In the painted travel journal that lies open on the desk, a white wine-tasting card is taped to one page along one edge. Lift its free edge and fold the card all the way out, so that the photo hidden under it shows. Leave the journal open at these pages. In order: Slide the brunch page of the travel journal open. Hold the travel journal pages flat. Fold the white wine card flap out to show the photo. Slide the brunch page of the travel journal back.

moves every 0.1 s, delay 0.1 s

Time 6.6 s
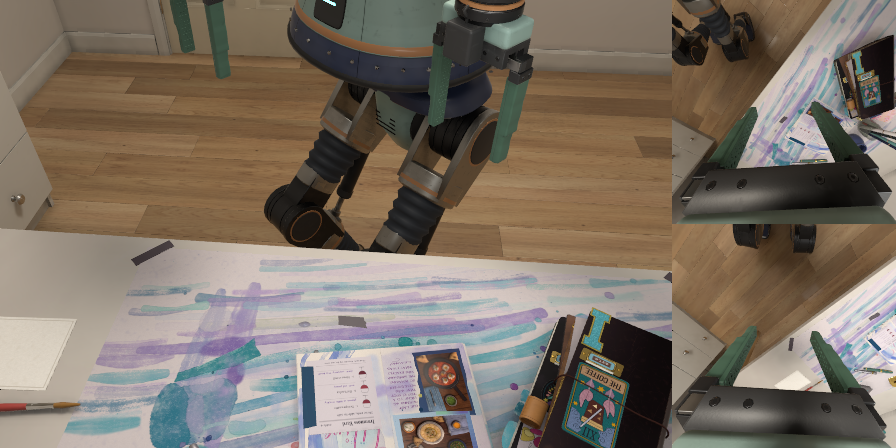C544 R458597430499600499564500423080e427548494 L536599386500600499564500423080e605545408

hold
R500502500 L500502500
R500508500e500508500 L500508500e500508500
R500516500e500517500 L500516500e500517500
R500522500e500522500 L500522500e500521500
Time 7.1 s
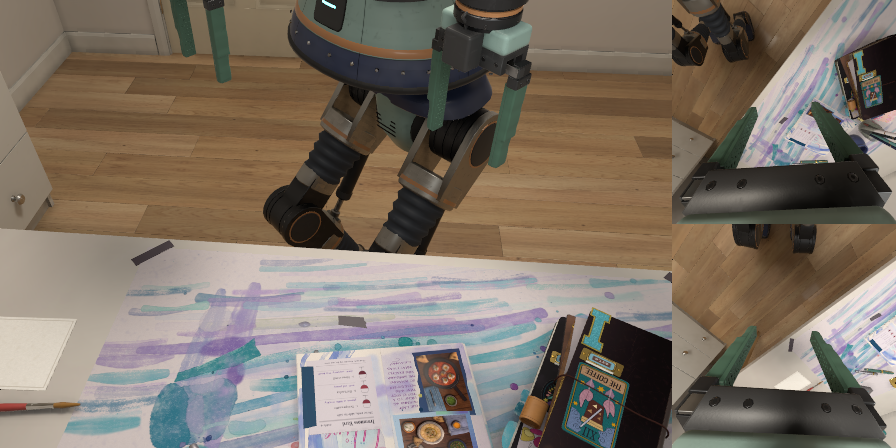C544 R458600430499600499564500423080e427550494 L536602386499600499564500423080e605546408

R500526500e499523500 L500526500e500521500
R500524500e499522500 L501524500e500520500
R500520500e500519500 L500520500e500519500
R500518500e500518500 L500518500e500518500
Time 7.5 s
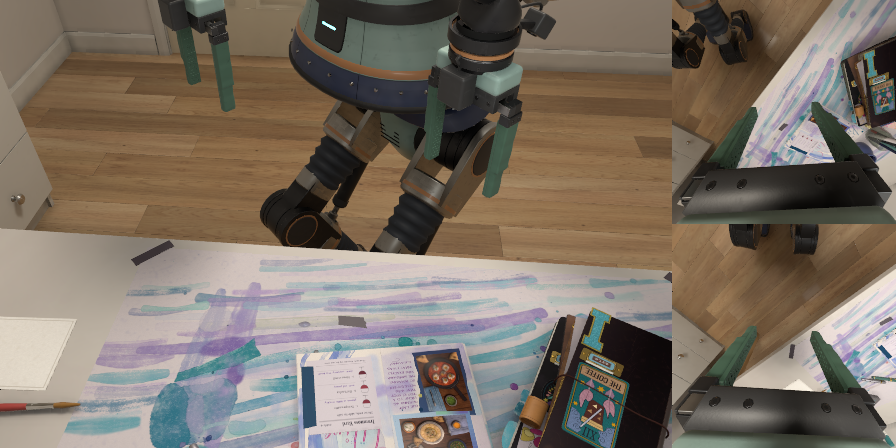C544 R458611430499600499564500423080e427560494 L536612386500600499564500423080e605556408

R500518500e500518500 L500518500e500518500
R500516500e500517500 L500517500e500518500
R500516500e500517500 L500517500e500518500
R500517500e500517500 L500516500e500517500
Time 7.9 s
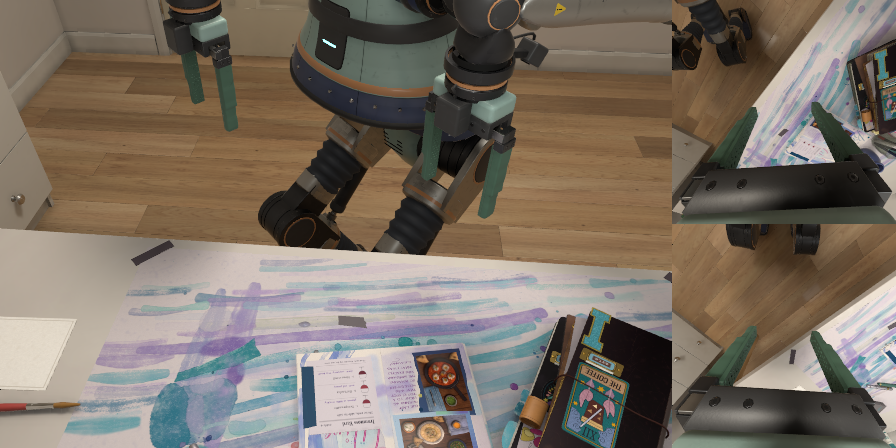C544 R458618430499600499564500423080e427568494 L536620386500600499564500423080e605564408

R500515500e501516500 L500514500e500517500
R500509500e501512500 L500509500e499515500
hold
hold
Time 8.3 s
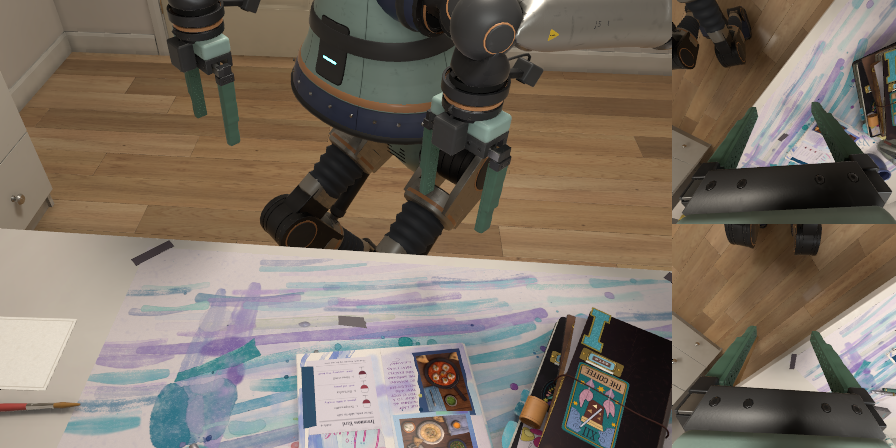C544 R458624430499600499564500423080e427574494 L536625386500600499564500423080e605571408

hold
hold
hold
L494505482500507500496
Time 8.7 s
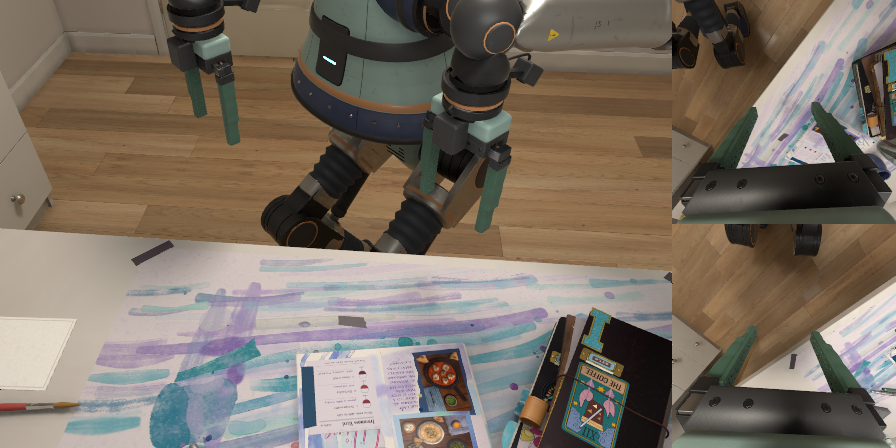C544 R458623430499600499564500423080e427574494 L536625386500600499564500423080e605571408

L488508466500513500492
L488509467500512500500
L491506476500509500500e485527481
L493505481499508500500e488509489
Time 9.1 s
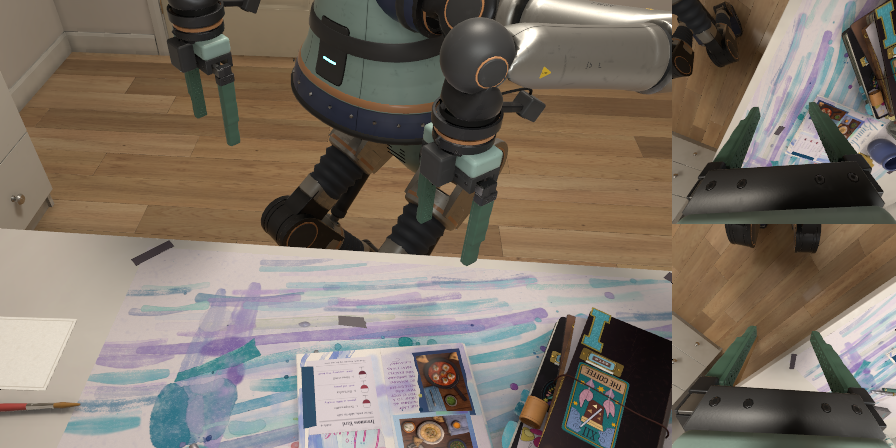C544 R458624430499600499564500423080e427575494 L532628374499600500551501414072e598583398

L494506480499507500496e491488496
L491506474500509500500e487469498
L487508466500513500496e478465495
L485510461500515500500
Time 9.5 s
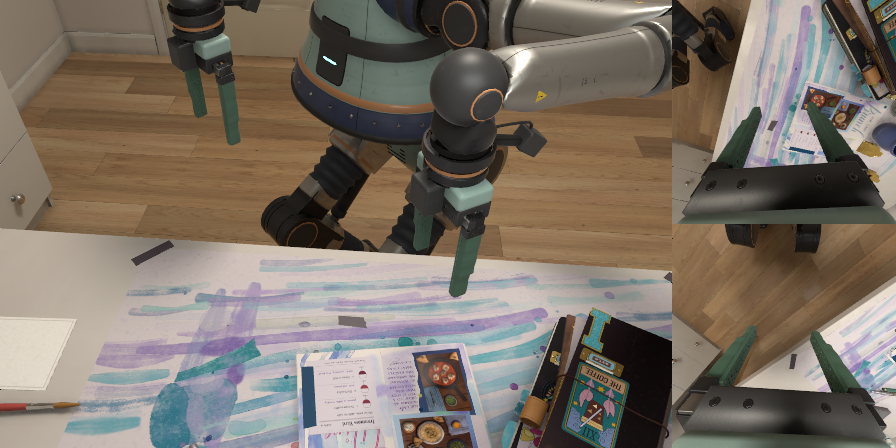C544 R458623430499600499564500423080e427575494 L529630364500600500540500408064e594576396

L485511459500515501497
L487512459500516501500
L488514459499516500500
L491518460499512500500
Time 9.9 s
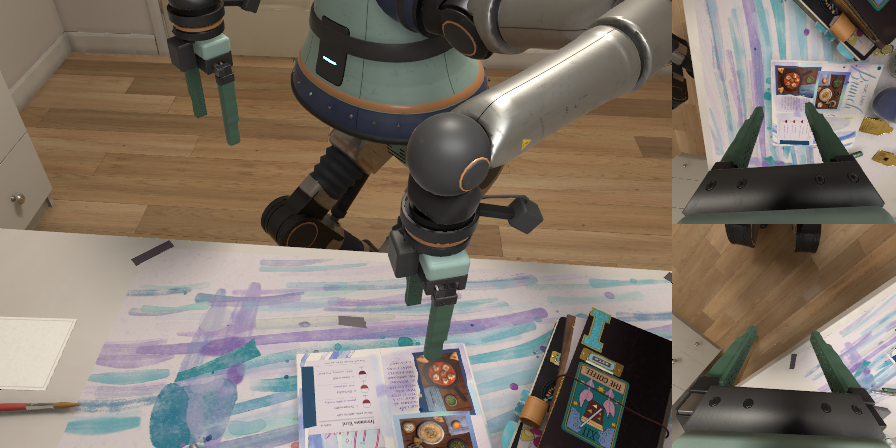C544 R458624430499600499564500423080e427575494 L523636344501600501514501401061e576566390

L494521463499506501500
L497517473499502501500
L499508488
hold
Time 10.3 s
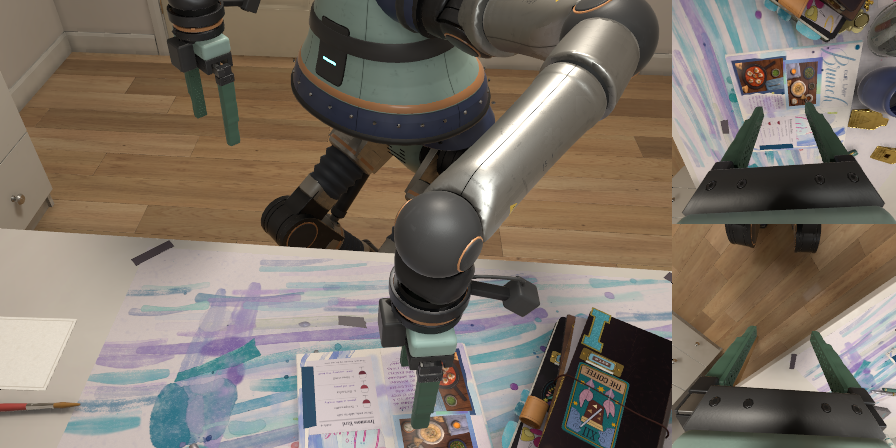C544 R458624430499600499564500423080e427575494 L521643333500600501508501400061e566569386

L501500499
hold
L500504499
L498509498
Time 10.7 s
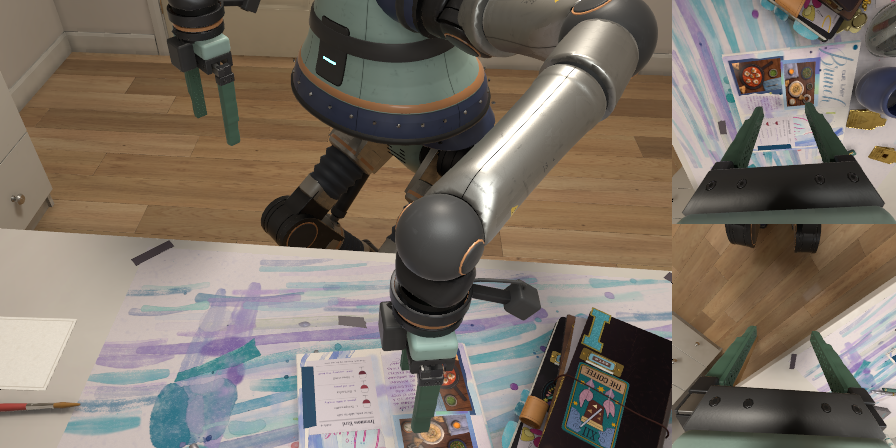C544 R458624430499600499564500423080e427575494 L521644333500600500509500400061e566569386

L497513497
L496516496
L497514498
L499510499
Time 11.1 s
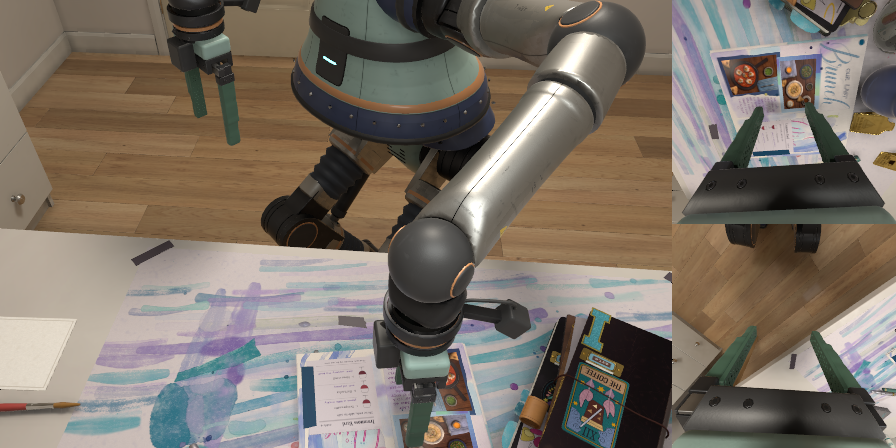C544 R458624430499600499564500423080e427575494 L520650331500600500509500400061e563571385

L500507500
L501506500
L500504500
L500502500
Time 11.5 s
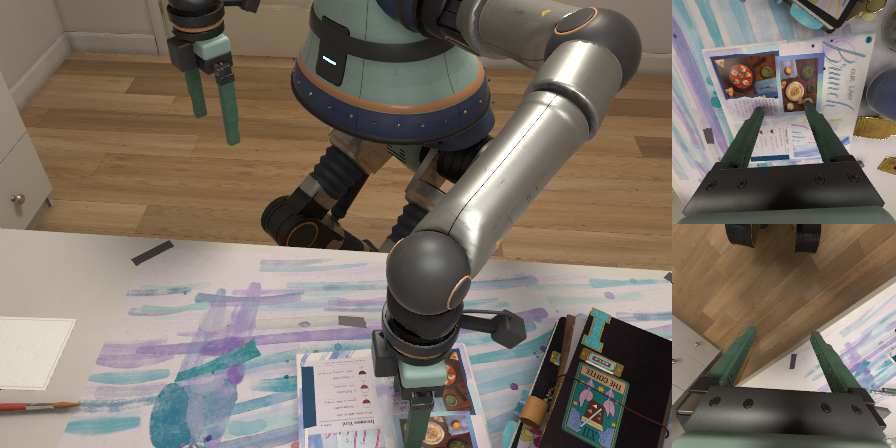C544 R458624430499600499564500423080e427575494 L520653331500600500509500400061e563572384

hold
hold
L500502500
L500504500
hold
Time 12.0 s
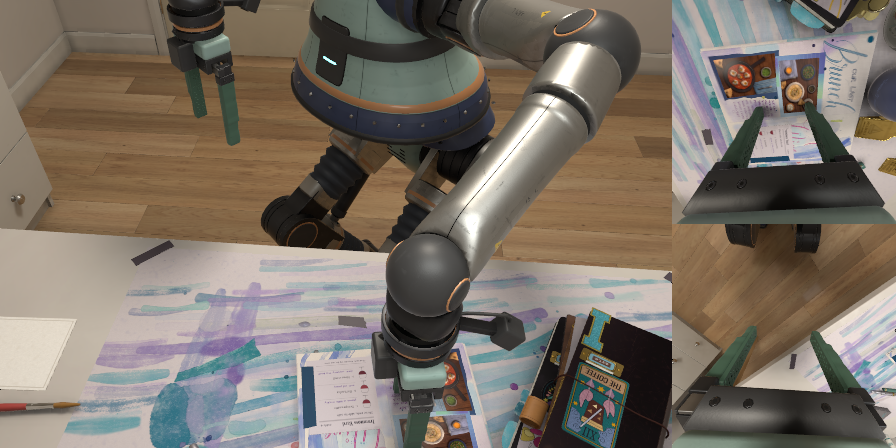C544 R458624430499600499564500423080e427575494 L520653331500600500509500400061e563573384

hold
L500503500
L500505500
hold
hold
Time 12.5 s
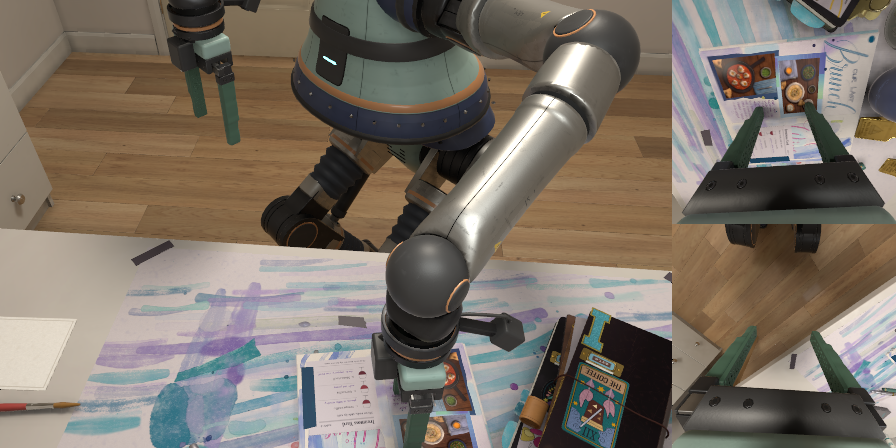C544 R458623430499600499564500423080e427575494 L519654331500600500509500400061e563573384

R508505497495500496500 L500505508
R516508495489501492495 L499505516
R519508495487501491500 L500505522
R519508494487501490495 L500505525
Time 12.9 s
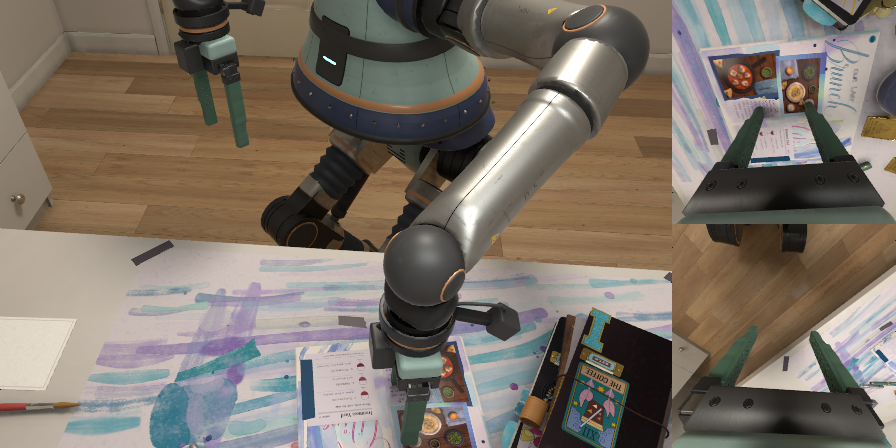C544 R463626429507599489563487423075e424577496 L519653335500600499509499400060e565572385

R519508494487501490500 L500505527
R519508495487501491500 L499505529
R519508495488501491500 L499505530
R519508494488500490496 L500505530
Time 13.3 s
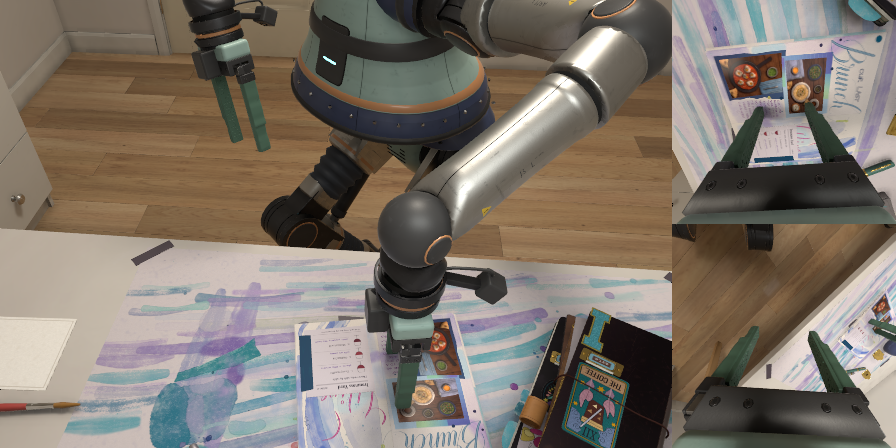C544 R472630426522592468558461428073e417586503 L518653348500600499508499400061e573570387

R519507494487500490500 L500505530
R519507495487501491500 L499505531
R518507495487501491500 L499505530
R518507495487501490495 L500505529
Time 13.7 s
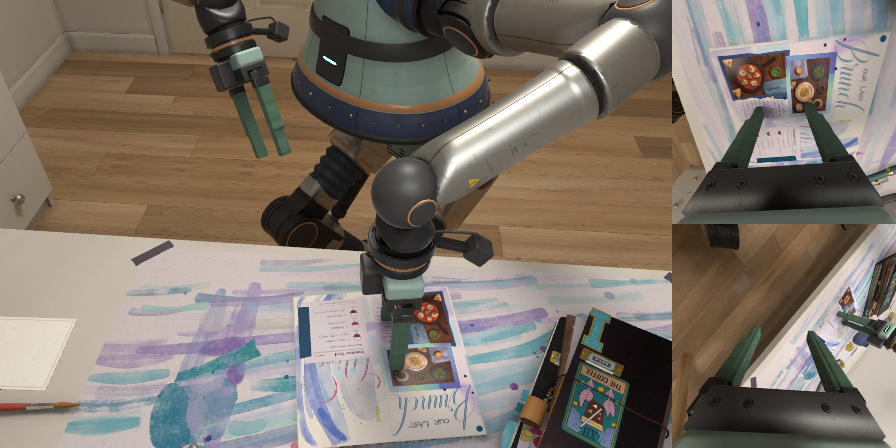C544 R480632424534581453551442436069e414593507 L517653359499600499508499400061e577570389

R518507496488501490500 L500505527e505497503
R518507496488500491500 L500505527
R518507495487500491500 L500505525
R518507496487501491495 L500505523
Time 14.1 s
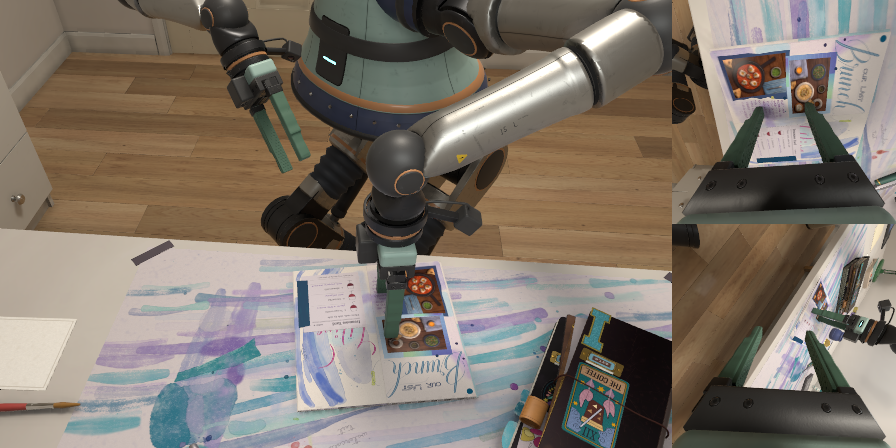C544 R489635422545563437539422451064e413607512 L516653371499600499508499400061e580569391

R518506496487501491500 L500505521
R518506496487501490500 L500505520
R518506496488501490500 L500505517
R518506497487500491496 L501505516
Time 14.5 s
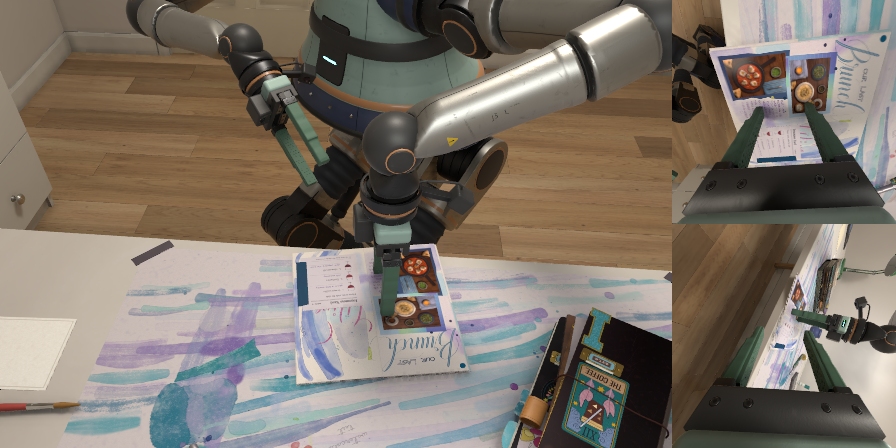C544 R496637421552545427527411464059e415618515 L515653378499600499508499400061e581568391

R518506497487500491500 L501505513
R518507497487501491500 L501505510
R518506497487501491500 L501505506
R518507497488500491495e531540515
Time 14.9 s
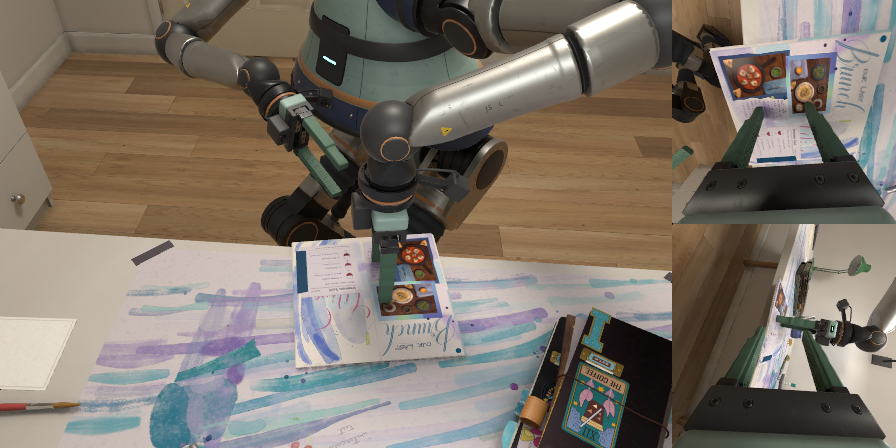C544 R505640420556519420512402485055e425640522 L515654383500600499508499400061e581567392

R518511495488500491500e534537514
R516516493489501492495e531529509
R516524489494501495500e527520500
R514528487e521512493
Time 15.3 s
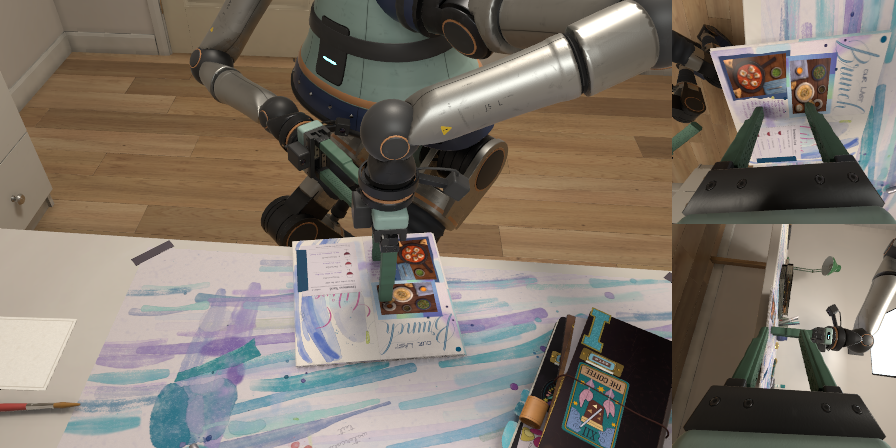C544 R511645417557501418501400499045e436652526 L515653383500600499509499400061e581568392

R508519491500500500500e512506494
R502507496e504502498
hold
hold
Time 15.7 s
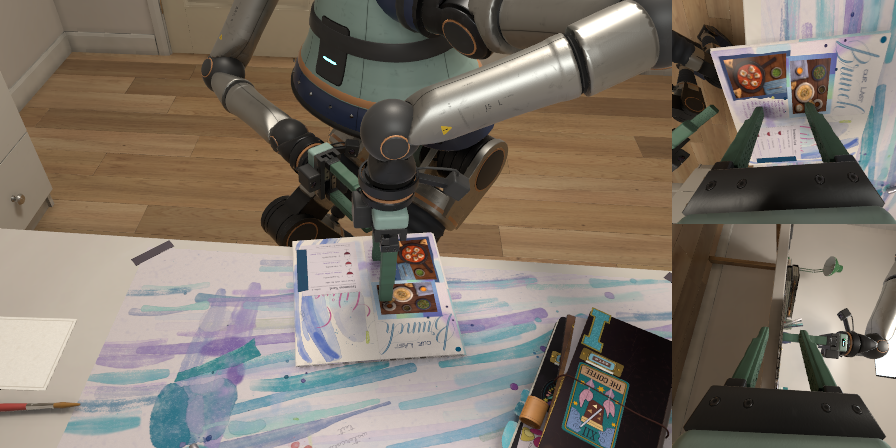C544 R514651414557500418500400500045e442655524 L515653383500600499508499400061e581568392

hold
hold
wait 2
R500501500
hold
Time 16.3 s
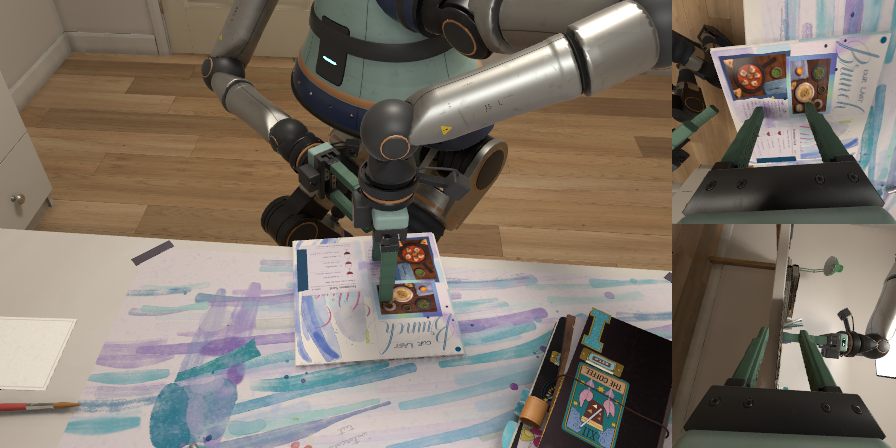C544 R514651414557500418500400500045e442655524 L515653383500600499508499400061e581568392

hold
hold
hold
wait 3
R505504483500495500495 L505487499
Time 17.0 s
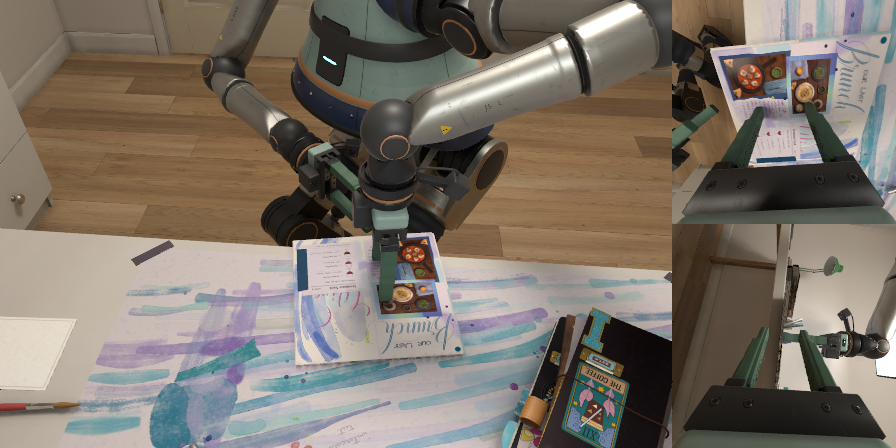C544 R514651414557500418500400500045e442655525 L515653383500600499508499400061e581568392

R510507467500491500487 L510469498501499500494
R512505468 L509463496500494500500
R513502477500498500492 L507466495500489499489
R513500484 L505471493500486499500
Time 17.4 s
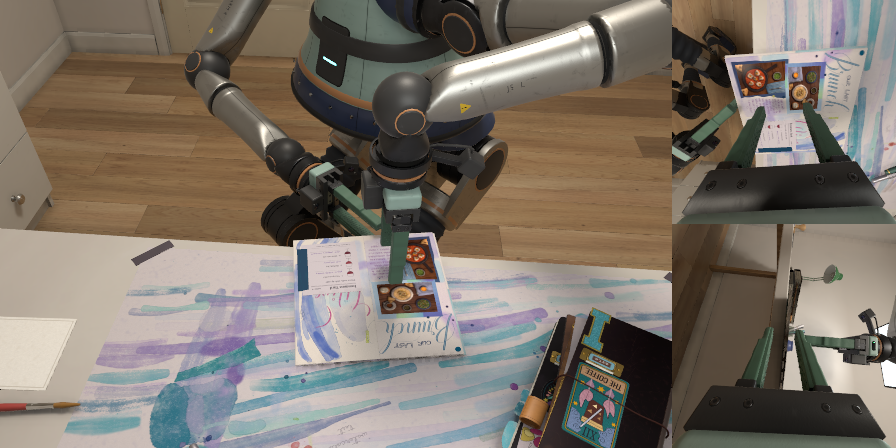C544 R518653404563500423500400500032e438645508 L518643382499600500512500401055e587568395

R510501488500500500486 L504475491500484500494
L503477490500484500500
R501500499500501500483 L502477489500483499494
L501477490500483499500
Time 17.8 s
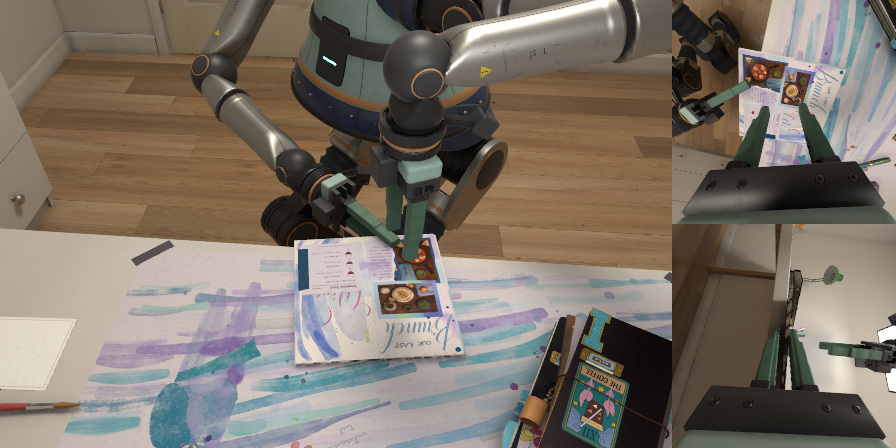C544 R522653399564499423500400500012e442643502 L520631379499600500535500406043e589565397

R499504500501500501500 L502477490500484500494
L502477490500484500500
L501479490500484500500
L501487494500490500500
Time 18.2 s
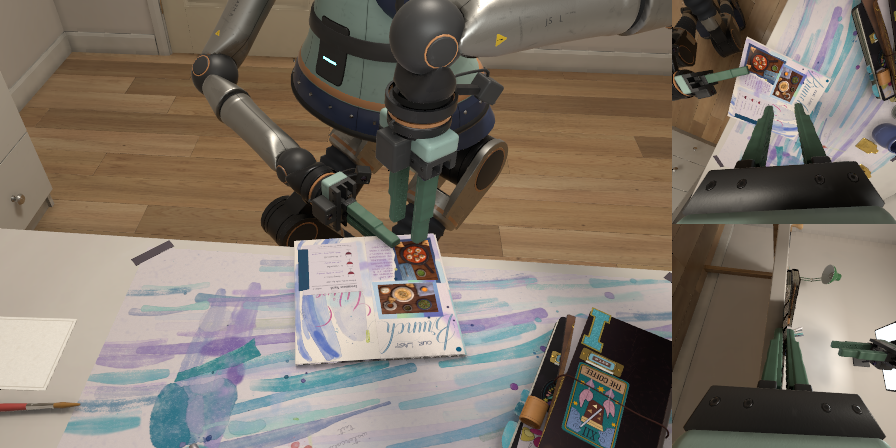C544 R522652399564498423499400501004e442643503 L521619374500600500560500420030e587558400

hold
hold
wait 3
L500501499
hold
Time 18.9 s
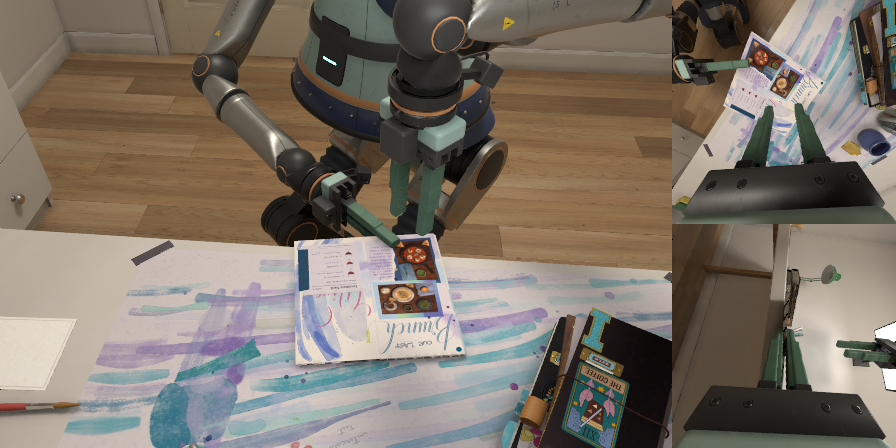C544 R522652399564498423499400501004e442643503 L521617373500600500564500423030e587558400

hold
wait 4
R499498500 L492500502500493501495
R498489500 L485499504501486502491
R495479500 L482499505501483503500
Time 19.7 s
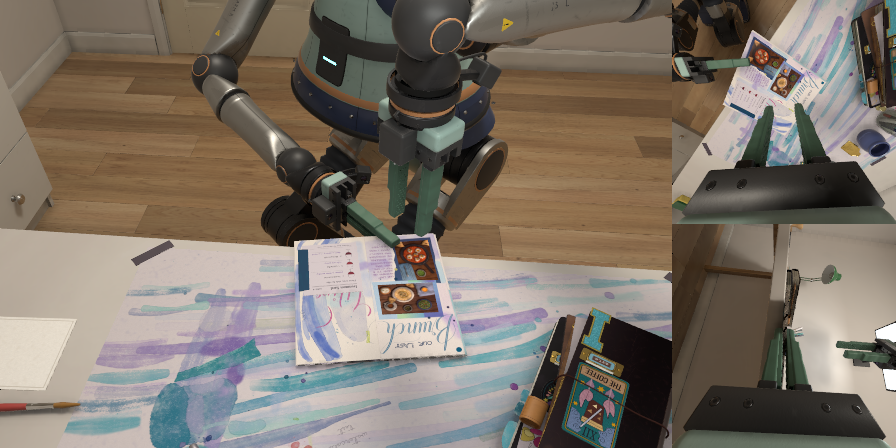C544 R522652399564499423499400501004e442643503 L520618373499600500567501426027e586557400

R493474499 L482498506501483503496
R488471498 L483499506502483503500
R483469498 L483499505502483503496
R478471498 L483498505501483503500
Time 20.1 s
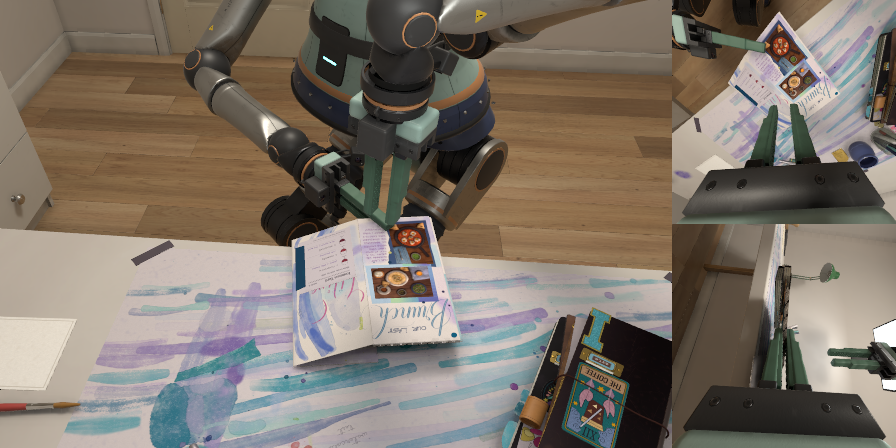C544 R518640398564500423500400500004e436638502 L511617376494600502586506449014e580552400

R474475498 L482498505501483503496
R472480498 L482499505501483503500
R473485498499500498500 L483499505501483503500
R478488498500500494500 L483498505501483504500
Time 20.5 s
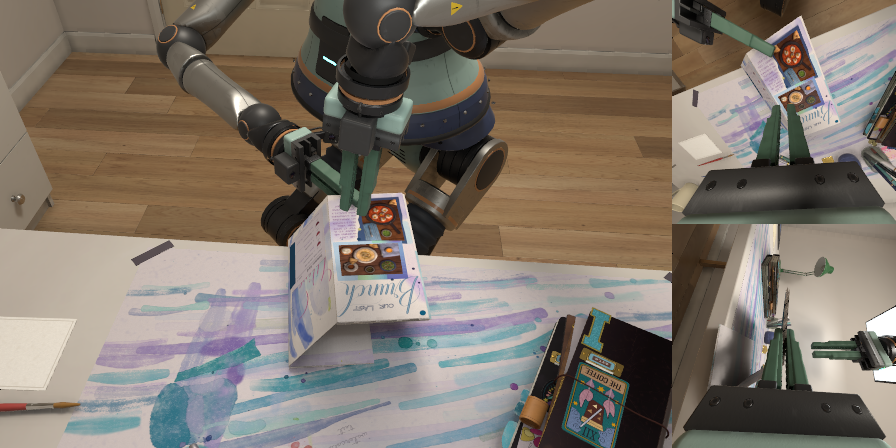C544 R508631398564501423500400500004e428628502 L504616377490599501595510470009e577549401

R484491499500501490500 L482498505501484504491
R488492499500501488500 L481500505501484503500e489494501
R490493499501500488500 L480503504501484503500e488499496
R494496499501500493500 L478508502501488502500e486504492
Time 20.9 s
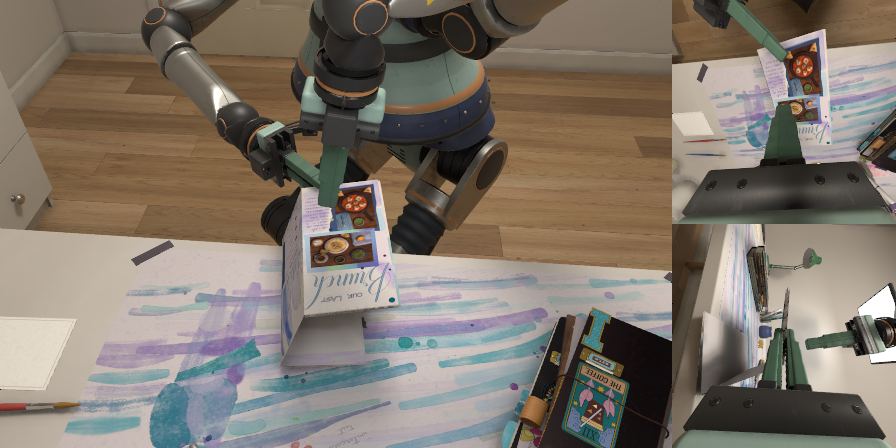C544 R501626397563492423487401499004e423622503 L496616380485599500599515495000e572545402

R498499500500500498500 L477514501501492502500e482506490
L477521500e480508488
L480523499e481512486
L488516499e488510491
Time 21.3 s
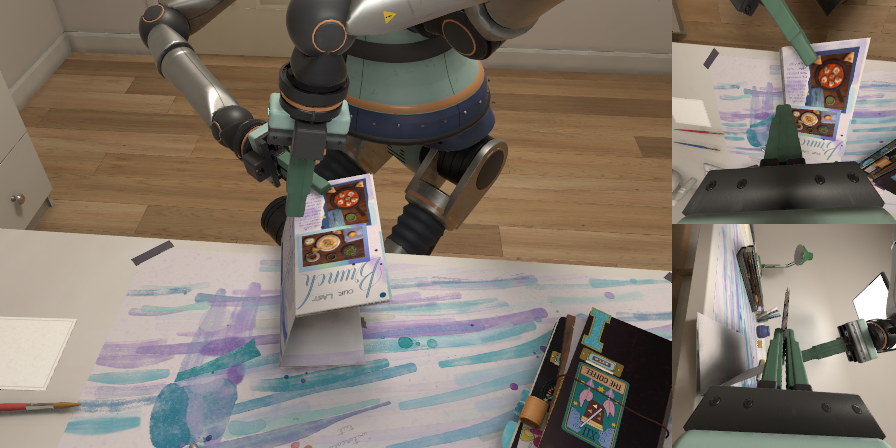C544 R499625397563489423481402498004e423621503 L486622380483598499598517508000e564547398

L496505500e497504497
Le500501499
hold
hold
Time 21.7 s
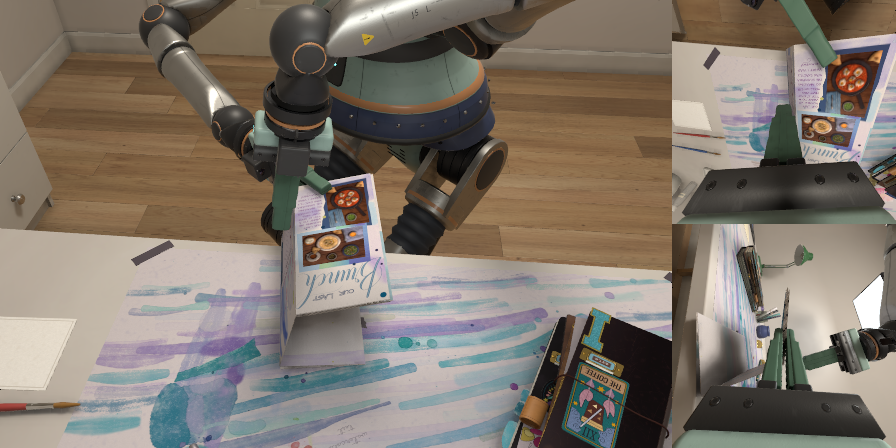C544 R499625397563489423481402498004e423621503 L483625380482598499598518508000e561550395

hold
L500507500
L501512500
L504510500
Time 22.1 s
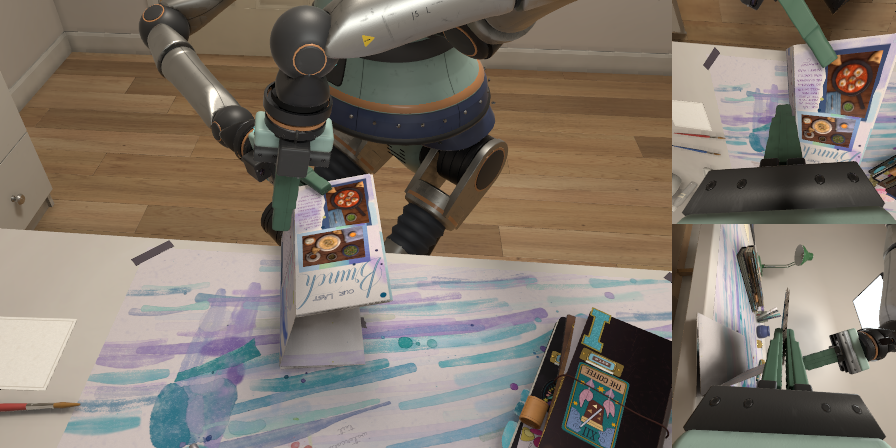C544 R499625397563489423481402498004e423621503 L483628380482598499598518508000e561551395

L507505500
hold
L502503500
L500504500
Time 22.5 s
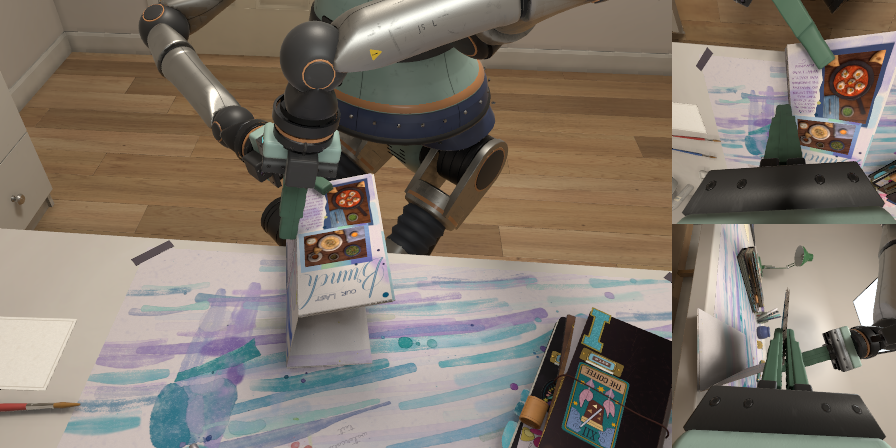C544 R499625397563489423481402498004e423621503 L485630380482598499598518508000e563551395

L500504500
hold
hold
L500501500
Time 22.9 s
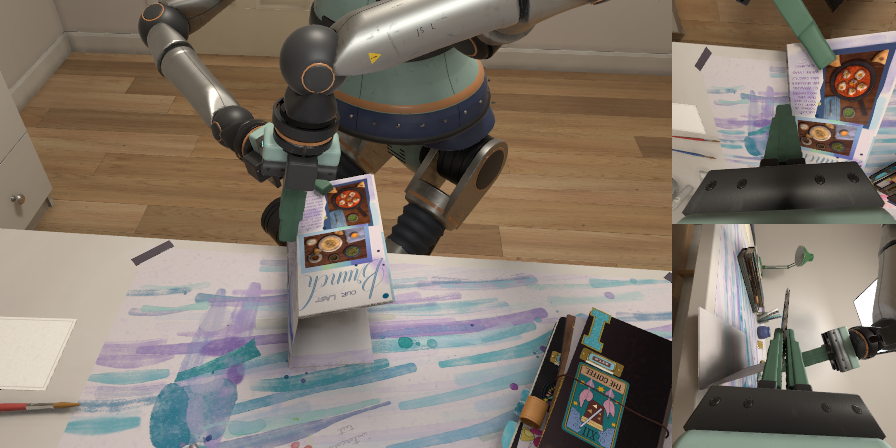C544 R499625397563490423481402498004e423620503 L484630380482598499598518508000e563552394

L499501500
L498501500
L498501500
L497501500
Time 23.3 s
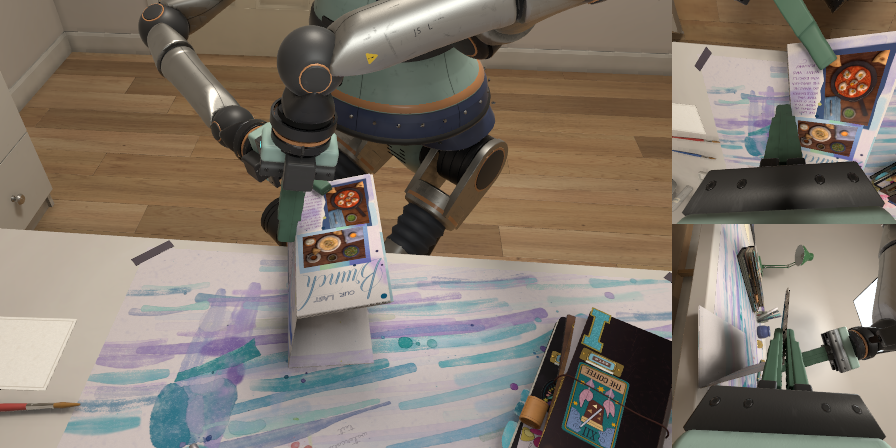C544 R499625397563489423481402498004e423621503 L484631380482598499598518508000e562551394

L497501500
L497501500500500501500
L496501500500500503500
L496502500500500503500
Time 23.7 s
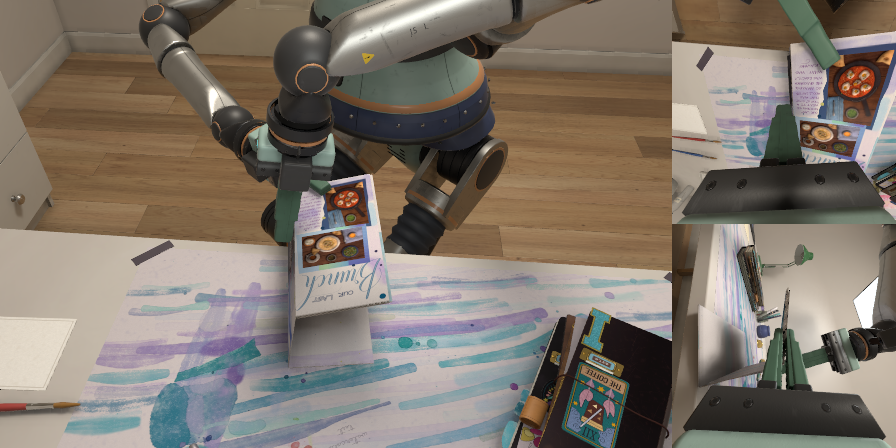C544 R499625397563489423481402498004e423621503 L483631380481598499598519508000e561552394

L496502500500500503500
hold
hold
hold
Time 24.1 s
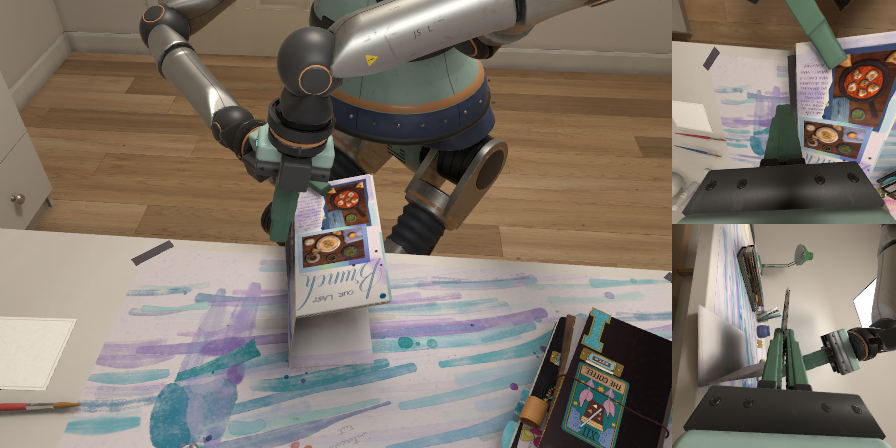C544 R499625397563489423481402498004e423621503 L482630380478598499597522508000e562552394

L497503499500500502500
L494503499499500504500
L493503499499500505500
L492503499500500506500
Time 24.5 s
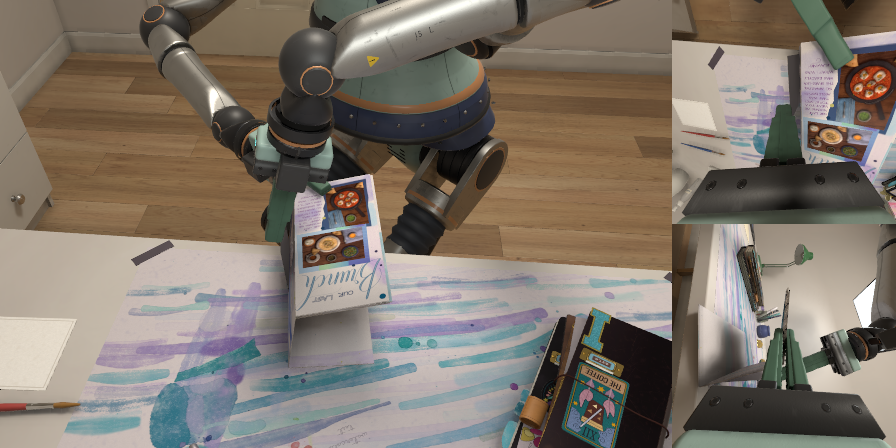C544 R499625397563489423481402498004e423621503 L479630380473596498596527507000e563553394

L491503499500500506500
L489502499499500507500
L489502500499500508500
L489503499500500508500
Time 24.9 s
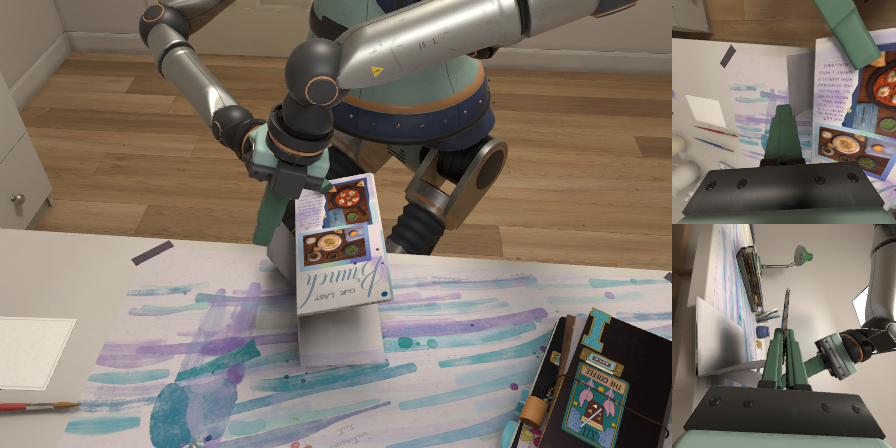C544 R499625397563489423481402498004e423621503 L475632379464593497593536507000e564555393

L489503499500500508500
L489503500499500507500
L494502500499500504500
hold
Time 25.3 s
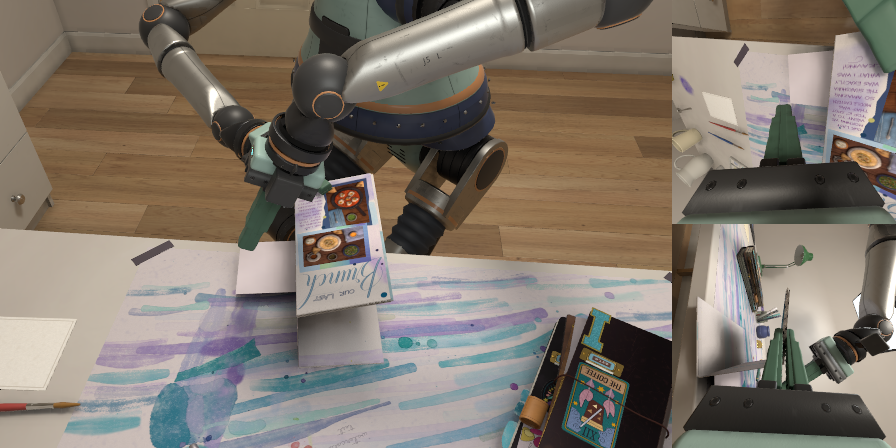C544 R499625397563489423481402498004e423621503 L471633379455589496589545507000e565557392

hold
L500500500
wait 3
L500499500
hold
hold
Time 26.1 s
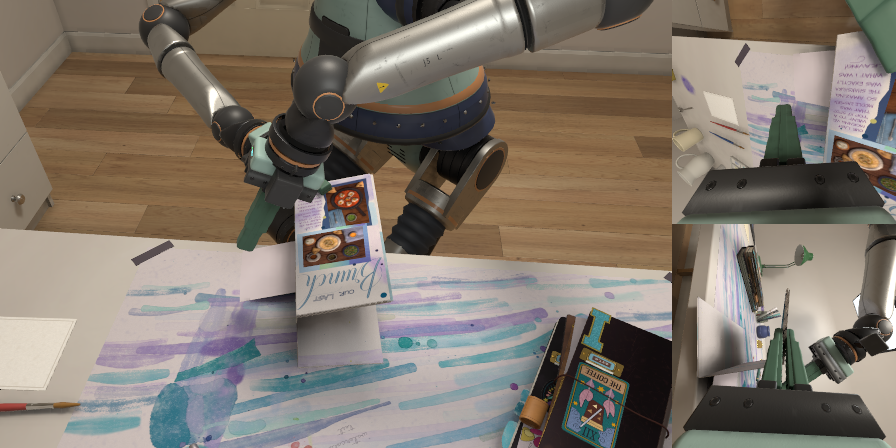C544 R499625397563489423481402498004e423621503 L471633379455589496589545507000e565557392

hold
R508503501500500505500 L500489501499507499510
R517506501499500509500 L501478501497514497509
R523508501499500512500 L503475501497516496500
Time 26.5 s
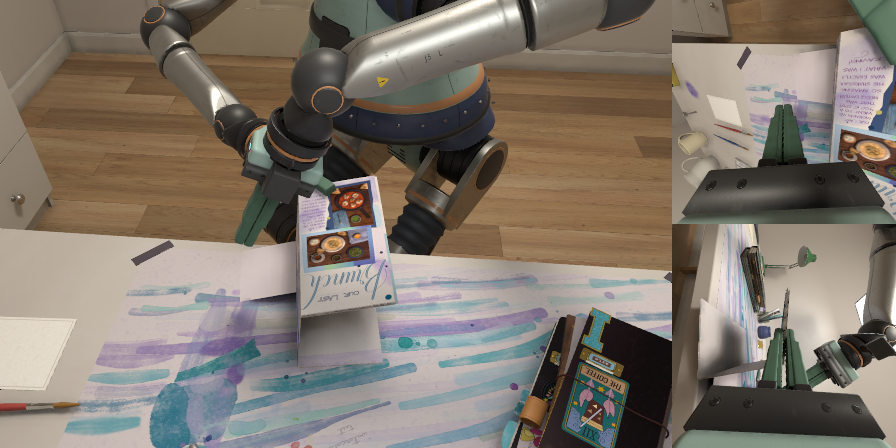C544 R503627397563493423488401499004e424623503 L471628379457590499590543497008e566557392

R524509502500500512500 L505477501497516496506
R527510503500500508500 L509482501496516496500
R527512502 L514488500496517496511
R527515502 L520494500497516496500
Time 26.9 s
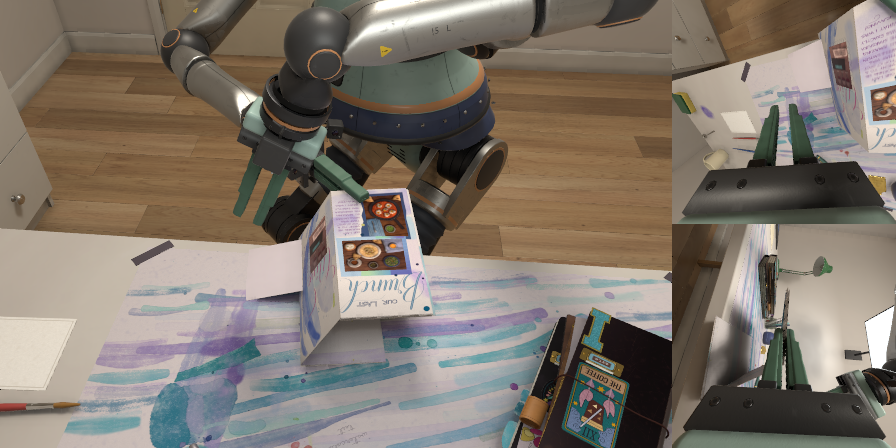C544 R514631398563500423500400500004e433635502 L475620380463593504589537472022e567557392

R526519502500499500500 L525500500497516495508
R524524502 L528503500496517495500
R520525502 L527504500496515496500
R512516501 L517503500498509497500
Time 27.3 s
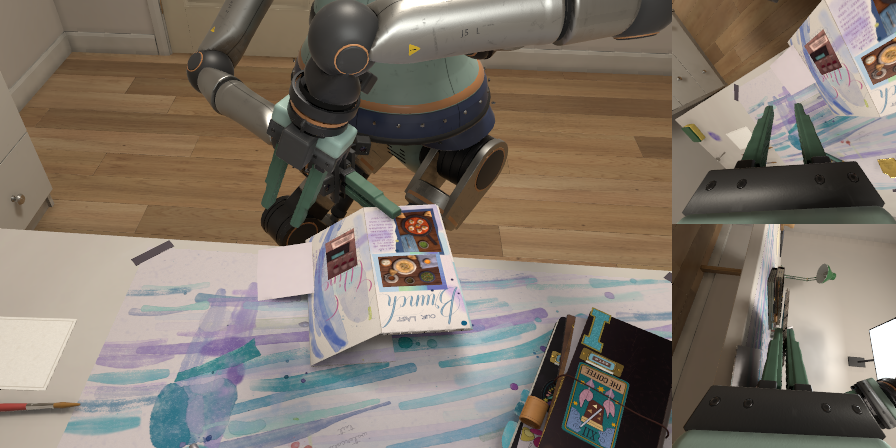C544 R524640399564500423500400500004e443644503 L487621380470595507581529450030e574561392

L506501500
R500502500 L502501500500501499508
R504512501 L512502500499506498500
R508523501 L523504500497512497508
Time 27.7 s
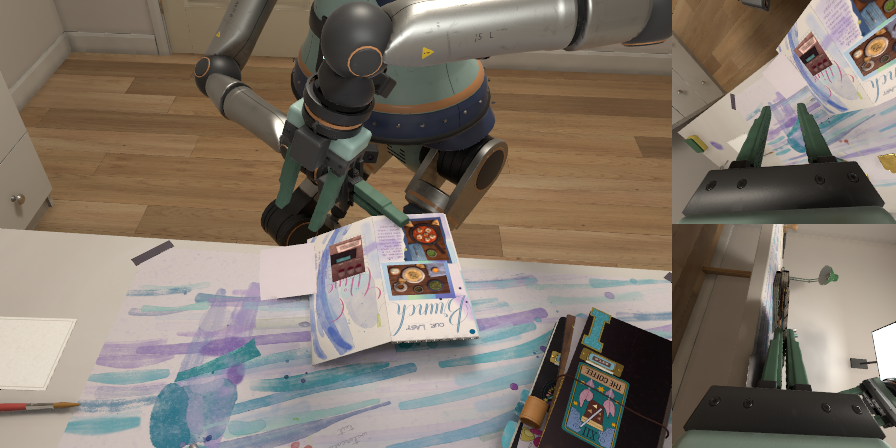C544 R525643399564500423500400500004e444644503 L489621380472596507579527446038e575561392

R506518501 L528505499497516497500
R502507501 L527506499497516496500
L517504500498510497500
hold
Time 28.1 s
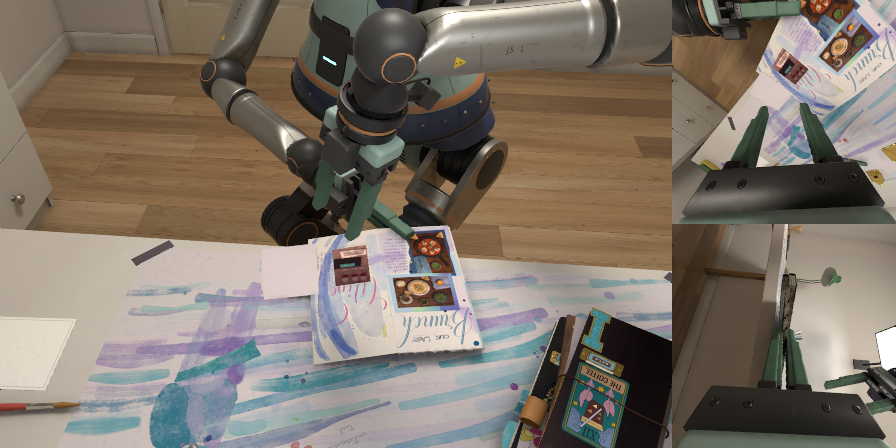C544 R527649399564500423500400500004e446646503 L501623380479597508567521429046e582567392

hold
hold
R493503499 L505507500498507498514
R488506499500501501500 L510513500496514496500
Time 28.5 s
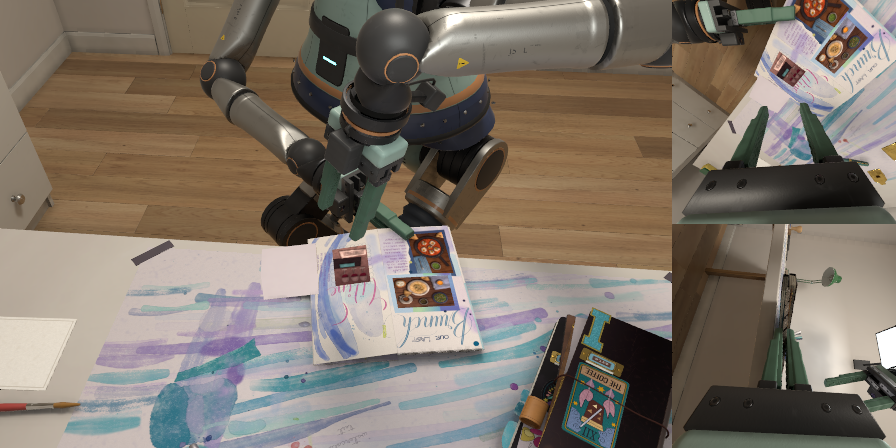C544 R527649399564500423499400500004e446646503 L501624380479598508565520427046e583568392

R488509499 L513516500496516495500
R492509499499500500510 L513515500497517496500
R495507499 L512515500497517496500
R498503500500500500518 L512515499496516495500
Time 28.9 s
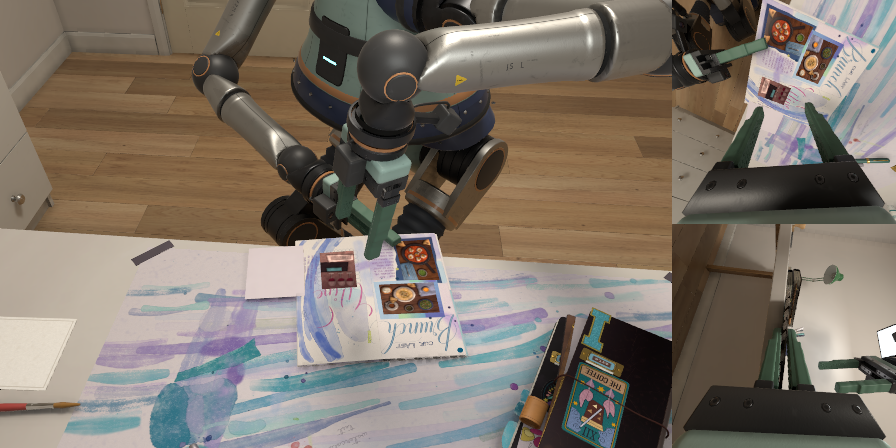C544 R522653399564500423500400501013e443644503 L507631380488599507546512412060e584570392

R498501502 L512515500496516495500
R496500504501500500515 L512516500496517496500
R491500512 L511518499496517496500
R485500520500500500505 L509521499496515496500
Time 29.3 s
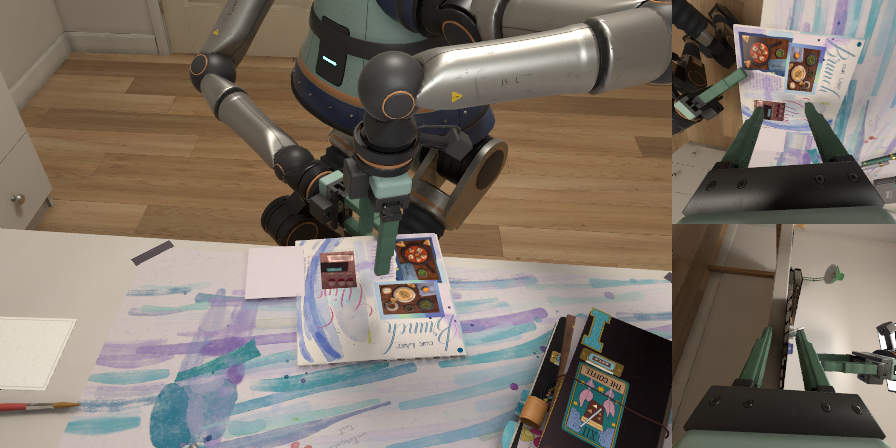C544 R521653400564500423500400500038e441643504 L512638380496600503522503403060e584572391

R477500528 L507527500497511497500
R474499533 L506529500499506499500
R472499534 L503519500
R474500532e476492532 L501506500
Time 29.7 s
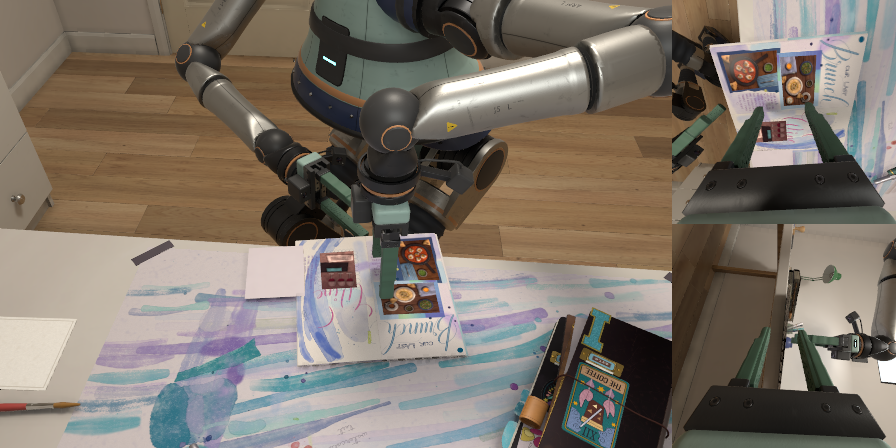C544 R511653413563501423501400500040e432644515 L515649379500600500508500400060e584575391

R484500521
hold
hold
hold
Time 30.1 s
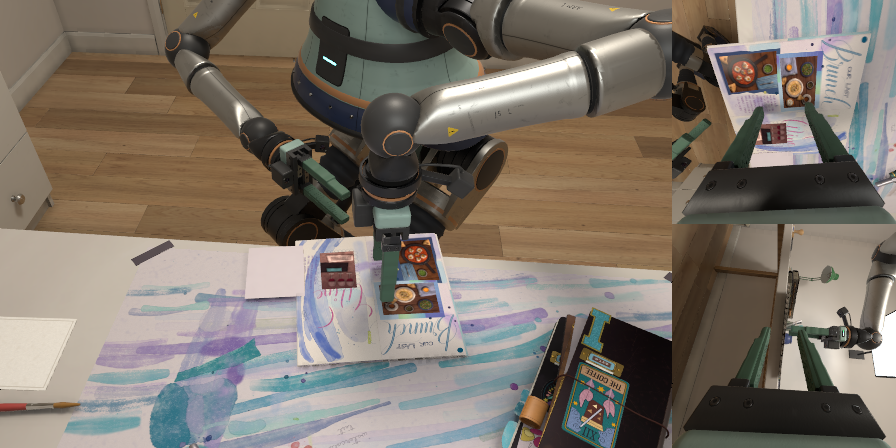C544 R505653420563500423500400500040e426642524 L515649379500600500509500400060e585576391

L500508500
L500515500
L500513500
L499507499
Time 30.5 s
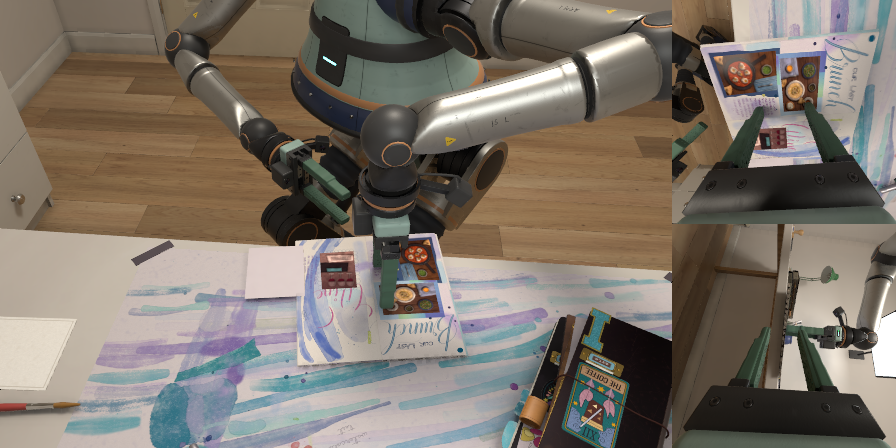C544 R505653420564500423500400500040e426642524 L515653379500600499509499400060e584576390

L499505494
L499505487
L500505482
L500505477
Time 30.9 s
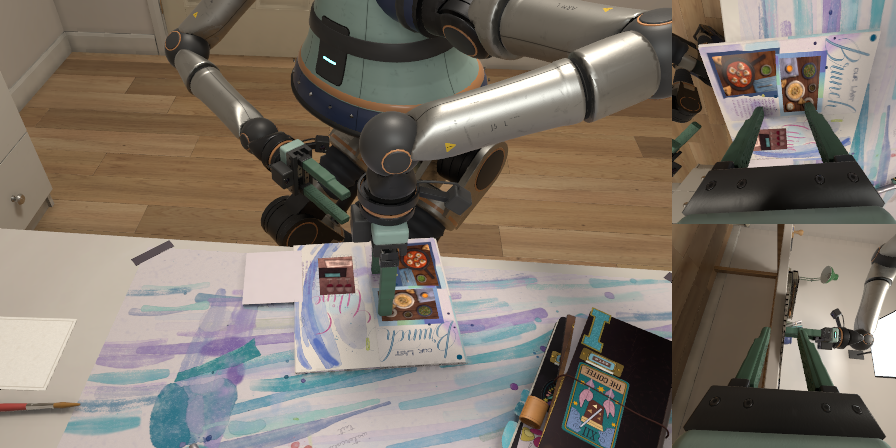C544 R505653420564500423500400500040e426642524 L515653376500600500509500400060e583575390

L500505471
L500505467500499499500
L501505464
L502505462
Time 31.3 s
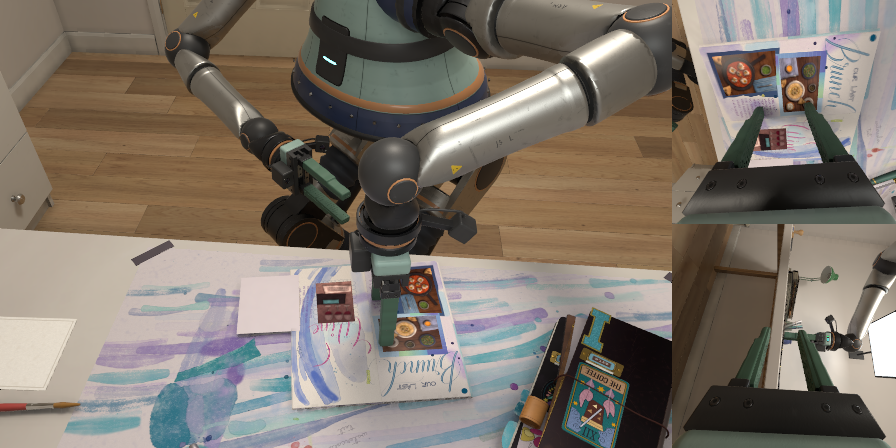C544 R505653420564500423500400500040e426642524 L514653362500600500509500400060e577573388

L503505460
L503505459
L503505459
L503505461
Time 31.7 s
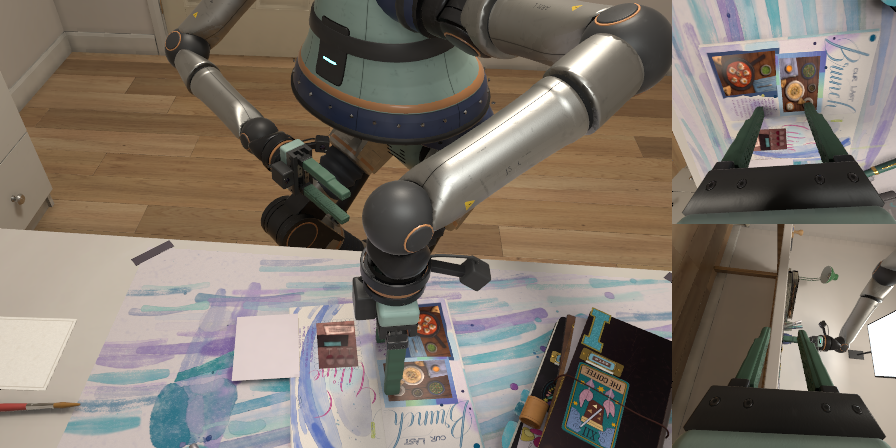C544 R505653420563500423500400500040e426642524 L515653344500600500509500400060e570573386

L503505465499500500500
L503505471
L503505482
hold
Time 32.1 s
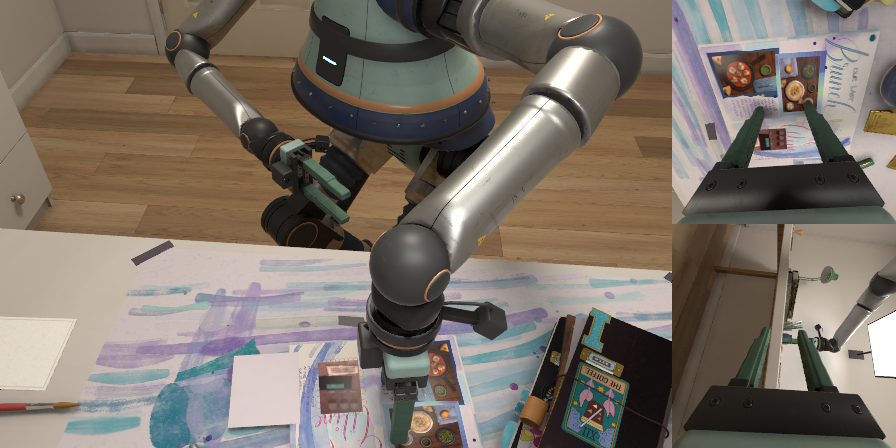C544 R505653420563500423500400500040e426642524 L516654333500600500509500400060e563574384

hold
hold
L501496499
L503486500500500500505
R500499500 L507473509
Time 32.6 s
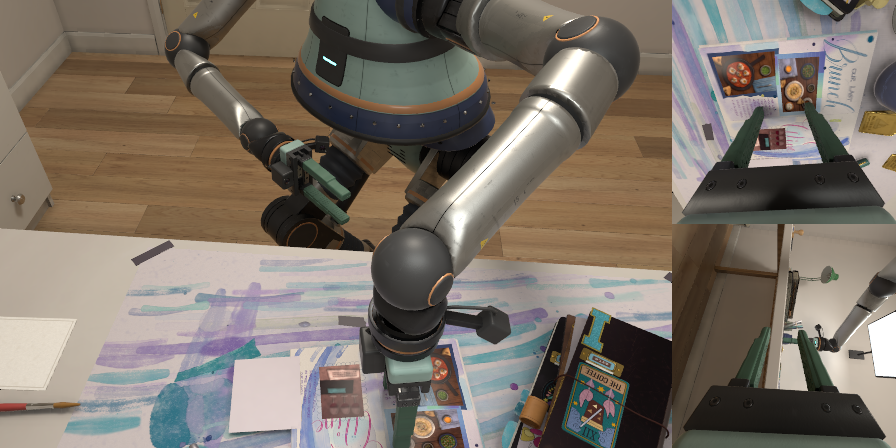C544 R505653420564500423500400500040e426642524 L517652333500600499509499400060e563574384

L512465519500500500509
L515463524
L516462524500500500505
L516463524
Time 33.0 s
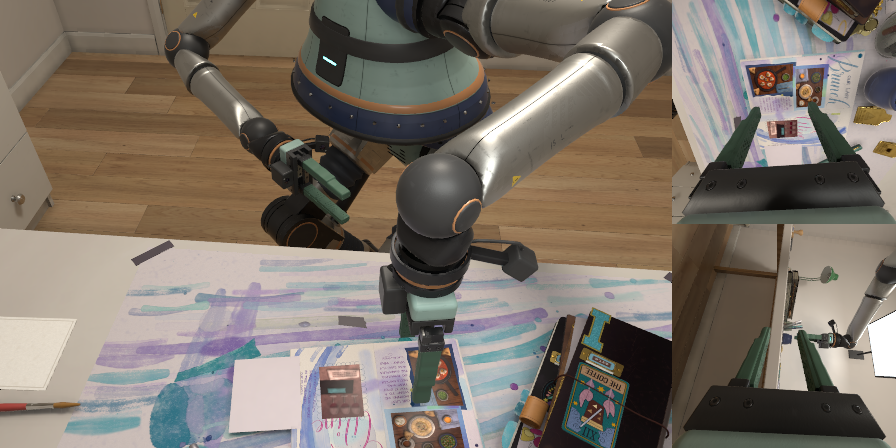C544 R505653420564500423500400500040e425642524 L523635342499600499509499400075e577570389

L516463524501500499505e525505509
L516462524
L515465522
L510479514500500499500
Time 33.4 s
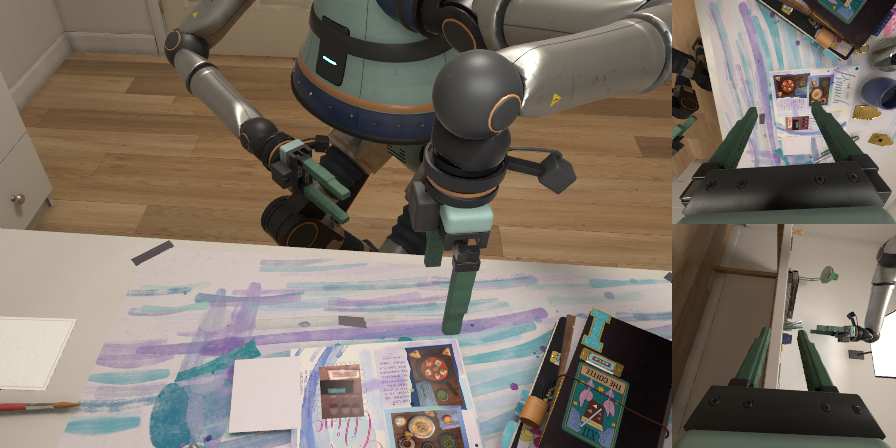C544 R505653420564500423500400500040e425641524 L529619352500600499509499400080e587572393

hold
hold
L500500500
hold
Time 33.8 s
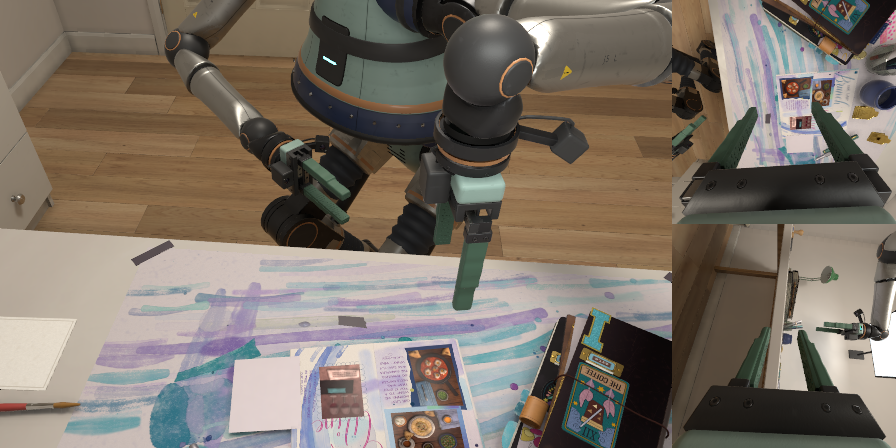C544 R505653420564500423500400500040e426641524 L530617354500600499509499400080e588572393

hold
hold
hold
hold
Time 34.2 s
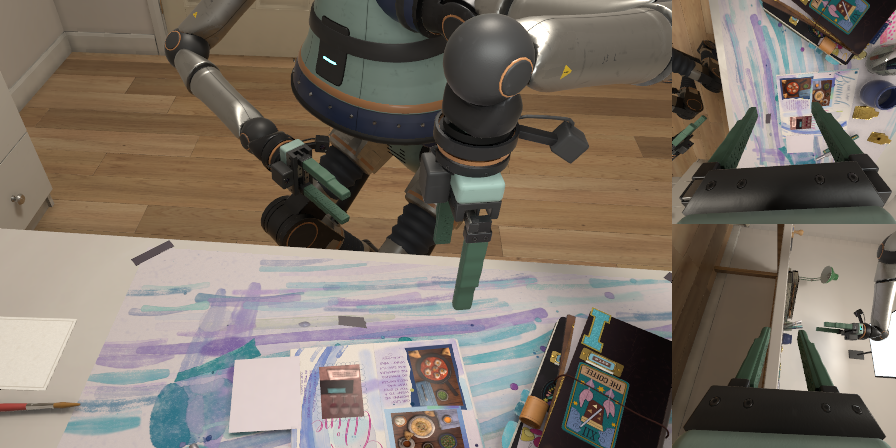C544 R505653420564500423500400500040e426641524 L530617354500600499509499400080e588572393

hold
hold
hold
hold
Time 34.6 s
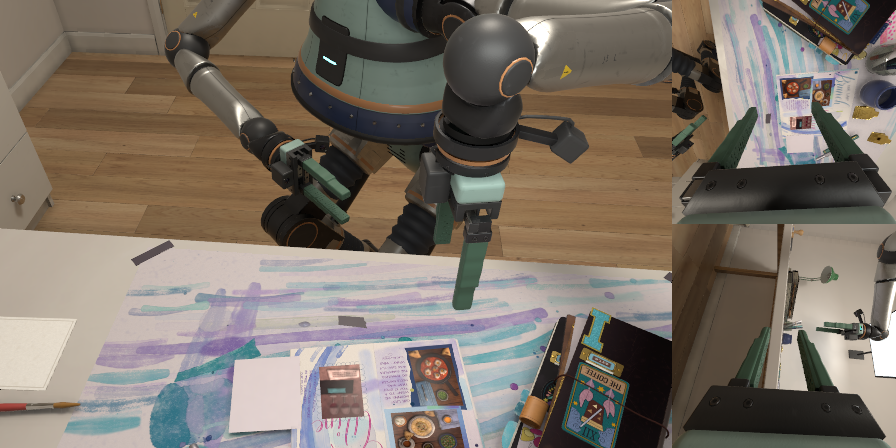C544 R505653420564500423500400500040e426641524 L530617354500600499509499400080e588572393

done
